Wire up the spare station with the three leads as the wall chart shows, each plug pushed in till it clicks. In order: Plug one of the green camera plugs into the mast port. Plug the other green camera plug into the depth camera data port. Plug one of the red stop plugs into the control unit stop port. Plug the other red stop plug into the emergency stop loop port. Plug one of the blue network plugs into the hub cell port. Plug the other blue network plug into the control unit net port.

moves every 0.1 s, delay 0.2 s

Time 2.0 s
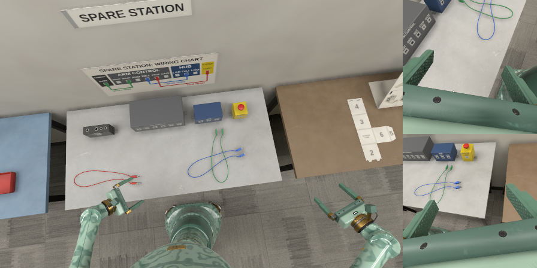C576 R627721247462560571589502546110e593680161 L424764248563562547540527412110e395695158

hold
B501504501
B503514503
B507526505
B510538507
B511546508
B512549509
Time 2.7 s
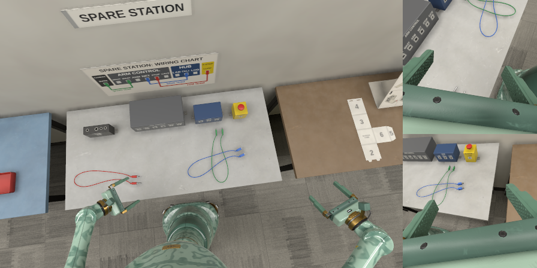C576 R620722249461559571588502547110e588680162 L417764248562562548541527413110e389696159

B512547509
B510541508
B507530506
B504518504
hold
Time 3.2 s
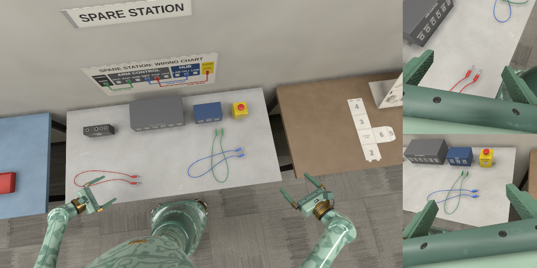C576 R591721257459560569587502549110e564680169 L389764250561562550543527414110e366695159

hold
hold
hold
hold
hold
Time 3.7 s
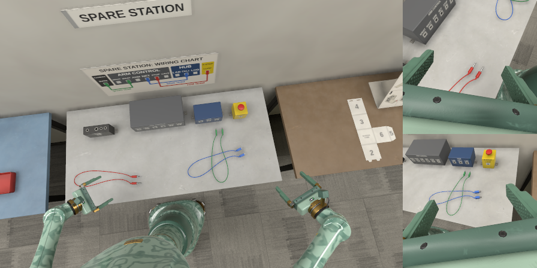C576 R589721258459559569587502550110e559680170 L387764249560562550544527414110e361695159

hold
hold
hold
L501500500500501501500
L502502501501503502500
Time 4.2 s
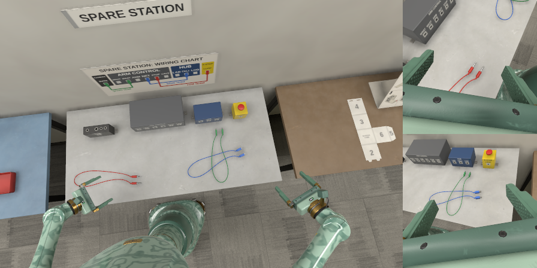C576 R589721258459559569587502550110e559680170 L386764249560562550544527414110e361695159

R499499500 L505504502502506505500
L510505503502509507500
L514506505503512510500
L515508507505515513500
L516510508506519516500
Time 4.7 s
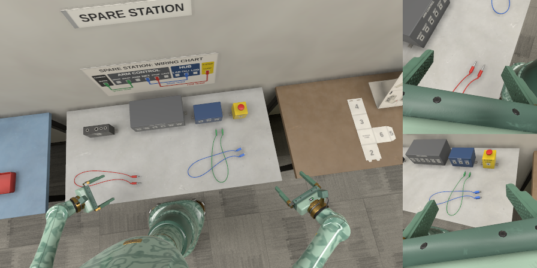C576 R589721258459560569587502550110e559680170 L389766250560565546532533411110e361696161

L515510509507522519500
L514510512508525521500
L513509515509528524500
L511506520510530527500
L507503525512533530500
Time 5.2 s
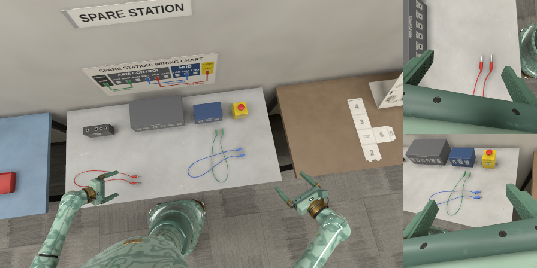C576 R589721258459560569587502550110e559680170 L397771256552579533483547414110e363697171

L502499531514535533500
L498493538515537536500
L495484545516537539500
L492473553518538543500
L492461561520538547500
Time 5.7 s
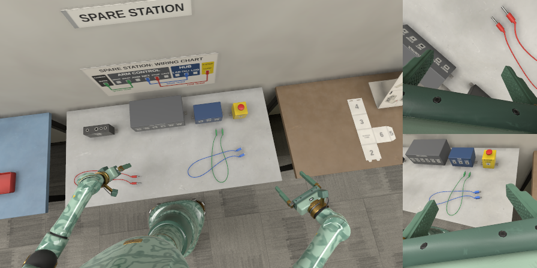C576 R589721258459560569587502550110e559680170 L399771272519593531414531460110e367696189

L494447567521537550500
L498431570522535553500
L504414571524533556500
L514399566527530559500e513479534
L527386558530526561500
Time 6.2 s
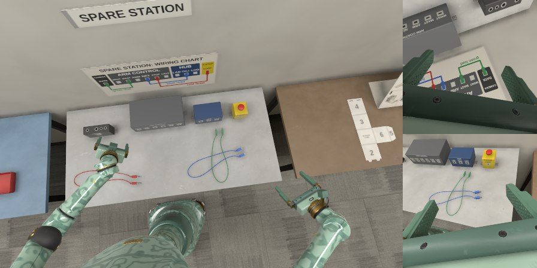C576 R589721258459560569587502550110e559680170 L396744306473569567418447522110e372688209

L540378545533522562500
L553373529536518562500
L560377512539514561500
L562387497541510557500
L562401484542508554500e503467524
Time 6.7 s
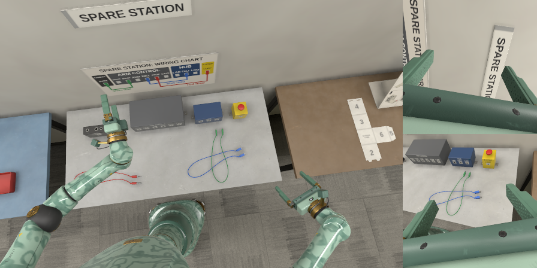C576 R589721258459560569587502550110e559680170 L416682331477483596522403488110e378675227

L564415473544507552500e502466521
L563435464544505550500e501465519
L560456458544504547500e501464517
L556474455545504545500e502464515
L548490456544505542500e502464513
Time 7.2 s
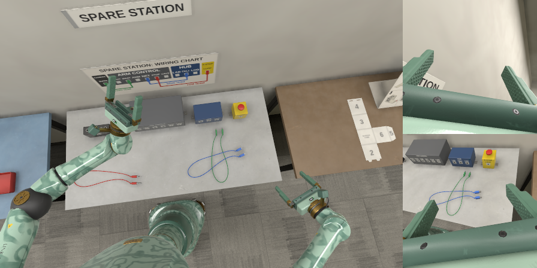C576 R589721258459560569587502550110e559680170 L449638320538425555577492436110e380657240

L537504461542505539500e501466510
L527515467541505537500e501467508
L516523474537505533500
L507527481535505531500
L500528488532506528500
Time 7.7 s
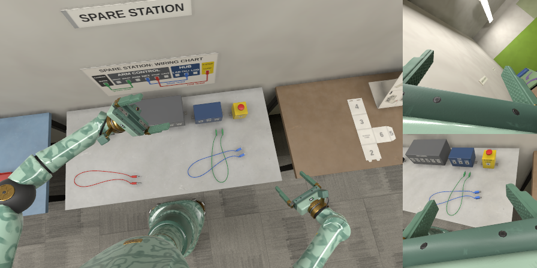C576 R589721258459560569587502550110e559680170 L470637300589454498542583464110e381639246

L494527494528506525500e502479501
L490525497525505523500
L487521501521504520500
L486517503518504517500
L487513503514504514500
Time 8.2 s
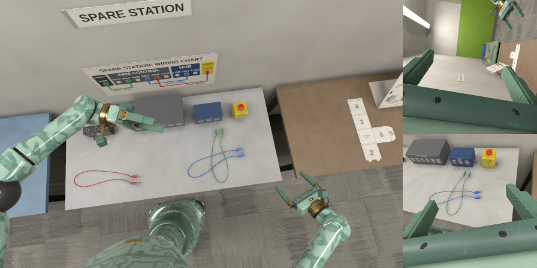C576 R589721258459560569587502550110e559680170 L468652295597506477496599513110e382625247

L489509503510503511500
L492506503507502507500
L496503501504501504500
L498501500
hold
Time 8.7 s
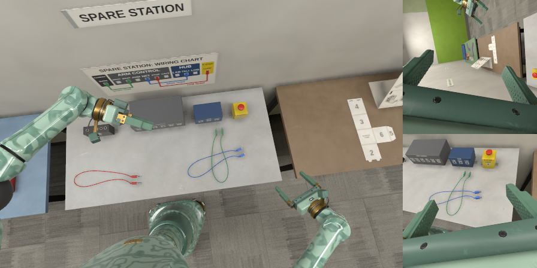C576 R589721258459560569587502550110e559680170 L463657297592530476478592533110e383619247

hold
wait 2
R499501501
R499503504500500499500
R498505509500501497500
R498508514500501496500
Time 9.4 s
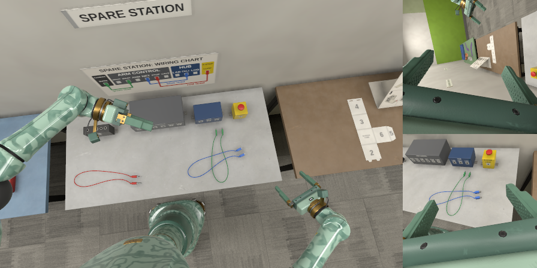C576 R589722259459560569587502550110e559680170 L462657297592531476478591534110e383618247

R497510518500501495500
R496512523500501493500e497504512
R495513527501501491500e497505514
R494513531501501489500e495506517
R493512537502501486500e494507520
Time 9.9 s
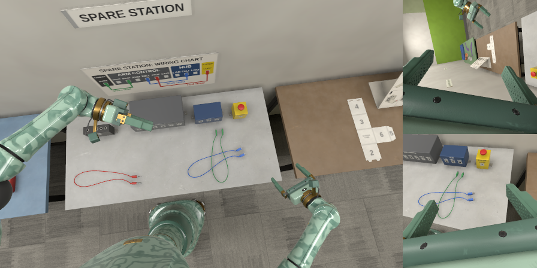C576 R587727268466563570587493549110e558682175 L462657297592531476478591534110e383618247

R492510542504500484500e493507523
R491508546505499481500e492507525
R488504548506497478500e490507526
R483501551507494474500e487507528
R478498553509491470500e485507529
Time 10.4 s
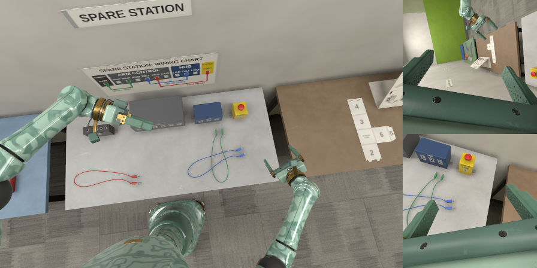C576 R583733289483566574581467548110e555686187 L462658297592531476478591534110e383618247

R471495554510487466500e482506530
R463490555511483461500e479506531
R455481557512481458500e477505532
R446471559514479456500
R436459561518477453500
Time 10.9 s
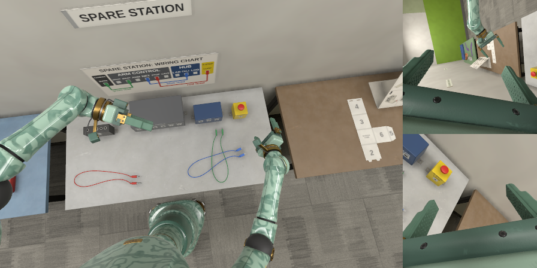C576 R569731318502556583534422552110e547689203 L462657297592531476478591534110e383618247

R427446559521476450500
R423435552524477448500
R425427542527478447500
R430422530530479448500
R437419518533480449500
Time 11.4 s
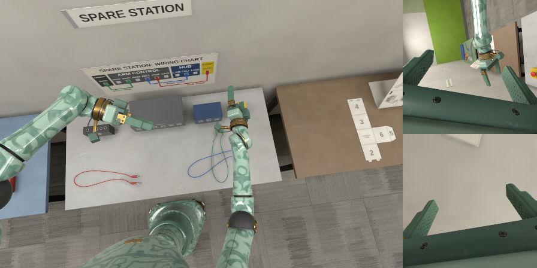C576 R534706348499521598441421516110e534688221 L462658297592531476478592533110e383618247

R439420507535480450500e508481522
R436425497536479450500e510478523
R431434488536478449500e511475523
R432449481535477450500e511472523
R437469475532477451500e510472521
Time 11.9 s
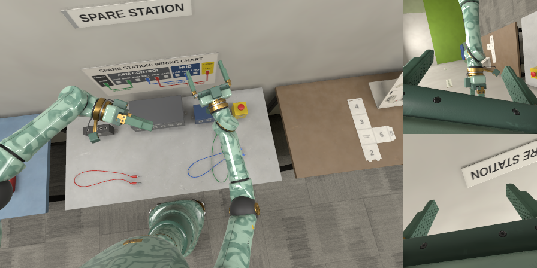C576 R499666354460478589408509461110e534679233 L463657297592531476478592533110e383618247

R446487471530478450500e510472519
R458503471527478451500e510473516
R472516473524479451500e510472515
R486526477521480452500e510472513
R501531481518481454500e510472511
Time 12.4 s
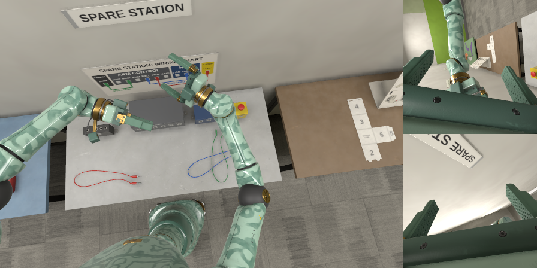C576 R471657341415497553474589463110e539665244 L462658297592531476478592534110e383618247

R514533486515484456500e511473509
R526532491512486457500e510473508
R536528495509488459500e508476506
R543524497507491462500e508478505
R546518499505493465500e507480503
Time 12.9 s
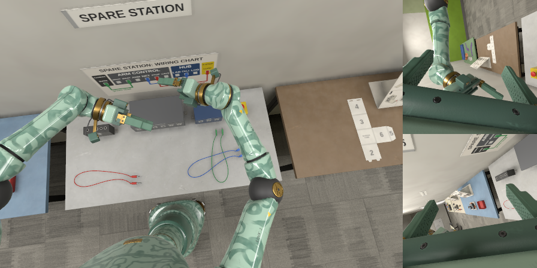C576 R476673334423554534556583495110e545652249 L462658297592531476478592533110e383618247

R549512500504495468500e507481503
R548508501502496470500e506482501
R547504501501498473500e505484501
R543500500501499477500e505486501
R539497500500500480500e504488500
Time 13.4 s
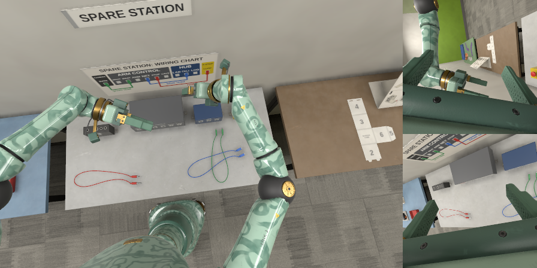C576 R501681334463587532593537508110e549642250 L462658297592531476478592533110e383618247

R534496499500501483500e503490501
R528495499500501486500e503492500
R522495499500501489500e502494500
R516496499500501492500
R509498499500500495500
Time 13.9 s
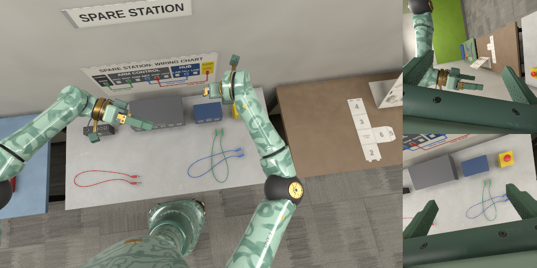C576 R520679334492594533599506508110e551636250 L462658297592531476478592533110e383618247

R503499499
R501499500
hold
hold
hold
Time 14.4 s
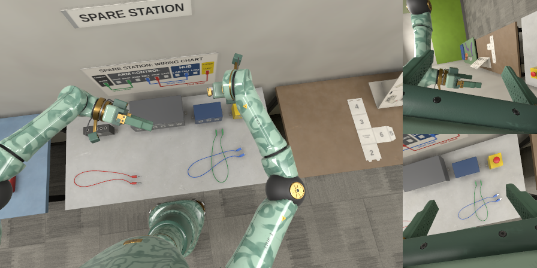C576 R524679334497595533600500508110e552635250 L462657297592531476478592533110e383618247

hold
R499499499
R499499498
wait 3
R499499500500500500460 L495497499498495500460
R499499500500500500460 L490494499496490499460
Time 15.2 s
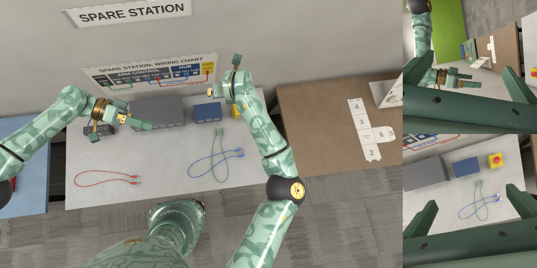C576 R523679334497595533600500508110e552635250 L462657297592531476478592533110e383618247

R499499499500500500460 L484491499494486499460e462484492
R499499498500500500460 L481490499493483499460e460482489
R499499498500500500468 L479490499493482499465
R500499499 L480491499492482498500
L480492499492482498500
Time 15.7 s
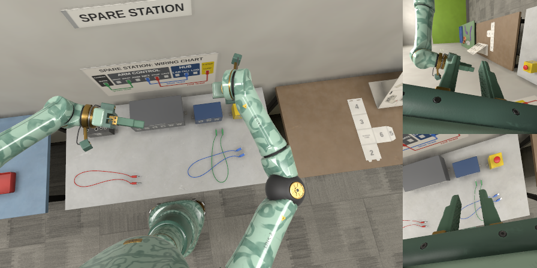C576 R523679334497595532600500508026e552635250 L456654297596529495473594519026e369611244

L479493499492483498500
L477493499491483497500
L477493499491483496500
L477494499491483496500
L476495499491483496500
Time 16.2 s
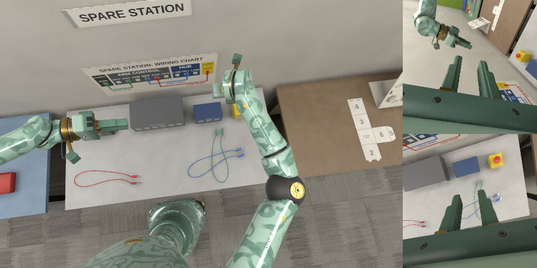C576 R523679334497595532600500508026e552634250 L444650297594526522475597495026e351605236

L476495498491484495500
L476495498490485495500
L476495498489485494500
L476496498489485494500
L475497498489485494500
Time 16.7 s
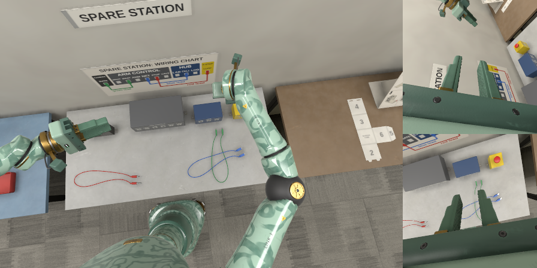C576 R523679334497595532600500508026e552634250 L431648297586524545488595472026e336607226

L475497497489485494500
L474497497488486494500
L474497497487487494500
L475497497486487494500
L476498496486488493500
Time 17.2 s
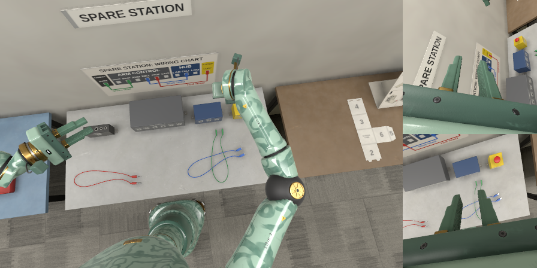C576 R523678334497595532600500508026e552634250 L418646295574527561508587452026e325618215

L476499496486489493500
L475499496485489494500
L476499496485489495500
L476500496485490495500e494488486
L476501496484490495500
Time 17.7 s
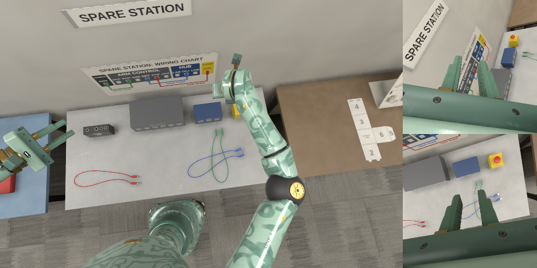C576 R523679334497595532600500508026e552634250 L405646294564537568530569435026e319619206

L476500495483490495500
L477501495483491496500
L477502495483491496500
L477503495483491496500
L478503494482492497500
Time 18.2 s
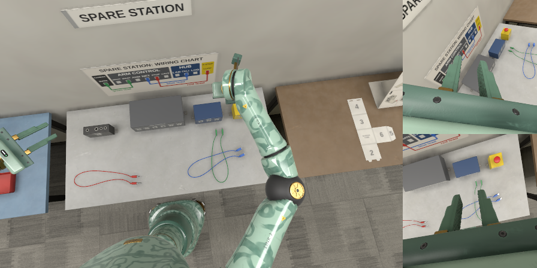C576 R523678334497595532600500508026e552635250 L392646291555551565548544424026e316614199

L478504494482492498500
L478505494482492498500
L479506494483493498500
L481505494484494499500
L484504495486494499500
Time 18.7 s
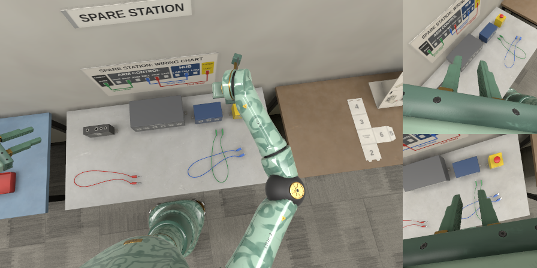C576 R523679334497595532600500508026e552635250 L380649288550568554562516423026e315612196

L487503496488495499500
hold
L497500499498499500500
hold
hold
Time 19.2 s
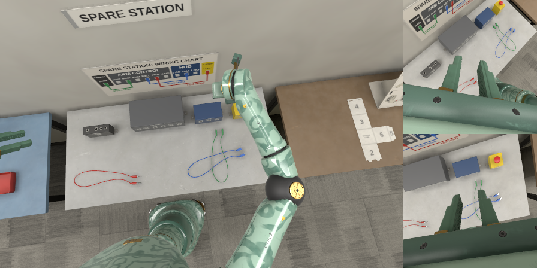C576 R523679334497595532600500508026e552635250 L374650286548576544568500426026e316611197

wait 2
R500501500 L501500500
R500503500 L501503500
R500506499e501504500 L500506499e500509501
R500509499e501508500 L500510499e499515501
R500512499e501512500 L500513499e499519501
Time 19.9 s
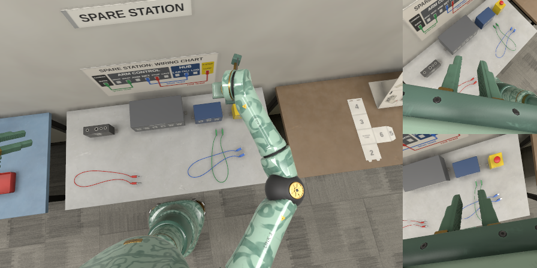C576 R523679334497595532600500508026e552635250 L374651286547576544568500427026e316611197

R500515500e501514500 L500515500e500521501
R500520499e501518500 L499519500e500525501
R501521500e500520500 L500521500e500526500
R500524500e500521500 L500524499e499527500
R500526499e500522500 L500526499e499528500
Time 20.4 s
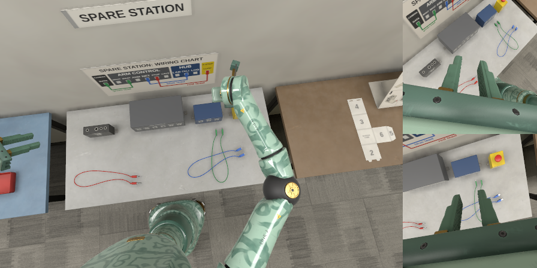C576 R523688334497595532600500508026e552642250 L374660286547576544568500427026e316621197

R500522499e500520500 L500523499e500524501
R500518500e501518500 L500519499e500520501
R500519499e501519500 L500519499e500523501
R500520499e501520500 L500520499e500524501
R501521500e500521500 L500521500e500524501
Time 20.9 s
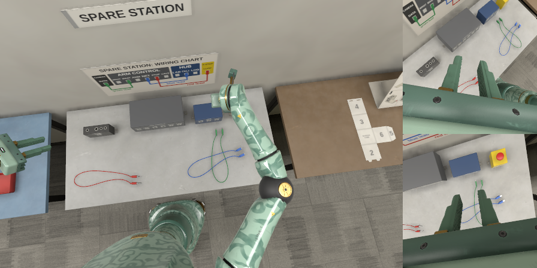C576 R523700334497595532600500508026e552652250 L373672286547577544568500427026e315634197

R501520500e500519500 L500519500e500522501
R500517500e500517500 L501517499e500519501
R500516499e501517500 L501517499e500519501
R500518499e501518500 L500519499e500521501
R500519499e501519500 L500519500e500522501
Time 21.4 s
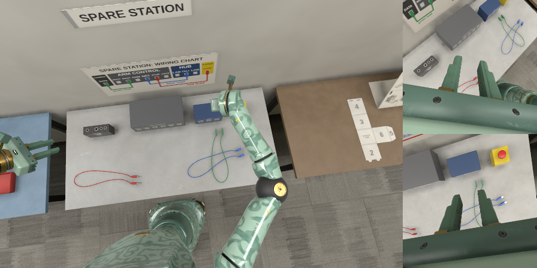C576 R523711334497595532600500508026e552663250 L374682286547576544568500427026e315646198

R500519500e500519501 L500519500e500522501
R500520500e500520500 L500520500e500522501
R500518500e500518500 L500518499e500520500
R500516499e501516500 L500516499e500518501
R501517499e501517500 L500517499e500519501
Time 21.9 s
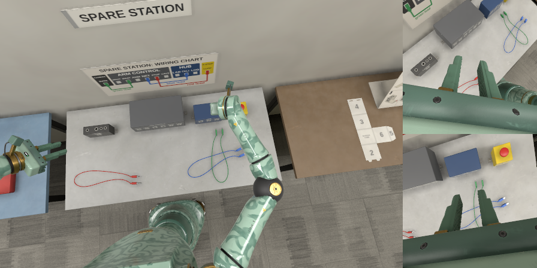C576 R523721334497595532600500508026e553673250 L374693286547577544568500427026e315658198

R501516499e501517500 L500516500e500518501
R500515500e501516501 L500515500e500517501
R500519500e501518501 L500518500e500521501
R500521499e501521501 L500521499e500523501
R500520499e501521501 L500521499e500523501
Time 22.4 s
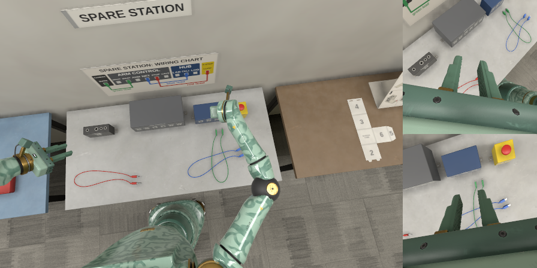C576 R523730334497595532600500508026e553681250 L374701286547576544568500427026e315667198

R499520500e501520501 L500520500e500522501
R500521500e501521501 L500522500e500524501
R500521500e501521501 L500521500e499524501
R500520499e501520501 L500520499e499523501
R500517499e501518501 L500517499e499520501
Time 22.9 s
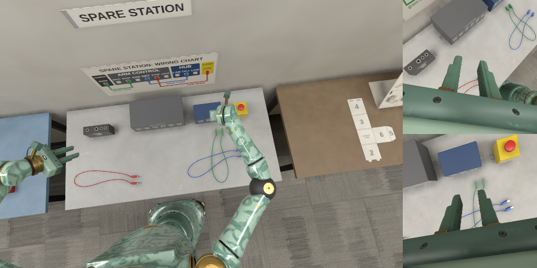C576 R523741334497595532600500508026e554693250 L374713286547576544568500427026e315680198

R500517499e501517501 L500516499e499518501
R500516500e501516501 L500516499e499518501
R500517500e501517501 L500517500e499519502
R500516500e502516501 L500516500e499518502
R501519499e502519501 L500519500e499521502
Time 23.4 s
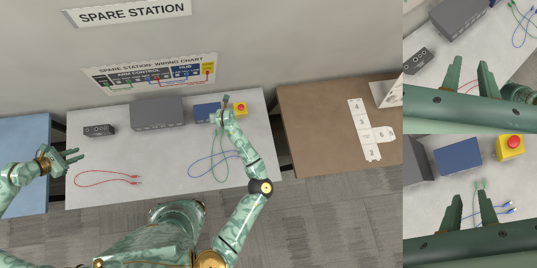C576 R523751334497595532600500508026e554702251 L374723286547576544568500427026e314691199

R501517499e502518501 L500517499e499520502
R500517499e501518502 L500517499e499520502
R499517500e501517502 L500517499e499519502
R500519500e502519502 L500519500e499520502
R500520500e502521502 L500520500e499523502
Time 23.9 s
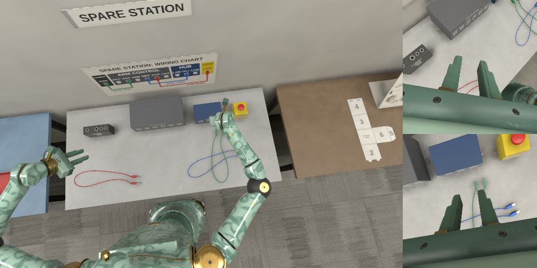C576 R523760334497595532600500508026e555712251 L374732286547576544568500427026e314701199

R501520499e502521502 L500520500e499524502
R500517499e502518501 L500518499e499521502
R500516499e502517502 L500516499e499519502
R500517500e502518502 L500517499e499520502
R500517500e503518502 L500517499e499521502
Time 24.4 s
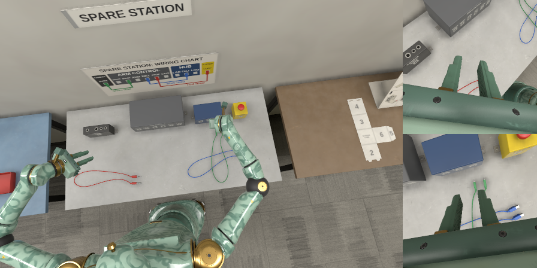C576 R523770334497595532600500508026e557722252 L374742286547577544568500427026e313713200

R500515499e503518502 L500515499e499522503
R500511499e503515502 L500511500e499519503
R500507499e502510501 L501508499e500514503
R500504499e501505501 L501504499e500508502
Le501504502
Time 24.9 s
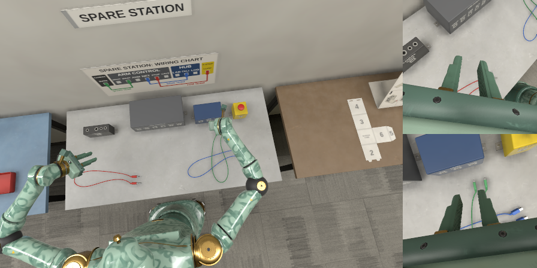C576 R523778334497595532600500508026e558731253 L373750286547576544568500427026e312723201

hold
R500500500
hold
hold
R500501500
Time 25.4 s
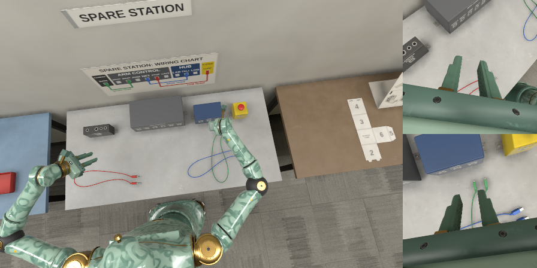C576 R523778334497595532600500508026e558732253 L374750286547576544568500427026e312726201

R500505500e500506501 L500505500e500507501
R500512500e501513501 L500512500e500516503
R500519500e502518502 L500519500e499523503
R500524500e503522502 L500524501e499526503
R500527500e503524502 L500527500499500500500e499528503
R501525500e503523502 L500524500e499526503
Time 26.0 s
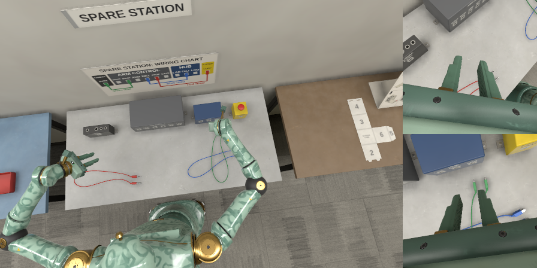C576 R523783334497595532600500508026e559736253 L374755286547576544568500427026e312731202

R501520500e503520503 L500519500e498522502
R500518499499500500500e503521503 L500519500e498522502
R500522499e503523503 L500522499e498525502
R500523500e503524503 L500523499e498526502
R500521500e504523502 L500521500e498524502
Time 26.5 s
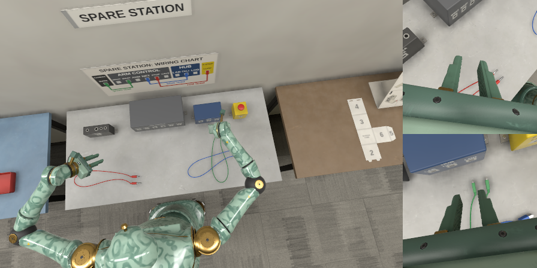C576 R523796334497595532600500508026e560748254 L374767287547577543568499427026e311745203

R500519499e504522502 L500520500e498523503
R500520499e504522502 L500521499e498523502
R500521500e504523502 L500520499e498523502
R500520500e504523502 L500519499e498523502
R500519500e504522502 L500519499e498523502
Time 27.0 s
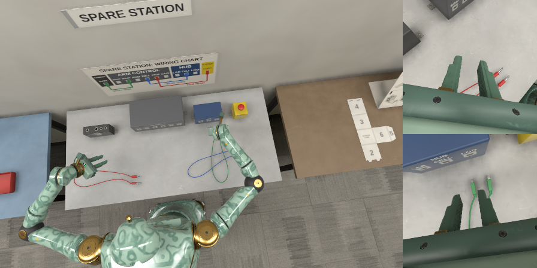C576 R523808334497595531600500508026e562760256 L373779287547577543568499427026e310757204

R501516499501500500500e504521502 L500517499e498522503
R500510499e504518502 L500511499501500500500e498520504
R500503499e502510501 Le499512502
L501500499
hold
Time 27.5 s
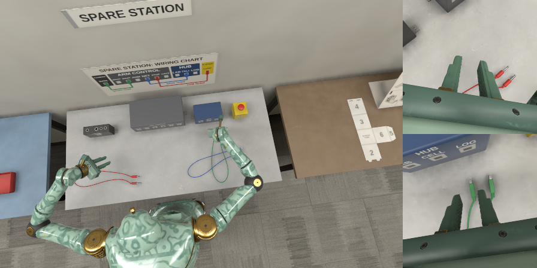C576 R523816334497595532600500508026e564772257 L373788286547577543568500427026e309769206

hold
L500501500
R500502500
R501510504500501500500
R502520510
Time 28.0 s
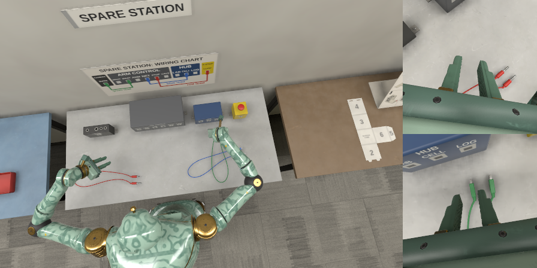C576 R523816334497595532600500508026e565772257 L374788286547577544568500427026e309770206

R501526512500501500500
R500525510500501500500
R500521507
R500516504
R500510502
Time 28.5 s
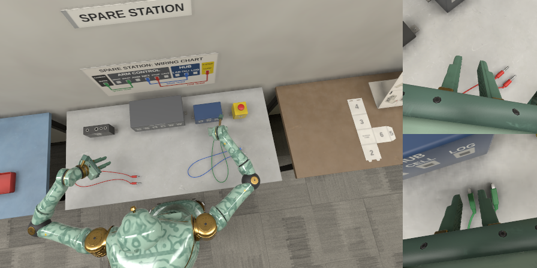C576 R524826338498595532600500507026e562777259 L374788286547577544568500427026e309770206

hold
hold
R500500499500500500474
hold
hold
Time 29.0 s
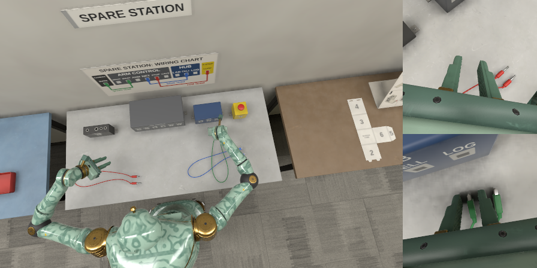C576 R524831339498595532600500507026e561779260 L374788286547576544568500427026e309770206

hold
hold
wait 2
R498485498500501501500 L511493499498497497500
R494469495500501503500 L523487499495493494500
R485458490499502508500 L534482499492490491500
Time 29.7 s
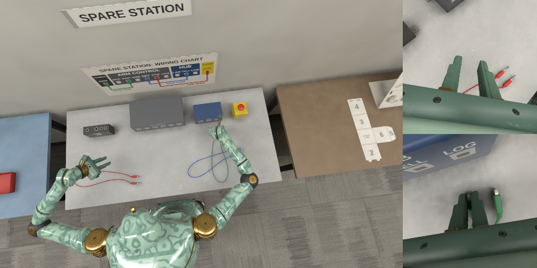C576 R524831339498595532600500507008e561779260 L374788286547576544568500427026e309770206

R475455484499504513500 L540479499491489490500
R467456480498505515500 L543477499491489489500
R462460477498505515500 L543478499491488489500
R459464474498504515500 L543479499491488488500
R457466473498504515500 L544479499490488488500
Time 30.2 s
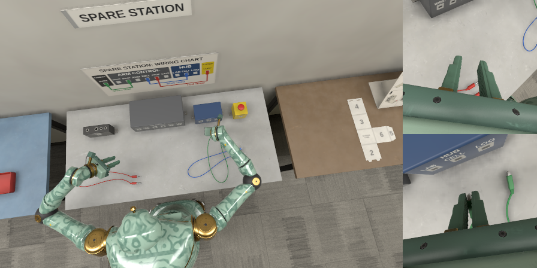C576 R514811333485594532599516501008e563773259 L391779286552575542578479441026e314772222

R456469472498504515500 L544479499490488488500
R454470472499504515500 L545480500491488488500
R453472471499504515500 L545482500491488488500
R452473470498505516500 L546484500491488488500
R452475471498504516500 L546488501491488489500
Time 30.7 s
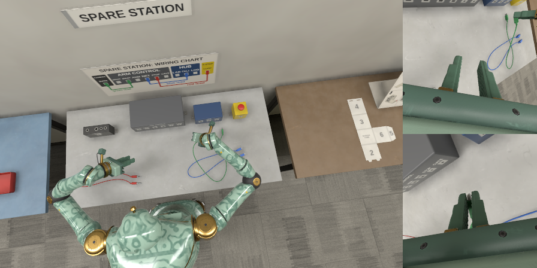C576 R491793320464588532591541492008e562772260 L415768286557571542582454465026e327770242

R453477471498504515500 L545493502491488489500
R454481471498504515500 L543501503492490490500
R458486474499504514500 L538509503494492492500
R464490478499503512500 L530516503497496495500
R471493482499502509500 L522519503
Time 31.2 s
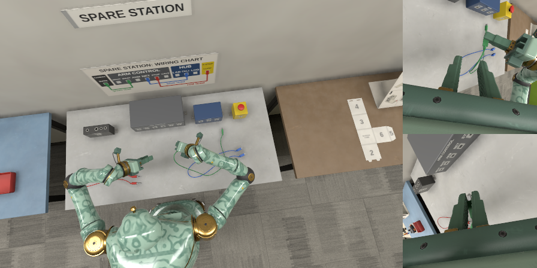C576 R467781305445576534576563483008e555776266 L439764287562566543576435491026e346769258

R483496489500501506500 L512513502
R494498495
hold
hold
hold
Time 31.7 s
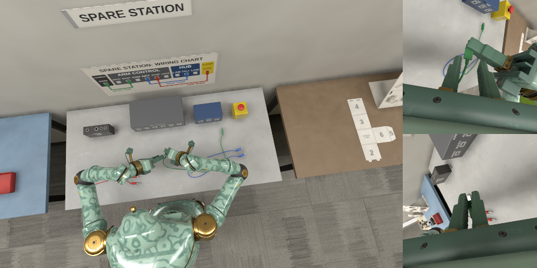C576 R454778298436568536566572480008e548780270 L449770289563565543573432496026e353773261

hold
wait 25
L507508505500499500500
L513516510501499500500
L515518509
L513514504
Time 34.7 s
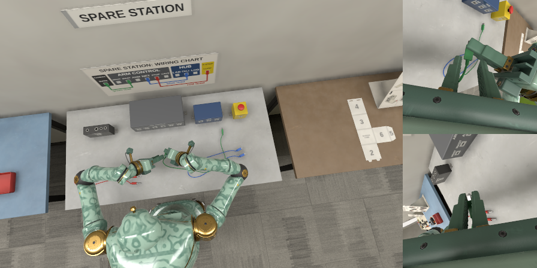C576 R454778297436568535566572480008e548780270 L449771290563565544573432496026e354774261

R498498497500500500500 L509510502
hold
hold
R499499498 L501500501
hold
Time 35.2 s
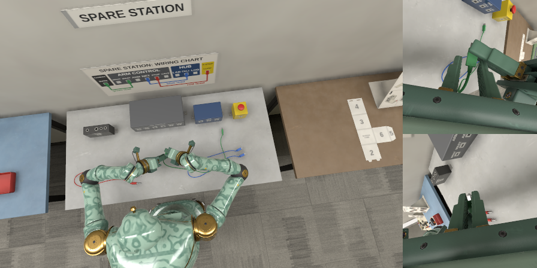C576 R455778298436568536566572479008e548780269 L455778292563564544573432495026e358778262

L500499500500500500474
hold
hold
hold
hold
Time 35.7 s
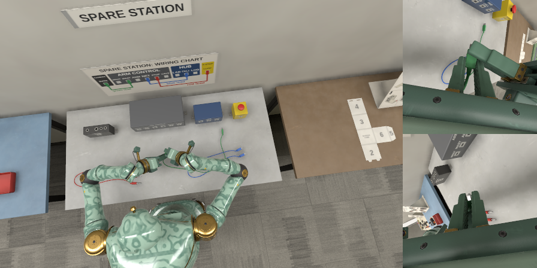C576 R454778298436569535566572479008e548780270 L455778292563564544573432495015e358778262

hold
R500499499
hold
hold
R500499499
R500499499500500500520
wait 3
R502498499 L499500499
R505493496 L495503498
R512487493500500499500 L489507499501499502500
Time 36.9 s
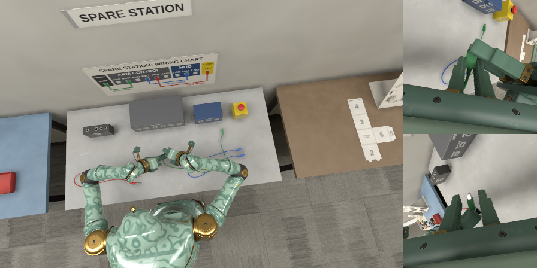C576 R454778298436569535566572479028e548780270 L455778292563564544573432496015e358778262

R523482492501499498500 L483510501504498504500
R534481497501498495500 L480512504508497507500
R544487506501496490500 L478513507510497510500
R548497515501495486500 L478513510510496511500
R549508521501495485500 L478515513510495511500
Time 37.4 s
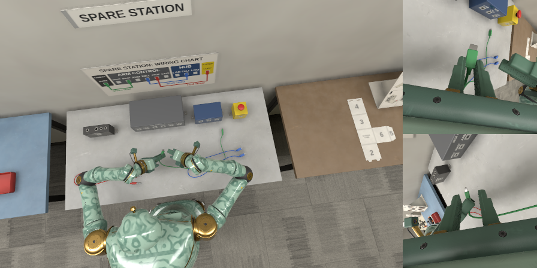C576 R464771296438570535569570481028e555775266 L448782293558565549577436494015e352779259

R547516523501496486500 L478517515510495511500
R546521524501496486500 L478519517510494512500e488485496
R544524525502496486500 L478521518508493513500e490472499
R542526525502496486500 L478523520506493513500e494460501
R541528526501496487500 L478525522503492513500e500459503
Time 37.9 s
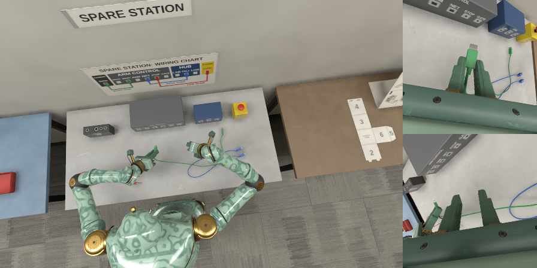C576 R489776306454583532585551489028e566768256 L437791300540564566589455490015e345775257

R540529526501496487500 L478526523500492513500e508471505
R539530525502496486500 L480527522497492513500e513482507
R538531525502496486500 L482528521494492513500e517484509
R537532525502496486500 L484526520492493512500e518488509
R535533524502496486500 L487524519492494511500
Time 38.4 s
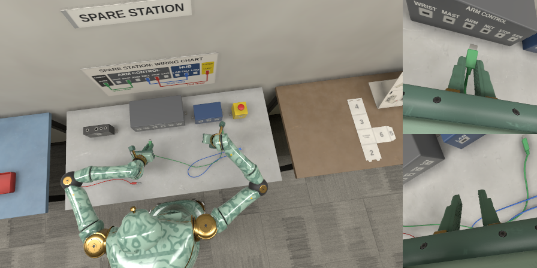C576 R510791319472591531595530498028e569768252 L425805312514568572598478502015e347759258

R531532521502496487500 L490521517492496510500
R526530518502496489500 L493519516493497508500
R521526515502497491500 L494517516495498505500
R516522512502498492500 L496514516
R511516508501499494500 L498509513500500501500
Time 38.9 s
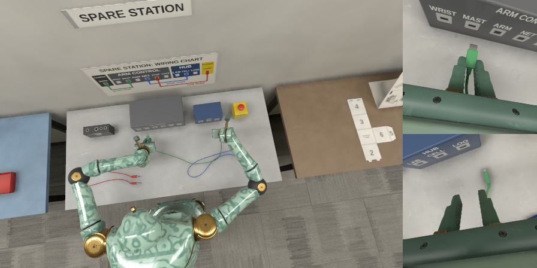C576 R528808331490595531599508506028e568770253 L419817322494578562599498513015e356757263

L499503507
R501501500
hold
hold
hold
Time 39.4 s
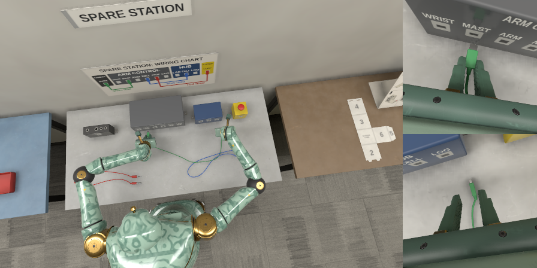C576 R533815334497595532600500508028e567772254 L417822328491579561599501513015e359760264

L499499502499500499500
L498498504
L497498504498500499500
L497498504
L498498505499500500500
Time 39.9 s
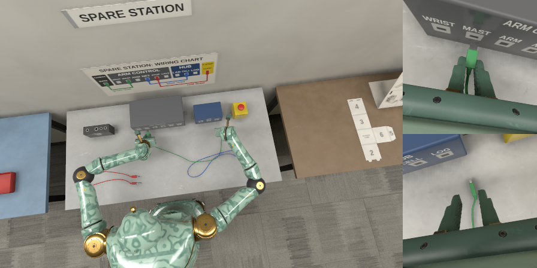C576 R533815334497595532600500508028e567772253 L417822329492580560599500513015e359760264

L499498505
L499499505
L499500505
L499499505
L499499506
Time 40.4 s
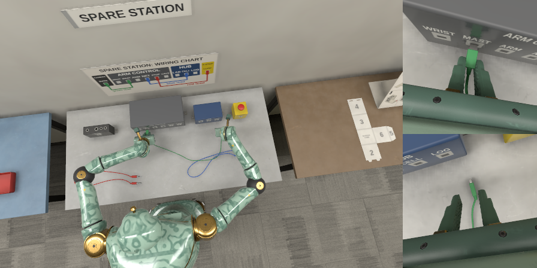C576 R533815334497595532600500508028e567772253 L416821332492581558599500513015e359760264

L499499507
L498499509
L498499510501500500500
hold
L499499504
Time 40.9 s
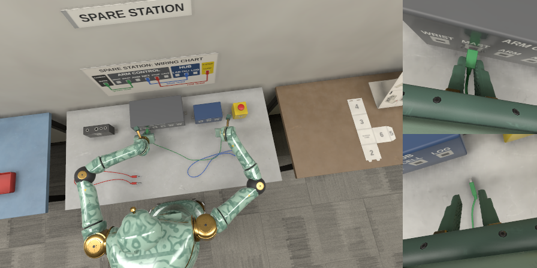C576 R533815334497595532600500508028e567772253 L416821333492582557599500513015e360760264

L499499501
L499499499
L500499497
hold
hold
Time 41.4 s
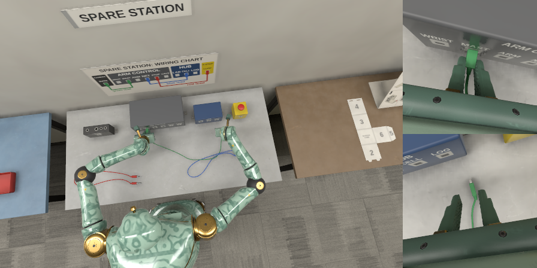C576 R533815334497595532600500508028e567772253 L416821334492581558599500513015e360761265

L500499499
hold
hold
hold
R500500499500499500497 L500499499500500500512
R500501500500499500497
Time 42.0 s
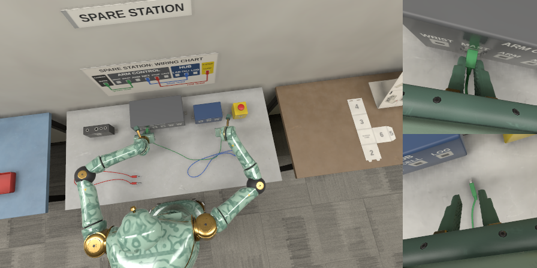C576 R533815334497595532600500508028e567772253 L416821334492581558599500513015e360761265

R500503502 L500498498
R500508504500499500500 L500492496
R501511505500498500500 L500484492
R501514506500497500500 L502471488499501496500
R501516507501496500500 L505462484498502492500
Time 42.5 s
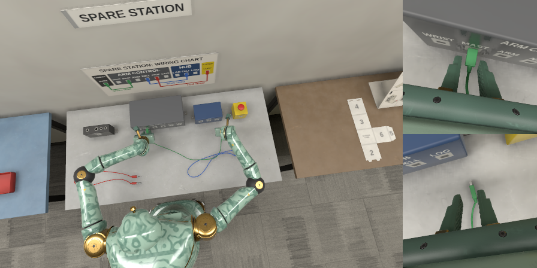C576 R533818336497595532599500510025e567773254 L416819333492581558599500513027e359760264

R500517506 L508457480496504488500
R500516504500498499500 L511458476495505484500
R499513503 L512461473495506483500
R500512503 L513465471495506483500
R500509502 L512472474495505486500
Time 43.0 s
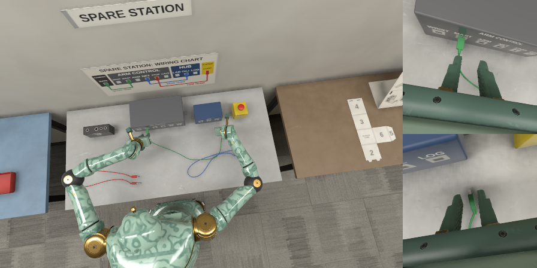C576 R533826339496595532599500515025e565776256 L420799323512583554598481508027e350753260

R500507501 L511478477496504488500
R500504501 L509483481497503490500
L506488486498502493500
L504493492499502496500
hold
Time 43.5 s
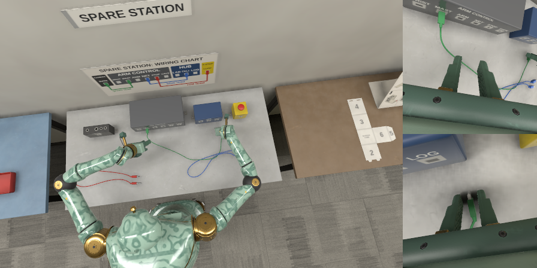C576 R533830340496595532599499515025e564778256 L425787311534582547592460503027e342753255

hold
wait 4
R501499500
hold
L501499500
hold
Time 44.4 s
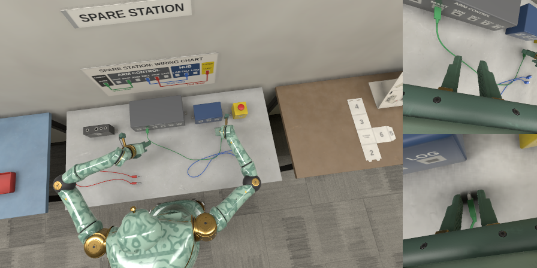C576 R533830340496595532599499515025e564778256 L426786310537581546591458502027e341754255

R500499499500500500475
hold
hold
hold
hold
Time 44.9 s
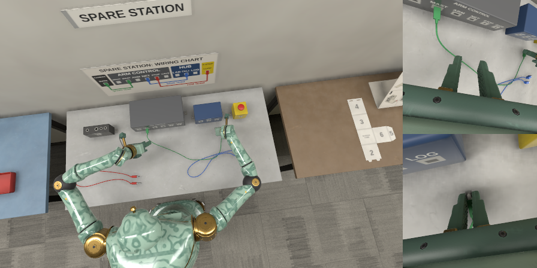C576 R534830340496595532599499515008e564778256 L426786310537581546591458502027e341754255

hold
R496485498500500502500
R489471496499501504500
R475464491498503509500
R461465487496504514500
R452470484495504516500
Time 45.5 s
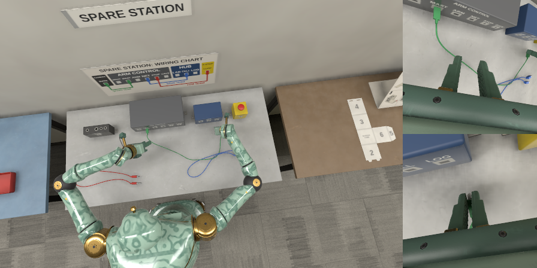C576 R531823339492595531599503514008e564776256 L426786310537581546591458502027e341754255

R447476483495504516500
R444481482495505516500
R443484482495505516500
R442488482495504516500
R442490482495504516500
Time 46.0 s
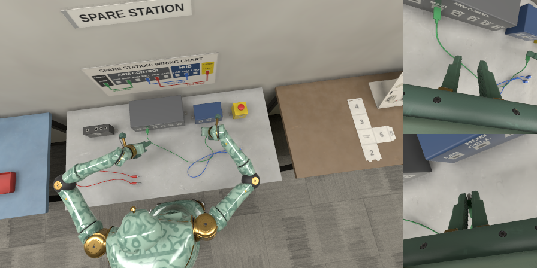C576 R504809331469591526595531504008e562775259 L426786310537581546591458502027e341754255

R442491481495504516500
R442492481495504517500
R442494482495504517500
R443495482495505516500 L500501498
R443496482496505516500 L502506495498499498500
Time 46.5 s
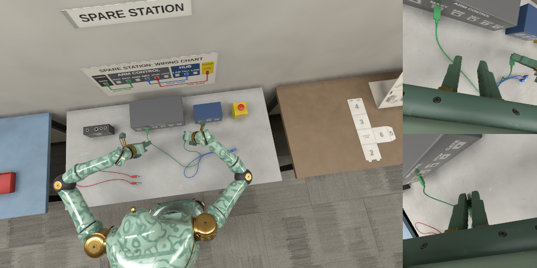C576 R473805322446581521582557492008e554783264 L426786310537581546591458502027e341754255

R444498483496504516500 L504511491496498495500
R448501484496504515500 L505515488495498494500
R452503485496504514500 L505516487495498494500
R460504487497504512500 L506515488495499494500
R469503490498503509500 L505512490496499495500
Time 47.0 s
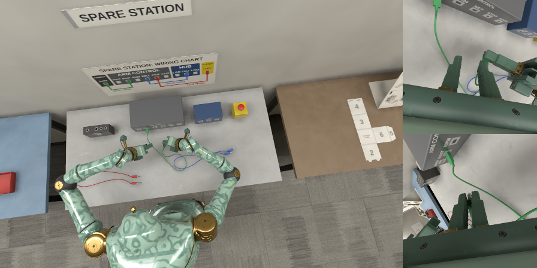C576 R444804313427566520563576481008e541796267 L428791307541581542588452507027e340757254

R482502494499501505500 L503507494497499497500
L501502497
hold
hold
hold
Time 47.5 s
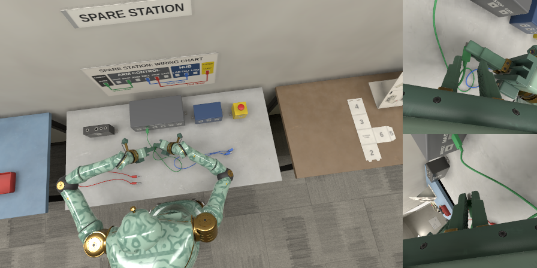C576 R433806310421558521553581476008e533804266 L430796303545581539584448511027e339763254

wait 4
L504510499501500500500
L508521498
L510523499
L510517501
L506509500
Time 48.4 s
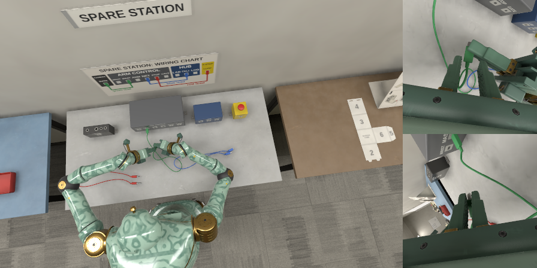C576 R433806310421558521554581477008e533804266 L431800303545580539585448511027e340765254

hold
hold
hold
hold
L500500500500500500473
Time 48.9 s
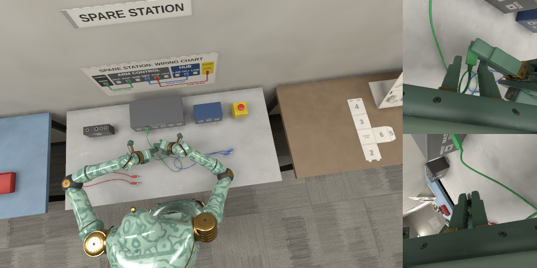C576 R433806310421558521553581477008e533804266 L434805303545580539585448511027e342768255

hold
hold
L500499499
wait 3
R500499500500501500520
hold
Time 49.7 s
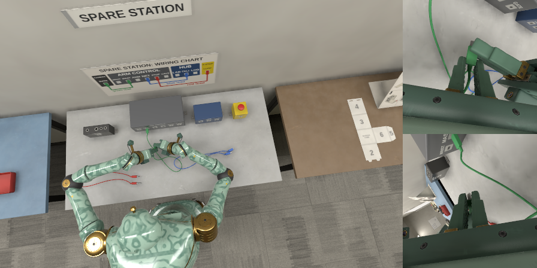C576 R433806310421558521553581476008e533804266 L434805303545580539585448511015e342768255

hold
R500500499
R503498498 L498501499
R508494497 L493504497e493499495
R516488495501499499500 L482505495501499502500
R525484494503499496500 L470503495502499504500
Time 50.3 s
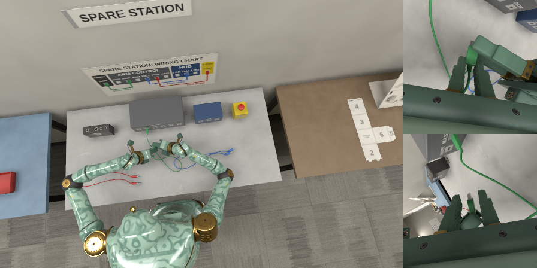C576 R434806310421558522553581476028e533804266 L433805303545580539585448511015e342768255

R527485494505498492500 L460502495502499507500
R523489496508497488500 L453501496503499509500
R520493499509497485500 L449500498504498509500
R519495500509497484500 L448501500504498510500
R519496500510497484500 L448502501503498510500
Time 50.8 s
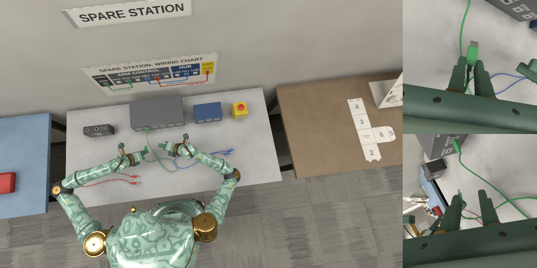C576 R445799307427564524562577484028e542796266 L417807301537582543589455510015e331766246

R520497500510497484500 L448502502503498510500
R520496501510497485500 L448502503504498510500e481492473
R520496501510497485500 L448502503504498510500e483493473
R520497501510497484500 L448503504503498510500e485496474
R519496501509497484500 L449504506503499510500e488498476
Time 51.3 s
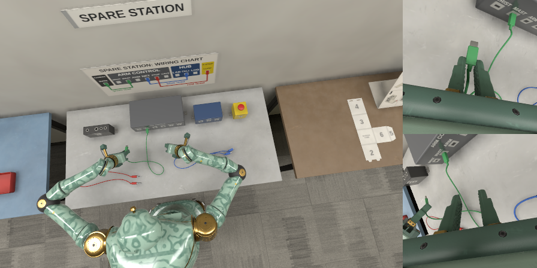C576 R455797308446577533582557500028e547784269 L389808302521584550595470511015e319762232

R520496502509497484500 L448506508504498510500
R520496502510498485500 L450508509504498510500
R520497502510498485500 L453512511504498510500
R520497502509497485500 L457515514504498510500
R518497502508497486500 L464517517504498509500
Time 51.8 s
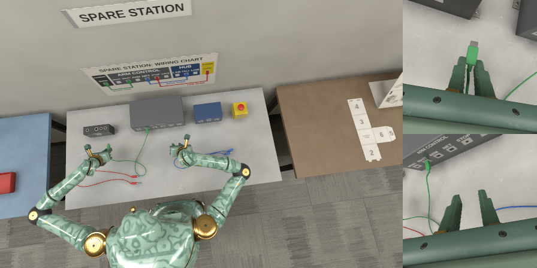C576 R466795309467583545594531513028e551773270 L362811305505583555598487512015e313762219

R516497501508498488500 L472516518503498507500
R514497501507498490500 L482514518502499504500
R511497501505499492500 L492512518
R507498501503499494500 L498508514
R503499500 L500503507
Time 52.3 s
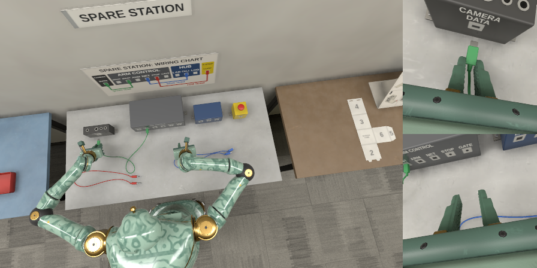C576 R475794310483581556598506521028e553766268 L344819314492580559599499514015e312765219

L500500501
hold
hold
L501500501
L501500503499501500500
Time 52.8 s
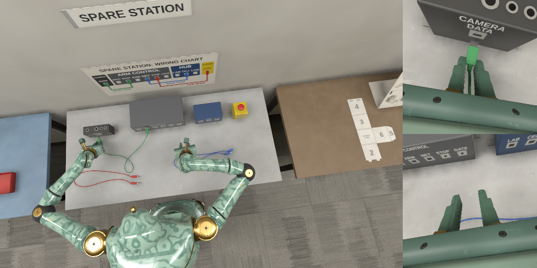C576 R477794310487580558598500522028e554764268 L343822318492580560599499514015e314766222

L501499504498501501500
L501499505498501501500
L500499505
L500499505
L500499505
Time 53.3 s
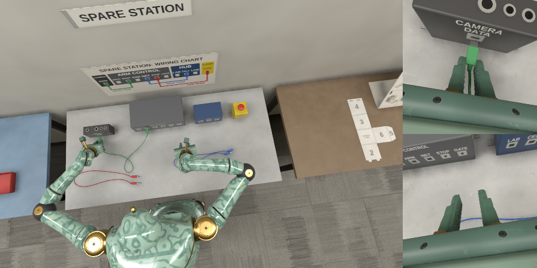C576 R477794310487580558598500522028e553764268 L343822319492581558599500513015e315766224

L499499505e502496505
L499500506
L499500508
L499500509500500500500
L499500510
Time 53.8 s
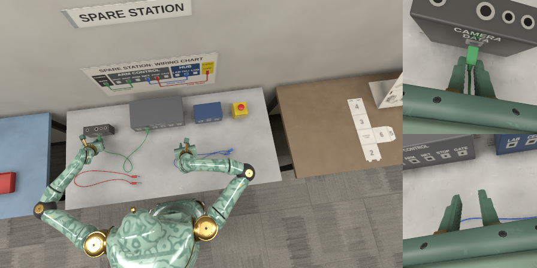C576 R477794310487580558598500522028e553764269 L343822321492581558599501513015e316765226

L499500508
L499500504
L500500501
L500500499
L501500498
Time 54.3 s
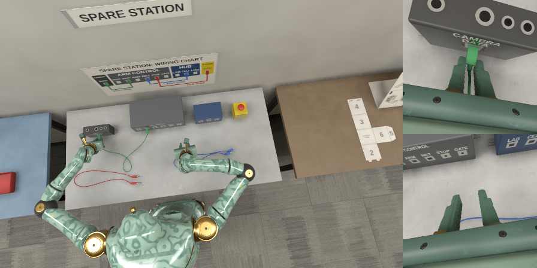C576 R477794310487580559598500522028e553764269 L343822323492582557599500513015e316765227

hold
hold
L501500498500500499516
hold
hold
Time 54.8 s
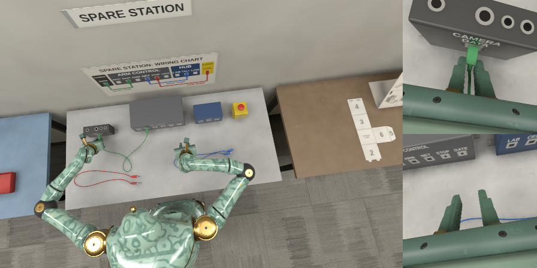C576 R477794310487580558598500522028e554764269 L343822323492581558599501513015e316765227

hold
L500496498
L500489496
L502480492500502501500
L504471488500506501500
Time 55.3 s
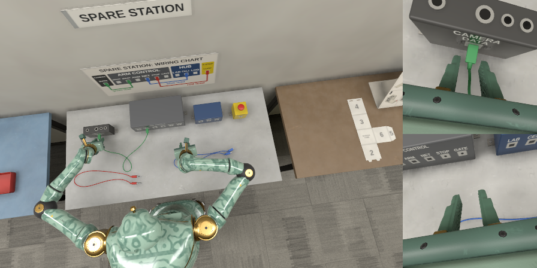C576 R477794310487580558598500522028e553764269 L343821322493581558599500513031e316765226

L507468486500511500500
L510471485500515500500
L513475484500518500500
L515479483499519500500
L516483481499519500500
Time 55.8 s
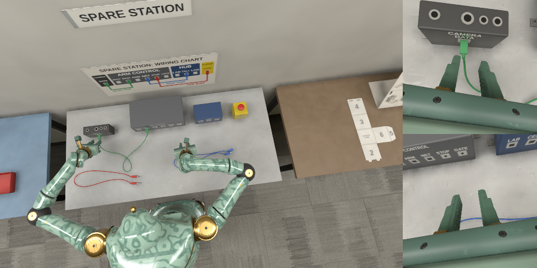C576 R477794310487580558598500522028e553764269 L347807315502581558600501495031e313761220

L518487478499519500500
L520490476500519500500
L521493476500519500500
L522496475499520500500
L522498475499520500500
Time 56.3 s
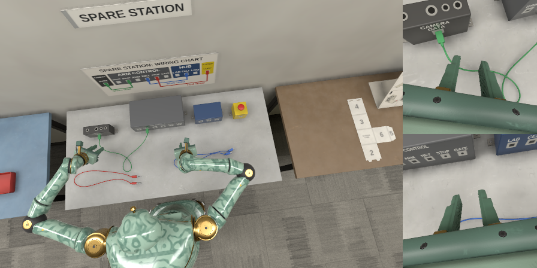C576 R477794310487580558598500522028e553764269 L356800305521582554593501462031e310759212

L522500474500519500500
L522502474500519500500
L522504474499519500500
L522505474499519500500
L521506474499519500500e499498496
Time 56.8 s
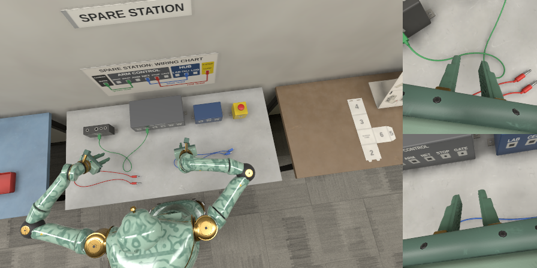C576 R477794310487580558598500522028e553764269 L367799291538582543574501433031e309759206

L521507475499519500500
L520509476500519500500
L520511475500519500500
L519513476499519500500
L517515478499519500500
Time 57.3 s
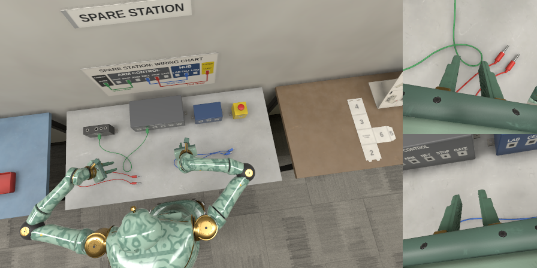C576 R477794310487580558598500522028e553764269 L378803278550582527547501412031e308760205

L515517480499518500500
L513517482499517500500
L511517485500516500500
L509516488500513500500
L507511491500509500500
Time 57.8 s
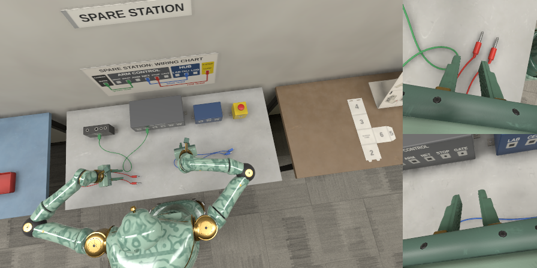C576 R477794310487580558598500522028e553764269 L387812268556583509515500401031e309762208

L503505495500505500500
L501501498
hold
hold
L510508502
L519517504500499500500
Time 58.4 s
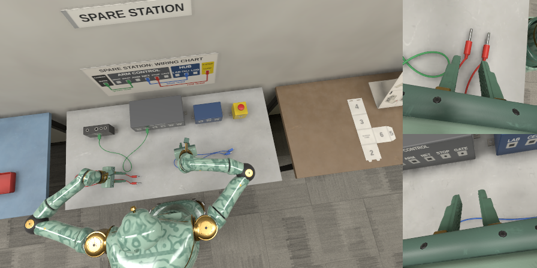C576 R477794310487580558598500522028e553764269 L389816265556583502504500400031e310763210

L521522504
L517523502500499501500
L511521500
L506516500500500500500
L502509500
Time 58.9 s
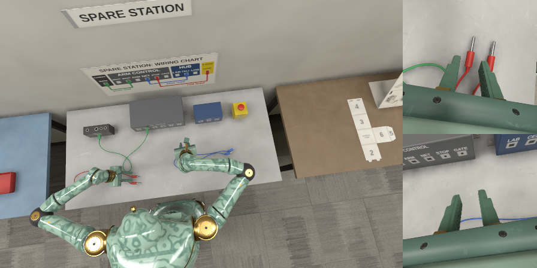C576 R477794310487580558598500522028e553764269 L397825266556583502505500400031e312767218

hold
hold
hold
L500500500500500500469
hold
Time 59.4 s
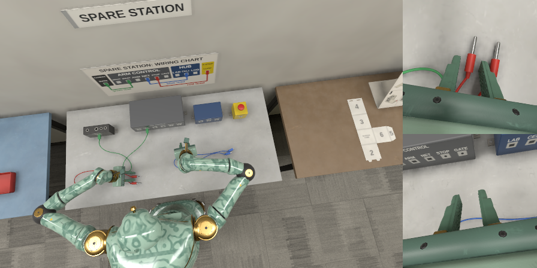C576 R477794310487580558598500522028e553764269 L398829266556583502505499400031e313769220

hold
hold
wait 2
R510500501 L501485501500498500500
R520500502 L503471503500496500500e499487499
R527499502 L508464509500490500500e501484504
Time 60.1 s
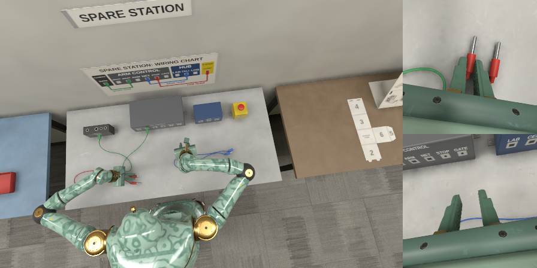C576 R477794310487580558598500522028e553764269 L398829266556583502505499400012e313769220

R529499503 L513465515500484500500
R528500504 L516469518500482500500
R525500504 L518471519500482500500
R521499502 L522475518501481499500
R517499501 L525479518501480499500
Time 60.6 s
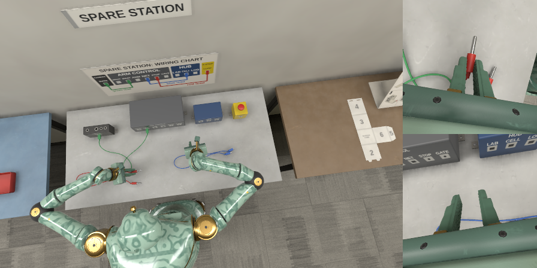C576 R491794312487580558598500522028e564765259 L404812274553583515528499404012e314762223

R509499501 L528482518500481500500
R503500500 L528486520500481500500
R500500500 L528489522501481500500
L529491523501481499500
L529494525500480499500
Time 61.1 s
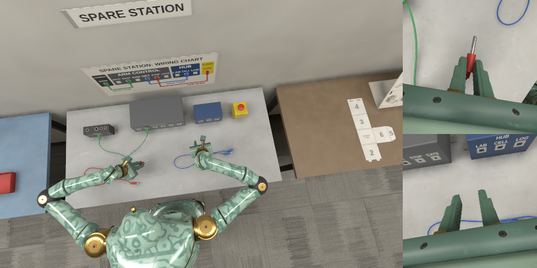C576 R497794313487580558598500522028e568765253 L417802284545583533560500420012e324757238

L529496526500480500500
L528499526500481500500e542491529
L528500526501481500500e544491526
L527502526501481500500e545494523
L526505527500481500500e545497520
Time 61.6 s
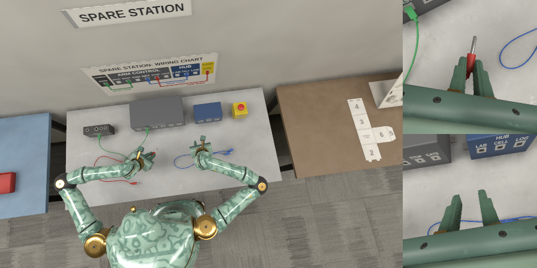C576 R497794313487580558598500522028e568765253 L433800298531583546584499445012e343753256

L525508527500481500500
L524510526501480500500
L522514526501480500500
L520517526500481500500
L515521524500482500500
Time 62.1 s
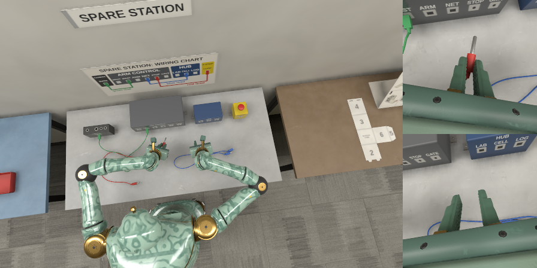C576 R497794313487580558598500522028e568765253 L446804312513583554597500478012e366751266

L512523522500482500500e539509503
L509523522501484500500e536507501
L506521521501487500500e531510500
L502518521500492500500
L498514519
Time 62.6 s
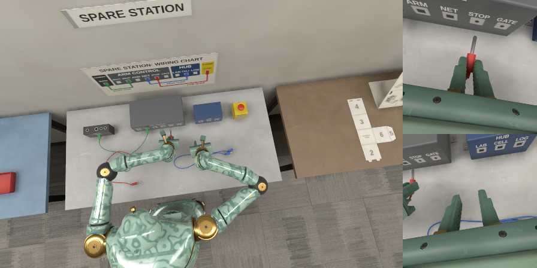C576 R497794313487580558598500522028e568765253 L454815324495583556600500509012e388756269

L497508512
hold
hold
hold
L499500500
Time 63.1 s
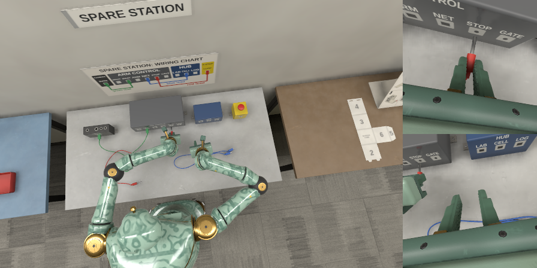C576 R497794313487580558598500522028e568765253 L454820331492583555599500514012e394760268

L499501502
L500501504
L500500505
L499499505
L499500505
L499500505
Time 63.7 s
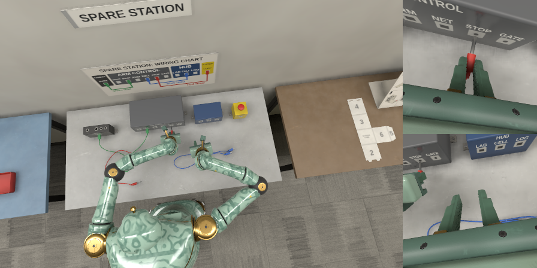C576 R497794313487580558598500522028e568765253 L454820332492583555599500514012e395761268

L499499505
L498499506
L498499506
L498499506
L498499507
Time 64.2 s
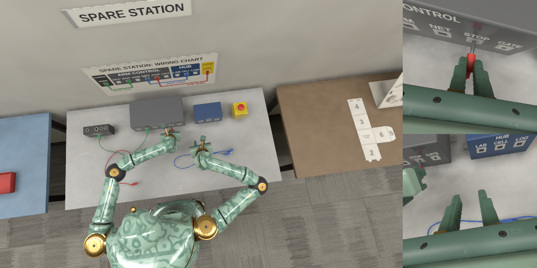C576 R497794313487580558598500522028e568765253 L454820335493583555599500513012e396762268

L498500508
L498500507
L498499507
L497499509
L497500511
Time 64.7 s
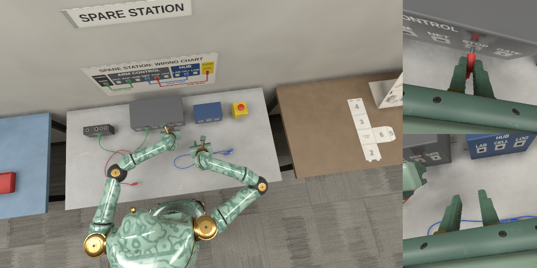C576 R497794313487580558598500522028e568765253 L453820338493583555599500513012e398763268

L497500512
L497500510
L497500509
L498500505
L498500503
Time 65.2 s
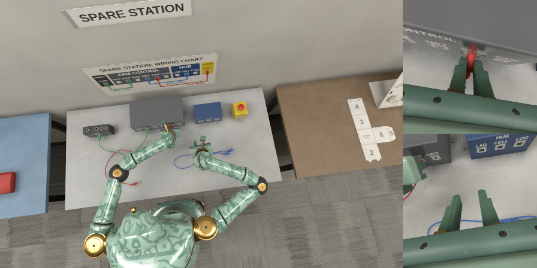C576 R497794313487580558598500522028e568765253 L453820340493584554599500513012e399763267

L499500500
L499500498
hold
hold
hold
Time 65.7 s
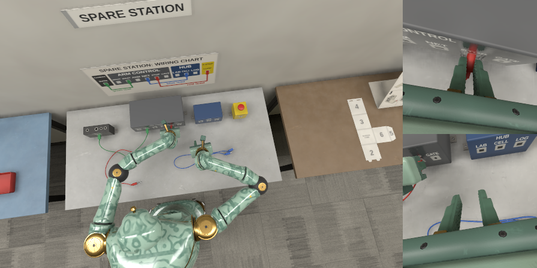C576 R497794313487580558598500522028e568765253 L453820340493583555599500513012e399763268

hold
L499499501
L499499503
L498500505
L498500508
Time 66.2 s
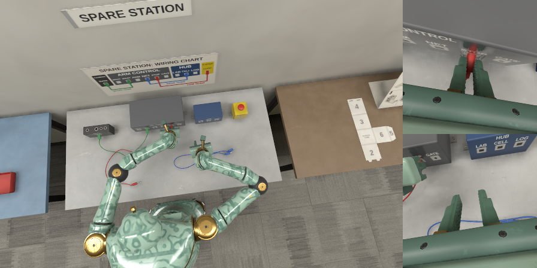C576 R497794313487580558598500522028e568765253 L453820340493583555599500513012e399763268

L497500509
L497500507
L498500504
L498500502
hold
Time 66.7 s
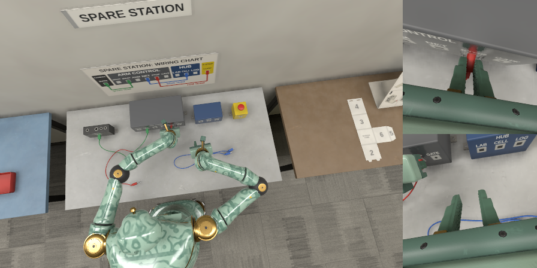C576 R497793312487580559598500522028e568765253 L453820340493584554599500514012e400763267

hold
L500500500500500500500
hold
hold
hold
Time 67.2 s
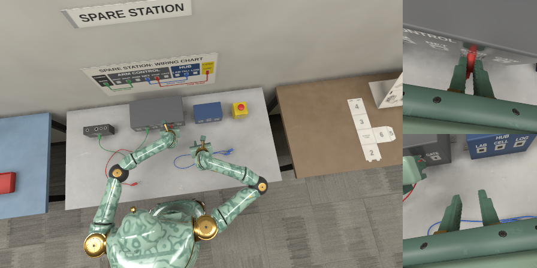C576 R497794313487580558598500522028e568765253 L453820340493584554599500513012e399763268

hold
hold
hold
hold
L500499499500500500519
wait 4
L500496499
L499489498501500500500
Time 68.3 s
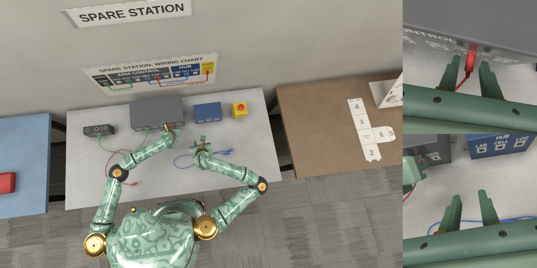C576 R497794313487580558598500522028e568765253 L453820340493584554599500513031e399763268

L497478493501502500500
L495468486501505500500
L490463479500510501500
L484464474500515501500
L478469470500518500500
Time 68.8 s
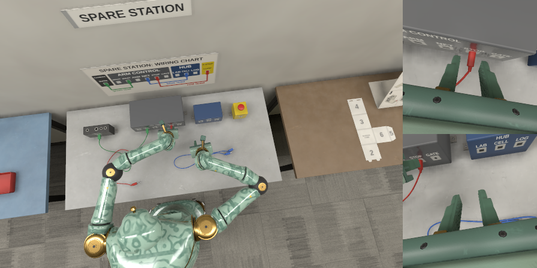C576 R497794313487580558598500522028e568765253 L451810336496583556600500508031e394757268

L474475467499519500500
L471481464499519500500
L469486462499519500500
L467490461499519501500
L465493460500519501500
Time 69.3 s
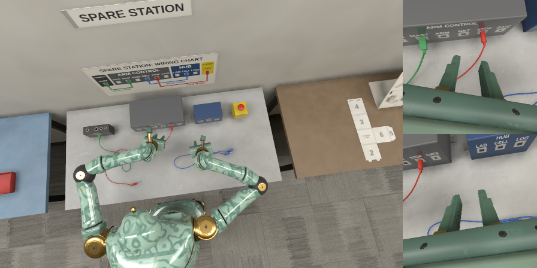C576 R497794313487580558598501522028e568765253 L439796320514583555597500476031e367747265

L465496460500519500500
L465499460499519500500
L465501461499519501500
L465502461499519501500
L465504461499519500500
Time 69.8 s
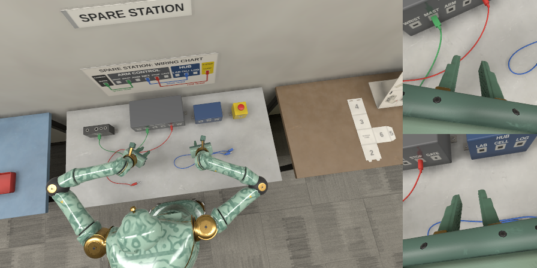C576 R496794313487580558598500522028e568765253 L421794299531582547583501445031e338748251

L464506462499519500500
L464509463500519500500
L466513464500519501500
L468516465499519501500
L472519467499518500500
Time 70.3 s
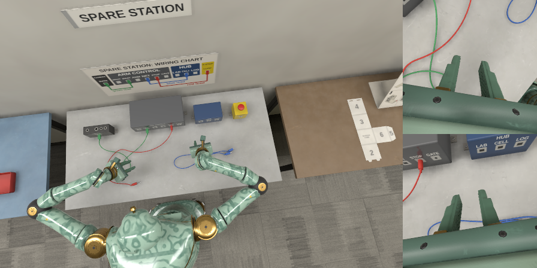C576 R497794313487580558598500522028e568765253 L402797280545582535560501420031e317754227

L476520470499516500500
L480518475499513500500
L487512484500509501500
L494505492
hold
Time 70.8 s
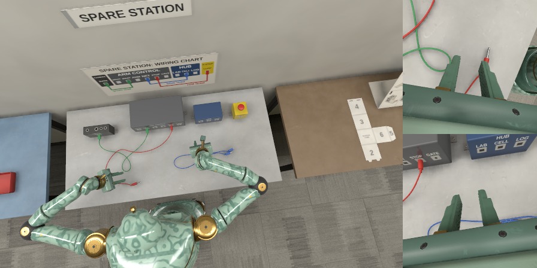C576 R497794313487580558598500522028e568765253 L390806265552583521536501407031e308760205

hold
L500500500
B495500500
B483500500
B472500499
B471501499
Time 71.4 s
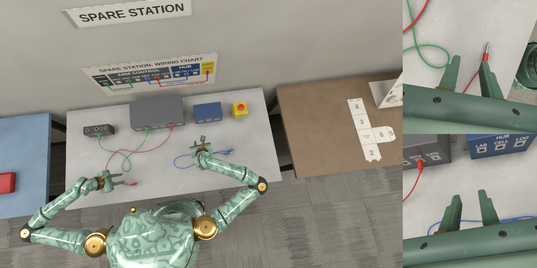C576 R497794313487580558598500522028e568765252 L389807263552583520534501406031e308760201

B480501499
hold
hold
hold
hold
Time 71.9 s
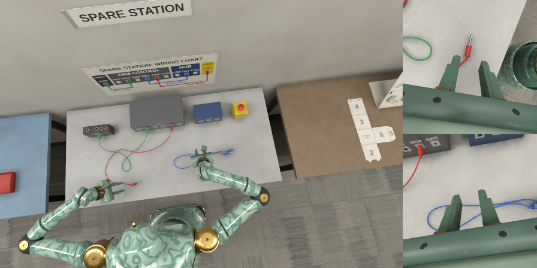C576 R498794301487580559598500521028e570765241 L390806252552583520534501406031e309760191

hold
hold
hold
hold
L501501500
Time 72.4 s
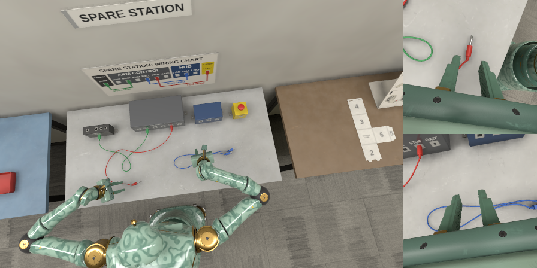C576 R498794301487580558598500521028e570765242 L390807252552583520534501406031e309760191

L503509507
L507519513
L513529510
L517535502499500499500
L515533497
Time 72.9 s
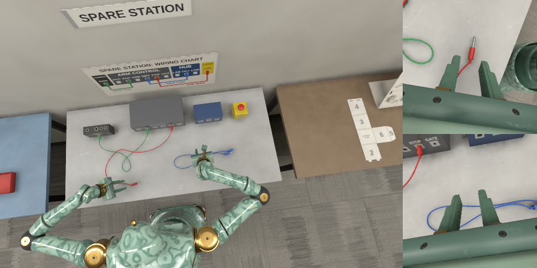C576 R498794301487580558598500521028e570765242 L392811255552583520534501406031e310761195

L512529496
L508523498
L505517499
L502509500
hold
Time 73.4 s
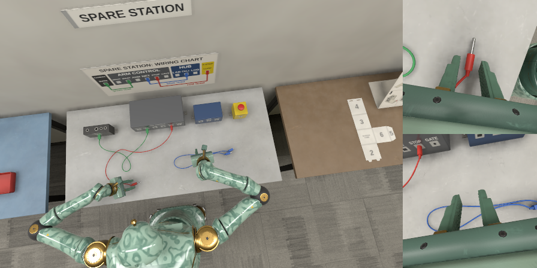C576 R498794301487580558598500521028e570765242 L399827255553583519534500406031e312767203

hold
hold
L500500499500499500469
hold
L500499500500500500500
L500499500
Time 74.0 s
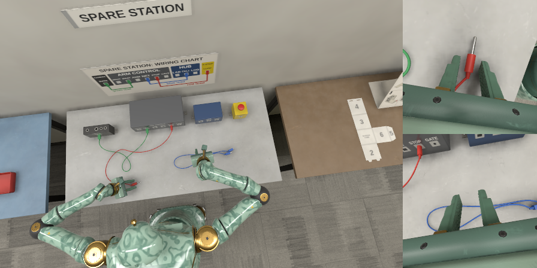C576 R498794301487580558598500521028e570765242 L399829255553583519534500406019e313769204

hold
hold
L501486502500499500500
L502471506500497500500
L505463518500491500500e502484511
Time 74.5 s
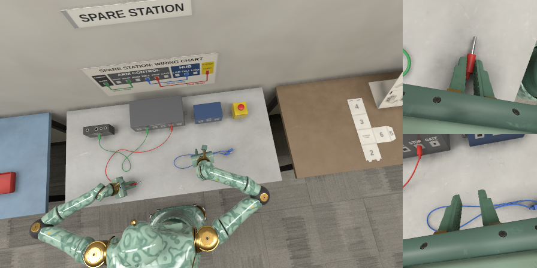C576 R498794301487580558598500521028e570765242 L399829255553583519534500406012e313769204

L508462529500485500500
L513464532500481500500
L518466528500480500500
L522470522501481500500
L526474518501481500500
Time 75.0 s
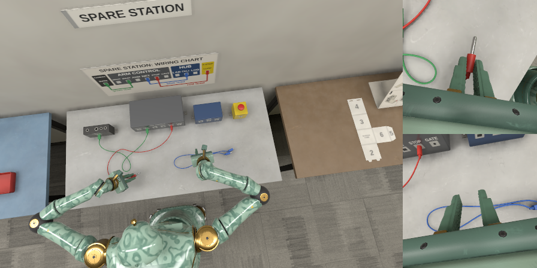C576 R498794302487580558598500521028e570765242 L404810267547583530555499417012e315762211

L528479515501481499500
L528482515501481499500
L528485516500481500500
L528487519500481500500
L529490523500481500500
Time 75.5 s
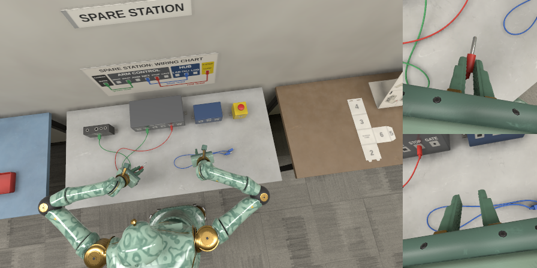C576 R498794301487580558598500521028e570765242 L417799277534583545580500441012e328755230

L529493526500481500500
L529495528501481500500
L529498529501481500500
L528502528501481500500
L527506527500481500500
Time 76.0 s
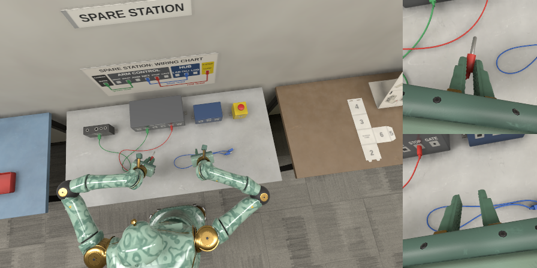C576 R498794301487580558598500521028e570765242 L433795291516583554596500472012e350748247

L524512525500482500500
L520516521501483500500
L516517517501485500500e536505506
L513515513500488500500e529502503
L507509507500493500500e517500501
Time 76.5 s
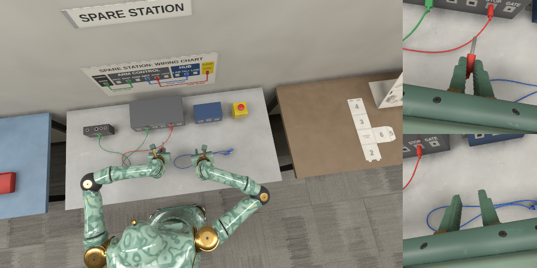C576 R498794302487580558598500521028e570765242 L446800304497583556600500505012e375748256

L502504502
hold
hold
hold
hold
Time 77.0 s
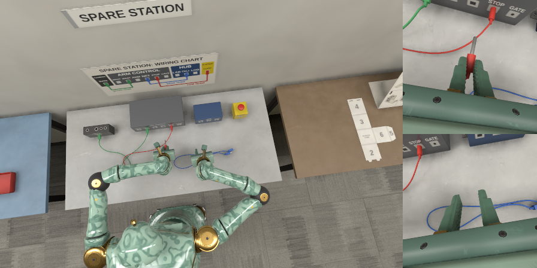C576 R498794301487580558598500521028e570765242 L448804306492583556599500514012e383749257

B500498500
B500494500
B501488500
B502480500
B503473500
B503467500
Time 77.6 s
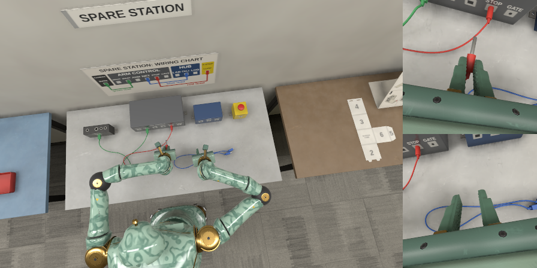C576 R500794302487580558598500521028e572765242 L450804307492583555599500514012e386749257

B504461500
B504455500
B505450500
B505447500
B506442500
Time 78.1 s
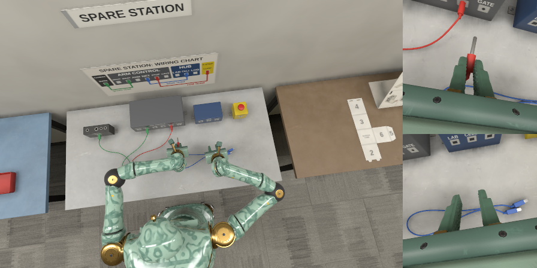C576 R519794306487580558598500521028e590765246 L469804311492583555599500514012e404749261

B506440500
B506437500
B506436500
B506437500
B506436500
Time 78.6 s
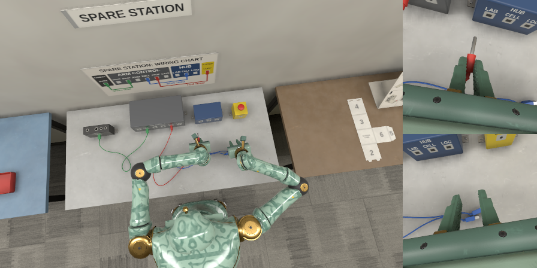C576 R549794313487580558598500521028e620765253 L499804318492583555599500514012e434749268

B506438499
B506439500
B505442500
B505445500
B505450500
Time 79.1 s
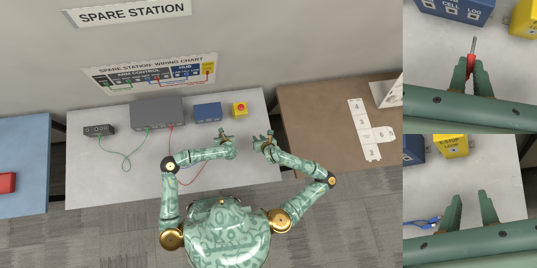C576 R582794321487580558598501521028e653765261 L531804326492583555599501514012e466749276

B505454500
B504460500
B503466500
B502472500
B502478500
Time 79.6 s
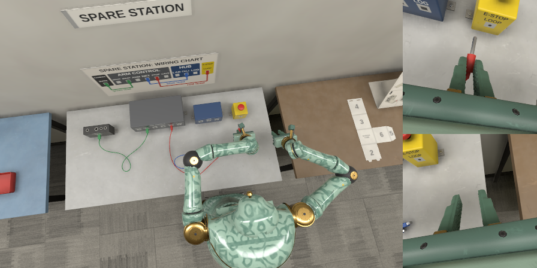C576 R607794327487580558598501521028e678765267 L557804332492583555599501514012e492749282

B502485500
B501493499
hold
hold
hold
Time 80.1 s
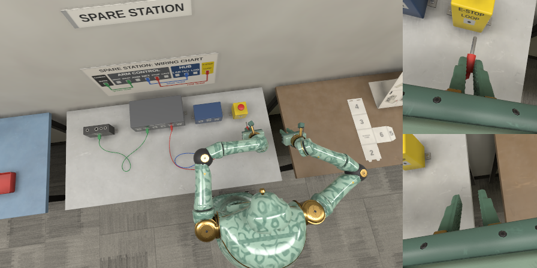C576 R617794329487580558598501521028e688765269 L567804334492583555599501514012e502749284

hold
hold
hold
hold
L496513505
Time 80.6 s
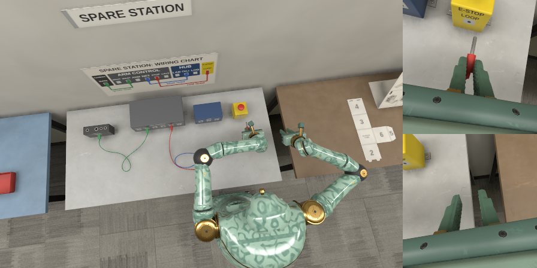C576 R617794329487580558598500521028e688765269 L567804334492583555599500514012e502749284

L492526512e497515502
L490532517e496514501
L491530519e498515501
L493522519e500515501
L496515517
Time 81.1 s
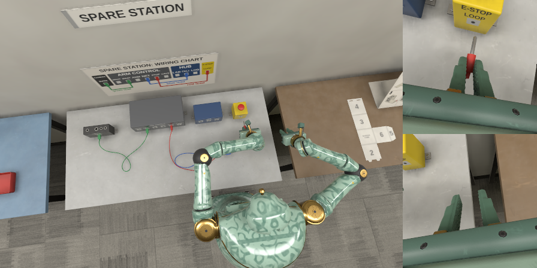C576 R617794329487580558598500521028e688765269 L564813338492583555599501514012e501753285

L498507510
hold
L500499500
hold
hold
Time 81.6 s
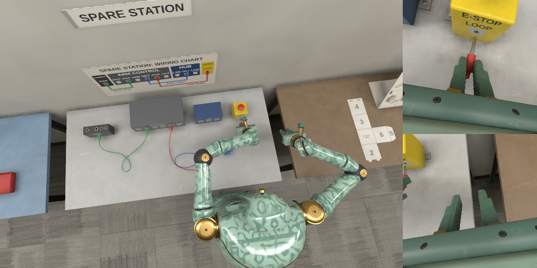C576 R617794329487580558598500521028e688765269 L562820345492583555599500514012e502758285

hold
L500500502501500499500
L499500504
L499500505
L499500505
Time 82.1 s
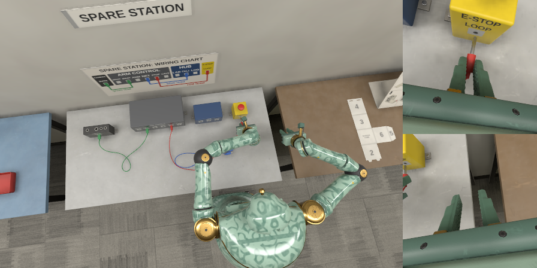C576 R617794329487580558598500521028e688765269 L562820346493583556599500514012e502759285

L499500505
L499499506
L499499506
L499500506
L499499506
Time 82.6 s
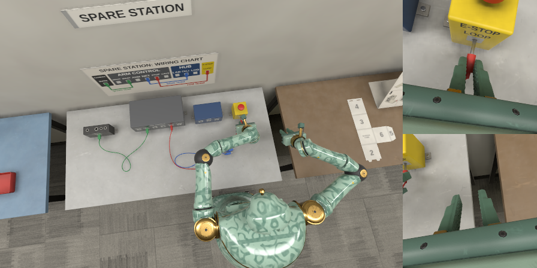C576 R617794329487580558598500521028e688765269 L561820349493583556599500514012e502760285

L499499506
L499500507
L499500507
L499499507
L499499508
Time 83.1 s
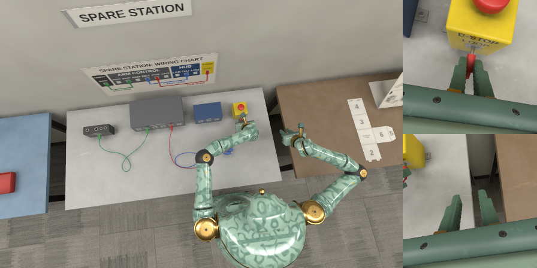C576 R617794329487580558598500521028e688765269 L561820352493583556599500514012e503760285

L499500510
L499500511502500500500
L499500511
L499500510
L499500508
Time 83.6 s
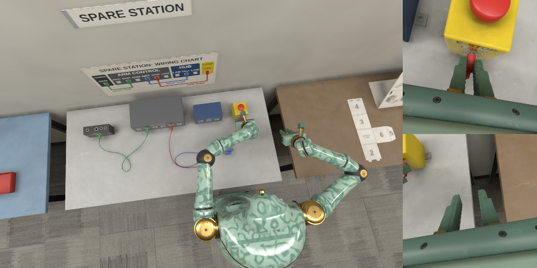C576 R617794329487580559598500521028e688765269 L561820354492583555599500514012e505761285

L499500505
L500500503
L500500500
L500500499
L500500498
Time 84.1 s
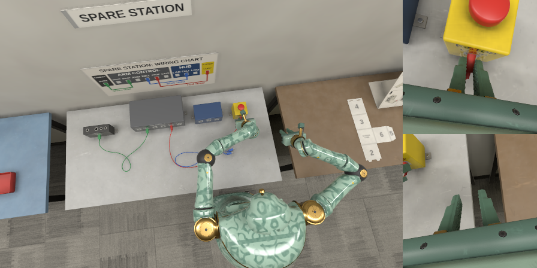C576 R617794329487580558598500521028e688765269 L561820355492583555599500514012e505761285

hold
hold
R500499499500500500503 L500499499500500500514
hold
L500499499
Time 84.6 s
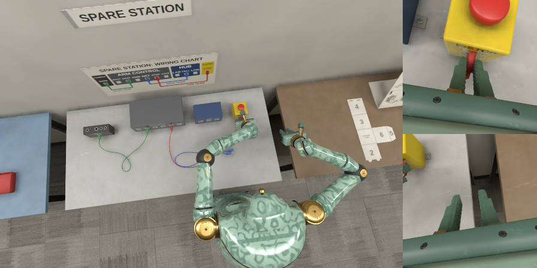C576 R617794329487580558598500521029e688765269 L561820355493582556599499514015e505761285

hold
R499499499500499500500 L500499499
R496498499500497500500 L500495498
R492496498500493500500 L501490496
R485493496500489500500 L501483494
R481491494500485499500 L500476491500501499500
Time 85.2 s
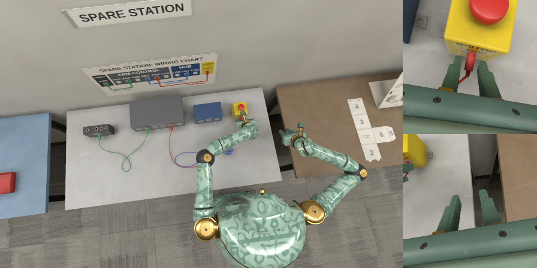C576 R616793329485580558597500524031e688765269 L561819354492582556599499514026e505761285

R477491494500482499500 L498471487498502496500
R475493494500481499500 L496468483497504493500
R473497493500481500500 L493468480496506492500
R472500492500481500500 L490470477496507491500
R472503492500481500500 L487473474496507490500
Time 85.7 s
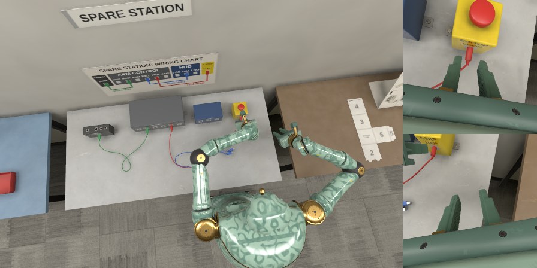C576 R605790326470581551586499551031e685765272 L560805348501584554599493510026e497753284

R472504492500481500500 L485477472495506490500
R472506492500481500500 L483479471495506490500
R473507492500480499500 L482480471495507490500
R473508492500481499500 L481483470495507490500
R474508492500481500500 L481485469495507490500
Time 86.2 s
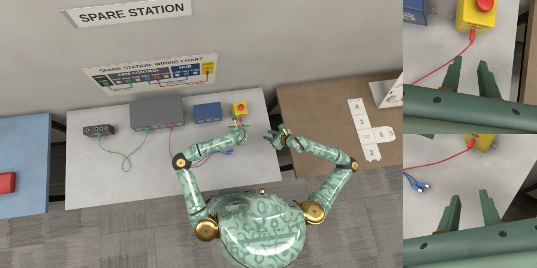C576 R590792322454581537563499578031e680767278 L553792334522585547597476500026e477750279

R474509492499481500500 L481486469495506490500
R475510492500481500500 L480486469495507490500
R475511491500481499500 L480489469496507491500
R475511491500481499500 L480492469496506491500
R476511492500481500500 L482496472496506491500
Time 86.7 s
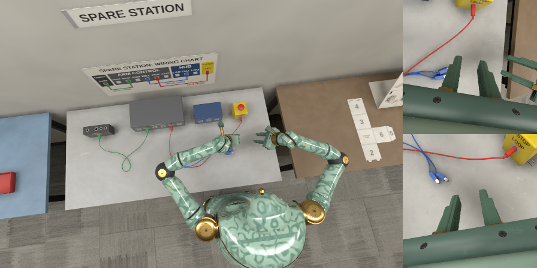C576 R576797318445581519531499595031e672771284 L542784318542583537590458491026e457753269

R477513492500481500500 L484499475496506492500
R478515492500481499500 L486501478496505493500
R479515492500481499500 L489501483497504495500
R481516493500481500500 L494501490498502497500
R483517493500482500500
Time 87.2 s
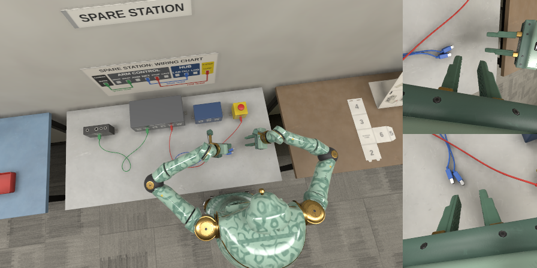C576 R563804314443582498497499600031e662774291 L534783305557578528582445486026e444760256

R486518494500482500500
R488517494500484499500
R490515495500486499500
R492511497500490500500
R496506498500495500500
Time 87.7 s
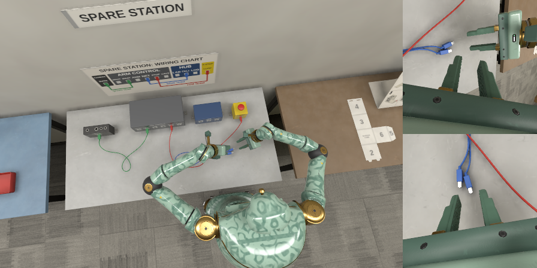C576 R555814311447582480465500594031e651777295 L533783304558577526581444485026e442761253

hold
hold
R497509499500500500489
R494520498
R494526497500501500500
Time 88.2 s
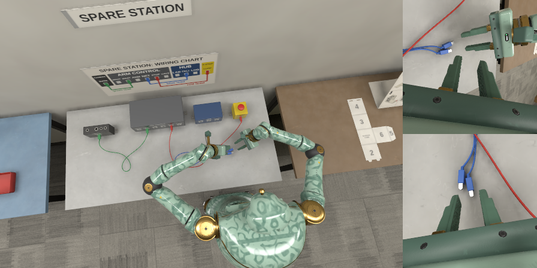C576 R554816311448582476459500591028e648777296 L533783304558577526581444485026e442761253

R495524497
R494519496 L500499499
R492512496
R492507496
R493502497
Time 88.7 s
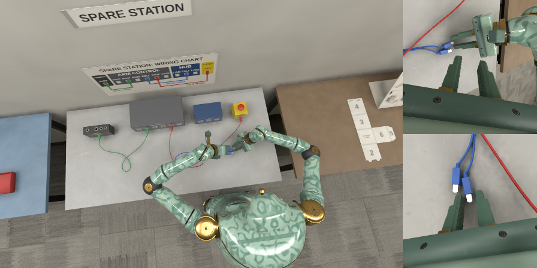C576 R550828309448582476459500591020e645783295 L533783304558577526581444485026e442761253

R496500498
hold
hold
hold
R500500499500500501480
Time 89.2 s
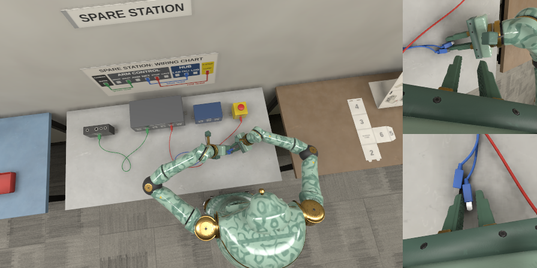C576 R548829308448582476459500591020e643785295 L533783304558577526581444485026e442761253

hold
hold
hold
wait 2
R500488500501499501500
R500477500502497504500
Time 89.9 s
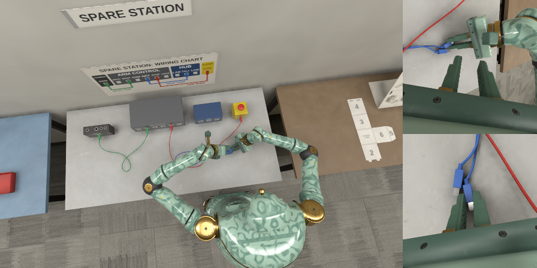C576 R548829308447582476459500591012e643785295 L533783304558577526581444485026e442761253

R500475500504494508500
R500481500505491512500
R500485501506490514500
R501486502506490514500
R502485502506490514500
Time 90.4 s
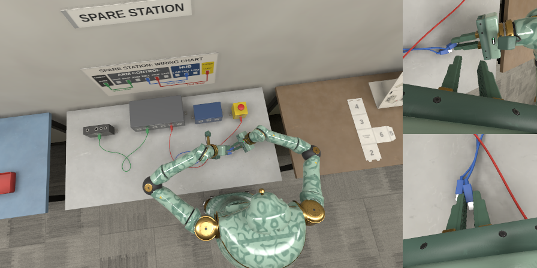C576 R548821308441577476452491587012e646783295 L533783304558577526581444485026e442761253

R502486502506490514500
R503487502506490514500
R504487503506490514500 L501501500
R505487504506490514500 L505506503498501499500
R505488503506490514500 L511513506497501497500
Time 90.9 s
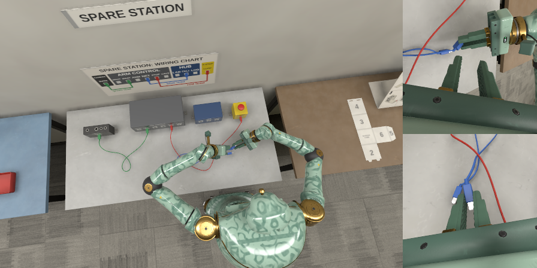C576 R549814310428563472443467575012e651787292 L533783304558577526581444485026e442761253

R505489504506490514500 L516519509496501496500
R505491504506490514500 L518522511495502496500
R506493504506491513500 L518521511495502496500
R506496503505492511500 L517520510495501496500
R505497502504493509500 L515517508496501497500
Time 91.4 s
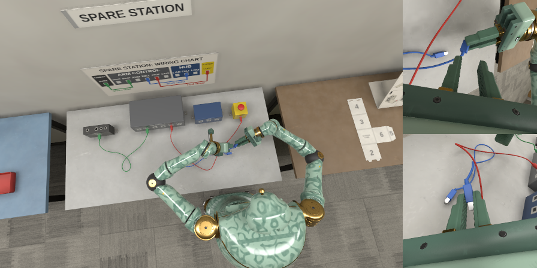C576 R551808312419547465442445560012e653791290 L539791307562576520578439487026e446766258

R503499501503494508500 L512514507497501497500
R502500501502496505500 L507508504
hold
L500499500500500500500
hold
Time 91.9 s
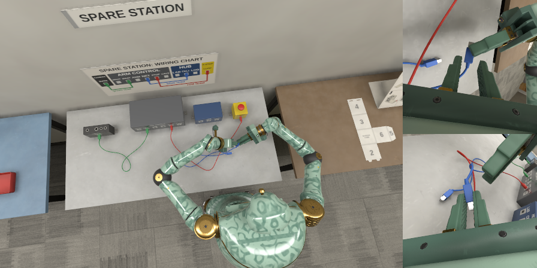C576 R554807314417536458446432549012e652794289 L546799312567573513574434490026e451772263

R500499499
L501501499
L508509497500499500500
L515517495
L516519495500499500500
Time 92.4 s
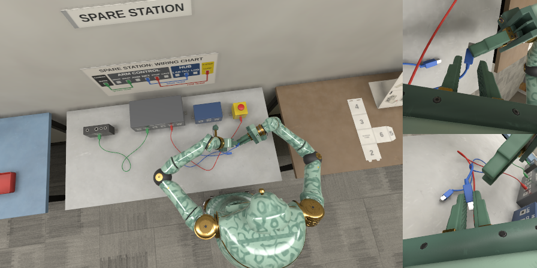C576 R553807313417536458445432549012e652794289 L546799312567573513574434490026e451772263

L513515496
L508508497
hold
hold
hold
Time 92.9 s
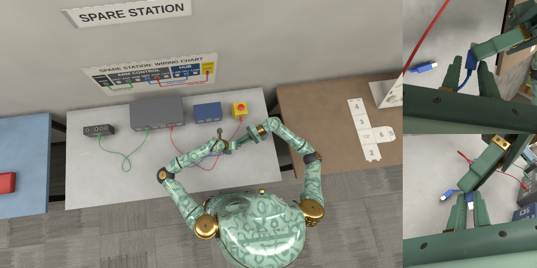C576 R554807313417536458445432549012e652794289 L553807310567573514575434491026e455776265

L500500500500500500474
hold
L500499499
Le499495500
hold
hold
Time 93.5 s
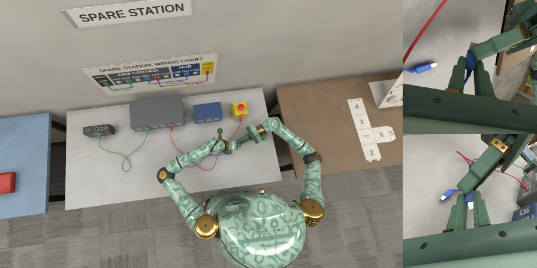C576 R553807313417536458446432549012e652794289 L553807310567573514574434491015e455777265

hold
R500499500500500500516
hold
hold
hold
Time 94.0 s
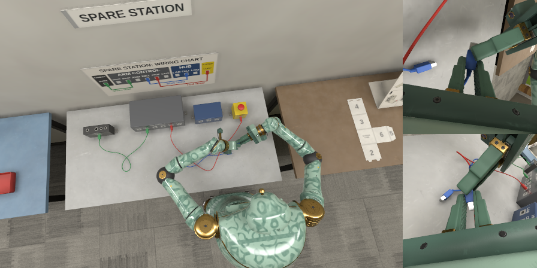C576 R553807313417536458446432549026e652794289 L553807310567573514574434491015e454775265

R503498501 L498500498
R509496504 L494501495
R516492507499501498500 L488500493501499502500
R521488508498504496500 L481498494503497506500
R517488506496507494500 L476497498505495509500
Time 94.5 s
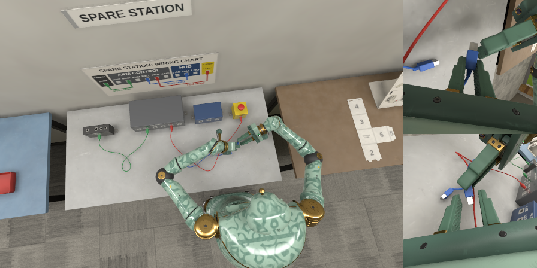C576 R556805315417536458445432549028e653793289 L551808309566573514575434491015e453775264

R508491500495510491500 L474497502506494511500
R499496495493512489500 L473498507506494512500
R495500492493512488500 L472500512506493512500
R493502490493512488500 L473502516507493512500
R493504490493513488500 L475503518507493513500
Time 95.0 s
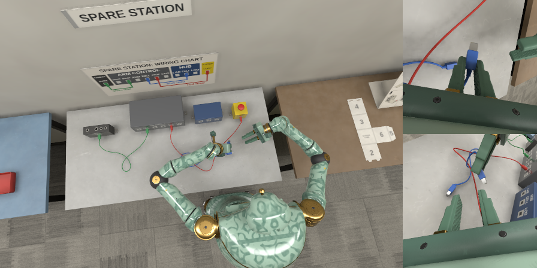C576 R561801316417546468445446564028e660788288 L538807310551582527586449493015e448769260

R493506490493513488500 L475504519507493513500
R493506490493512489500 L477506520507493513500
R492507491493512489500 L478507521507493512500
R492508491493513488500 L479508521507493512500
R493508490493513488500 L480509521507493513500
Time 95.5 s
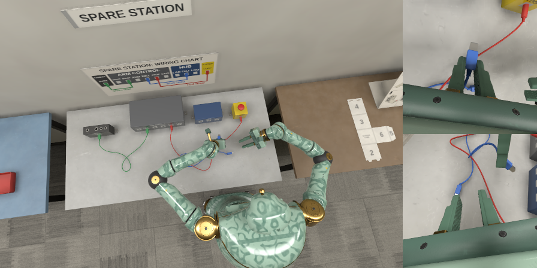C576 R557804311423560479452466581028e661785288 L525809320527586543595470499015e447764260

R494508490493513488500 L482510521508494513500
R494509492493512488500 L485511521507494512500
R494510492493512489500 L487513519507494511500
R495509493494511490500 L490513518506495510500
R497509494494510491500 L492513518505495508500
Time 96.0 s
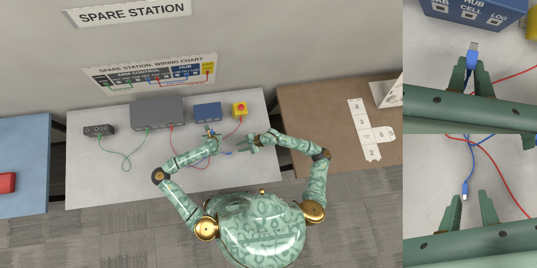C576 R553809306434574487467487593028e657781291 L515815332503583555599491508015e451762264

R498507496495508492500 L495512518503497505500
R499506496497506493500 L497511516
R499504497498504495500 L498507511e505502504
L500503504
hold
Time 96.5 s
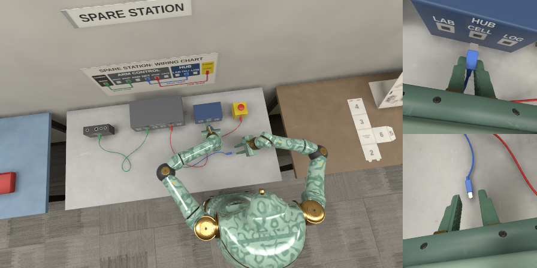C576 R552814304443582489480499598028e652779294 L511822341491580559599501514015e456765268

hold
hold
L500500501
L501500503499500499500
L502499504498500499500
L501499505498501499500
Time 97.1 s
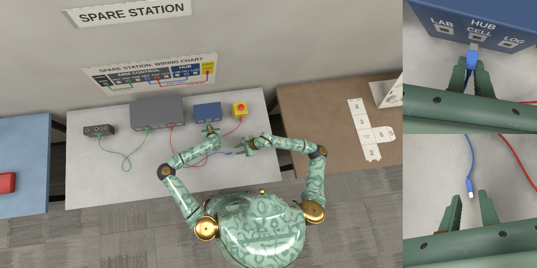C576 R552814304444582489481500598028e651778294 L511822342491580560599501513015e457765269

L500499505499501500500
L499499505
L500499505
L499499505
L499500507
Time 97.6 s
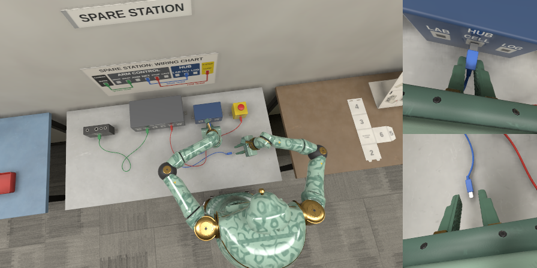C576 R552814304444582489481500598028e652778294 L511822344493581558599500513015e458765270

L499500508
R500500500 L499500507
L498500509
L498500511
hold
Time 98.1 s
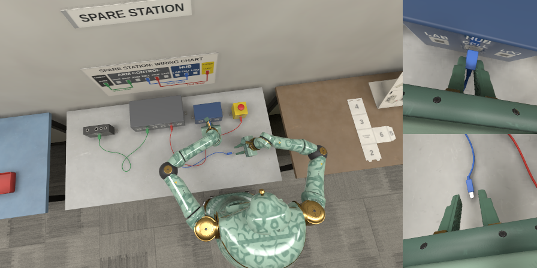C576 R552814303444582489481500598028e651778294 L511822346493582557599500513015e459765271

L499500505
L499500502
L499500500
L500500498
hold
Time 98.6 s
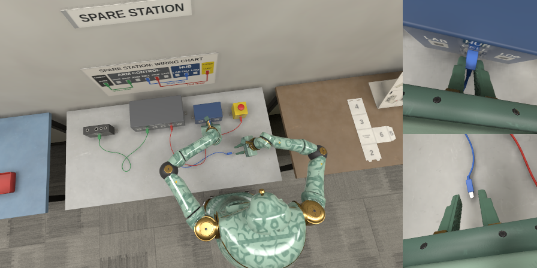C576 R552814303444582489481500598028e652778294 L511822347493582557599500513015e460765271

hold
R499501499500500500503 L500500499500500500512
R497504498 L500499498
R495508497 L500494497
R493511497 L500487495
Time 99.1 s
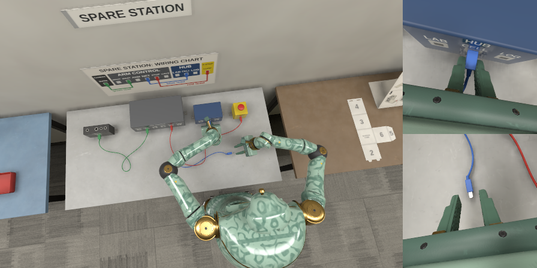C576 R551814304444582489481500598031e651779294 L511822347493581558599500513027e459765271

R491515497 L501477491499501498500
R491517497 L502469487499503496500
R492517496 L501467485498506493500
R494516497 L500468484497509490500
R495515498 L498471481497511487500
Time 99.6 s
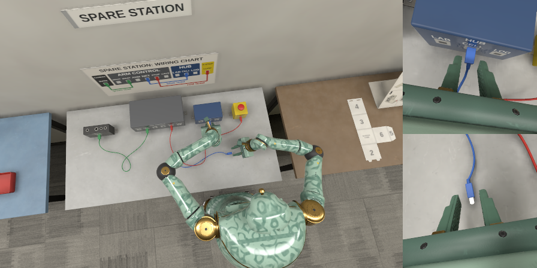C576 R548821302444582489481500598031e648782295 L512814343496582557599497511027e456761268

R496512499 L497474479497511487500
R497510499 L495478478497510488500
R498508499 L496481479497509489500
L496485481497508490500
R500501500 L496487483498507492500
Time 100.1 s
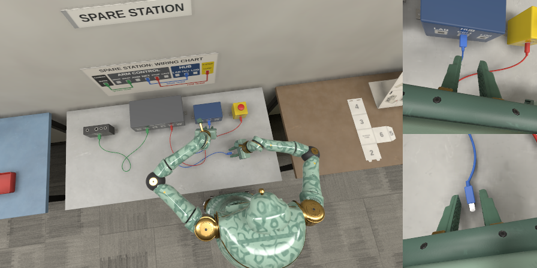C576 R545828302444582489481500598031e646786294 L510799334522583552597477495027e444759257

L496490487498505494500
L498493490499504495500
L499496494
hold
hold
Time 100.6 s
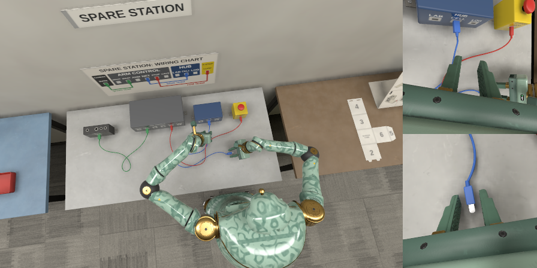C576 R545830302444582489481500598031e646787294 L509793326539580546592464485027e438760248

hold
R500499499500500500469
hold
hold
R500500500
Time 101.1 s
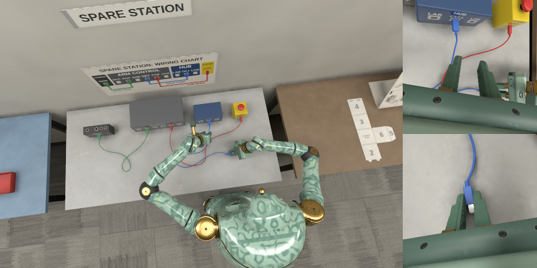C576 R545830301444582489481500598012e646787294 L508793325540580545592463485027e438761248

hold
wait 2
R500487499502499501500
R499474499504497503500
R497471500507494506500
R494476500509491508500 L500500499500501500500
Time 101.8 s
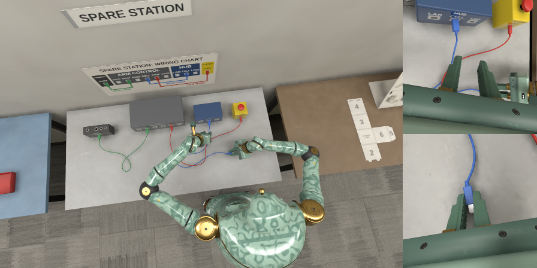C576 R545826302443582490480498598012e646786294 L508793325540580545592463485027e438761248

R492477501511489509500 L501501496499503498500
R490479501512488509500 L502501491497505496500
R488480501512489510500 L504501486497507495500
R486481501511489510500 L504501484497508493500e495502491
R486482500511489510500 L505502482496509492500
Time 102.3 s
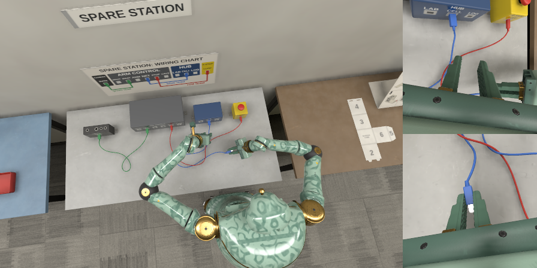C576 R541814302433574493465476591012e647783295 L509794323545579541589459481027e438761247

R484483501511489510500 L504503481495510492500
R483485501511489510500 L504503481495510492500
R482486501511489509500 L504502481496510492500
R482487501512489510500 L504502481496510492500
R482489501512490510500 L504502482496509493500
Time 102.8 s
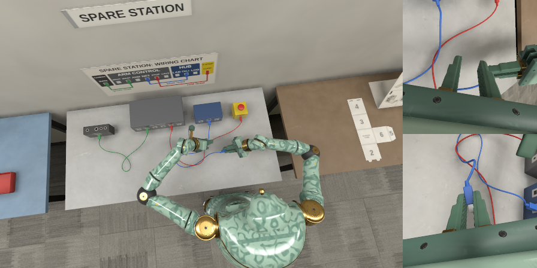C576 R532805303422562493454452575012e645784295 L511795314561574526578446470027e435764242

R483494501511490509500 L504502485496508494500
R485498500509491508500 L503501486496508494500
R488501500508492507500 L502501488497507495500
R491502500506494506500 L502500490498505496500
R495501500504497503500 L502500494
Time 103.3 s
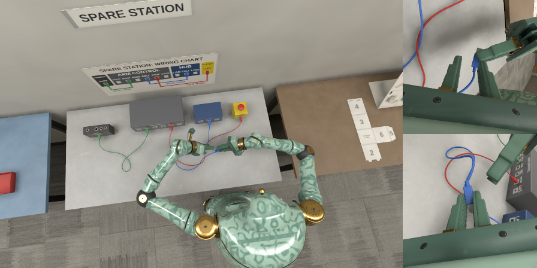C576 R523802304415551489452432555012e639787296 L513796305573567511566435463027e434767239

L501500497499501499500
hold
hold
L508508497500499501500
L516516494
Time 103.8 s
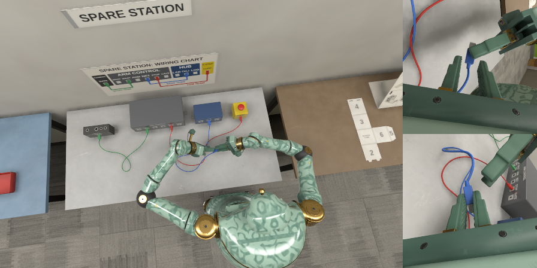C576 R521803304413548488452427550012e638789295 L514796303575565507563432462027e433768238

L517517493500499501500
L513514495
L507508497
hold
hold
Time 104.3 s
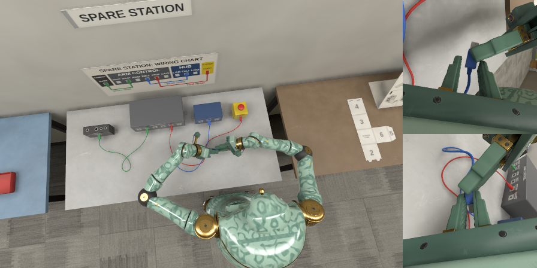C576 R521803304413548488452427550012e638789295 L520803301574566508564433463027e434770240

L500499499
L500499499500500500473
hold
hold
hold
hold
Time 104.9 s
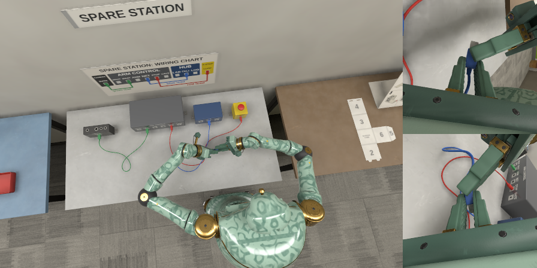C576 R521803304413548488453427550012e638789295 L520803301575566508564433463015e434770240

hold
R500499499500500500516
hold
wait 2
R503498500 L497500498
R507496501 L491502496501500500500
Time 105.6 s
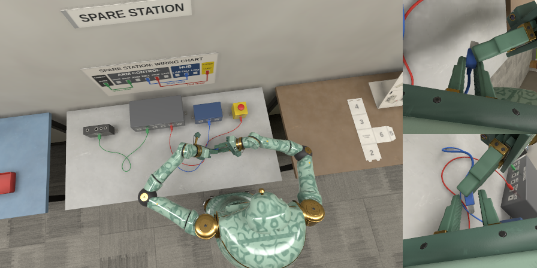C576 R521803304413548488452427550028e638789295 L520804301574566508564433463015e434771240

R514492501499500500500 L479503495502497503500
R523488502499500499500 L466502498503493507500
R525487502497499495500 L456500502505490510500
R519492501494499490500 L451500505506488512500
R513496500492499488500 L449502508506487513500
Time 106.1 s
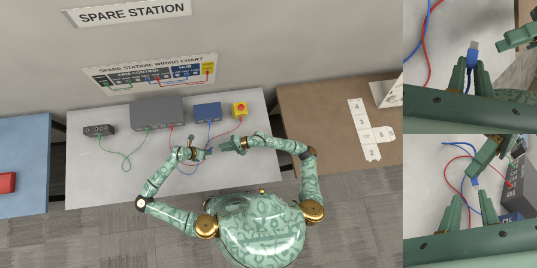C576 R529799305414549487452429551028e643787295 L509805300569571516571439465015e431769233

R510497500492499487500 L449503512505487513500
R510497499492498486500 L449504515506487513500
R510498499491498486500 L449504516506487513500
R511498499491499486500 L449505517506487513500
R511497499492499486500 L450506519506487513500
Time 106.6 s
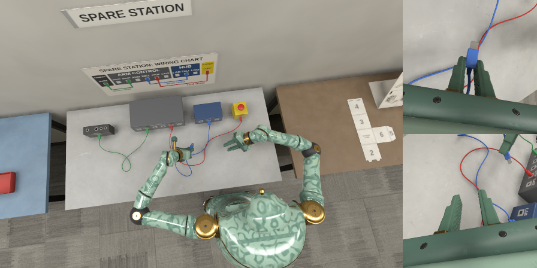C576 R535797305427565477436449558028e643777297 L482806306546581537589460478015e428765220

R511496499492499486500 L451508520506487513500
R511497499491499486500 L451510521506487513500e500498500
R510496499492498487500 L455513523507487513500
R510496499493498488500 L460515525507487513500
R509497499493499489500 L466518525506488512500
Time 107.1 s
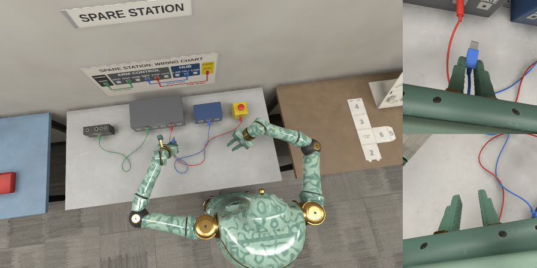C576 R541795305445576464426476563028e638767300 L456811316516583553598483497015e427764217

R508497499494500490500 L473518525505490510500
R506497499495499492500 L482517523503493507500
R505497499496499493500 L490514521502496504500
R504498499497500495500 L497510516
R502499499499500498500 L500505508
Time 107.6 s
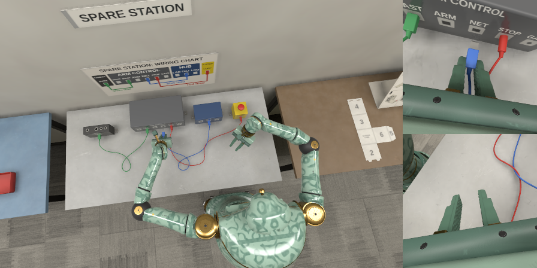C576 R545794305460579454422497563028e632760301 L441820328492580560599500513015e429767224

hold
hold
hold
L501499501499500500500
L503499503498500500500
L503500504498500499500
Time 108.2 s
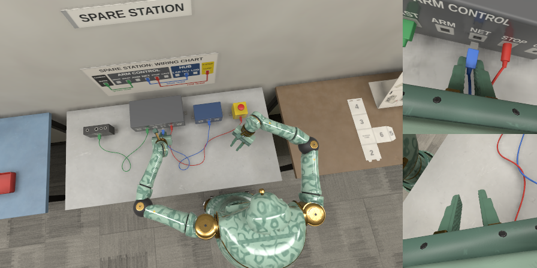C576 R546793304462580453422500562028e631758301 L441822332491579561599500514015e430769228

L502500505
L500499505
L499499505
L499499505
L500499506
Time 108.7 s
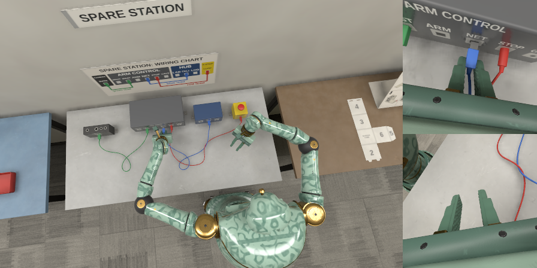C576 R546793304462580453422500562028e631758301 L441822334492581559599500514015e431769231

L500499507
L499499508
L499499508
L499499509
L499499510
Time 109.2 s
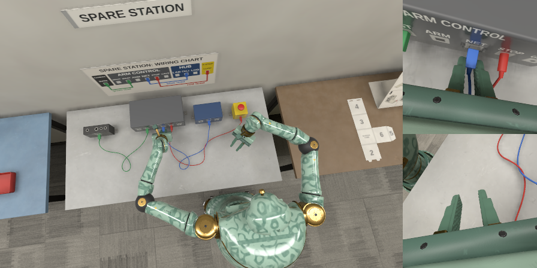C576 R546793304462580453422500562028e631758301 L441822336492581558599500514015e432770233

L500499505
L500499503
L500499501
L501499499
L501499498
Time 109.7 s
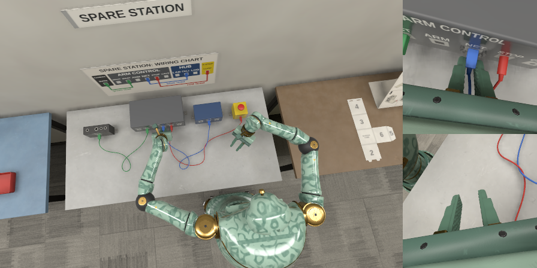C576 R546793304462580453422500562028e631758301 L441822337492581558599500514015e432770234

hold
hold
L502499499500500500525
hold
hold
hold
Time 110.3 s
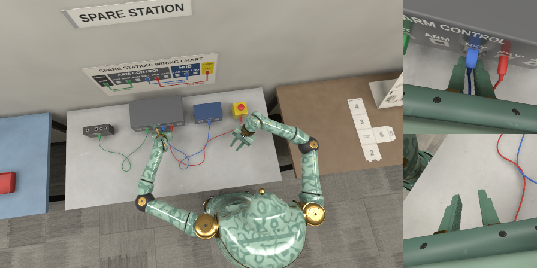C576 R546793305462580453422500563028e631758301 L441822337492580559599500514026e432770234

L500497498
L500491496
L501483493
L502473488
L502466480
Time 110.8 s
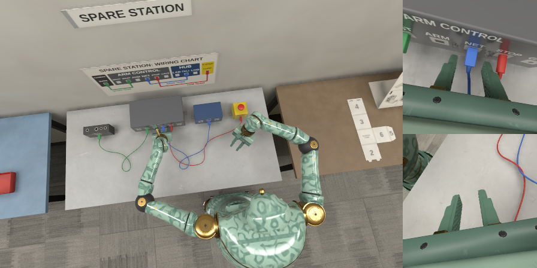C576 R546793304462580453422500562028e631758301 L441821336492580559599500514040e431769233

L504464470
L505468465
L505474464
L504479467
L504483471
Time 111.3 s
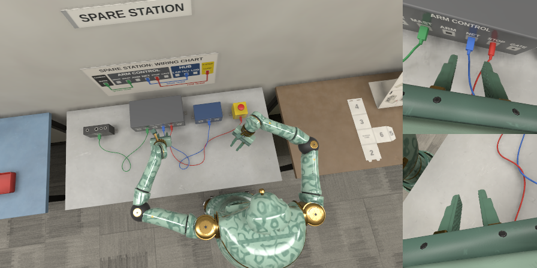C576 R546793304462580453422500562028e631758301 L443805324491580559599500514040e428764222

L503488479
L502494489
hold
L500500500
hold
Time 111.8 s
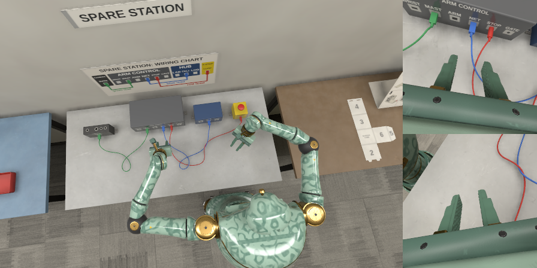C576 R546793304462580453422500562028e631758301 L444797312492580559599500514040e427761211

hold
hold
hold
hold
hold
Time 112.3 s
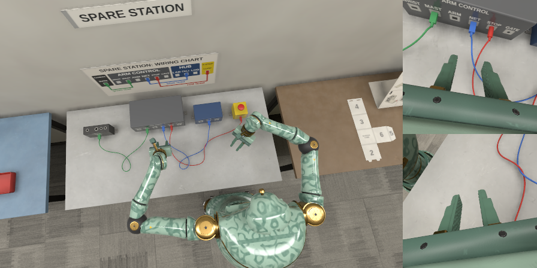C576 R546793304462580453422500562028e631758301 L444797312492580559599500514040e427761211

hold
hold
hold
hold
hold
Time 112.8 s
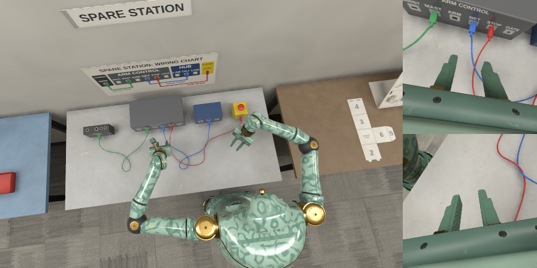C576 R546793304462580453422500562028e631758301 L444797312492580559599500514040e427761211

done
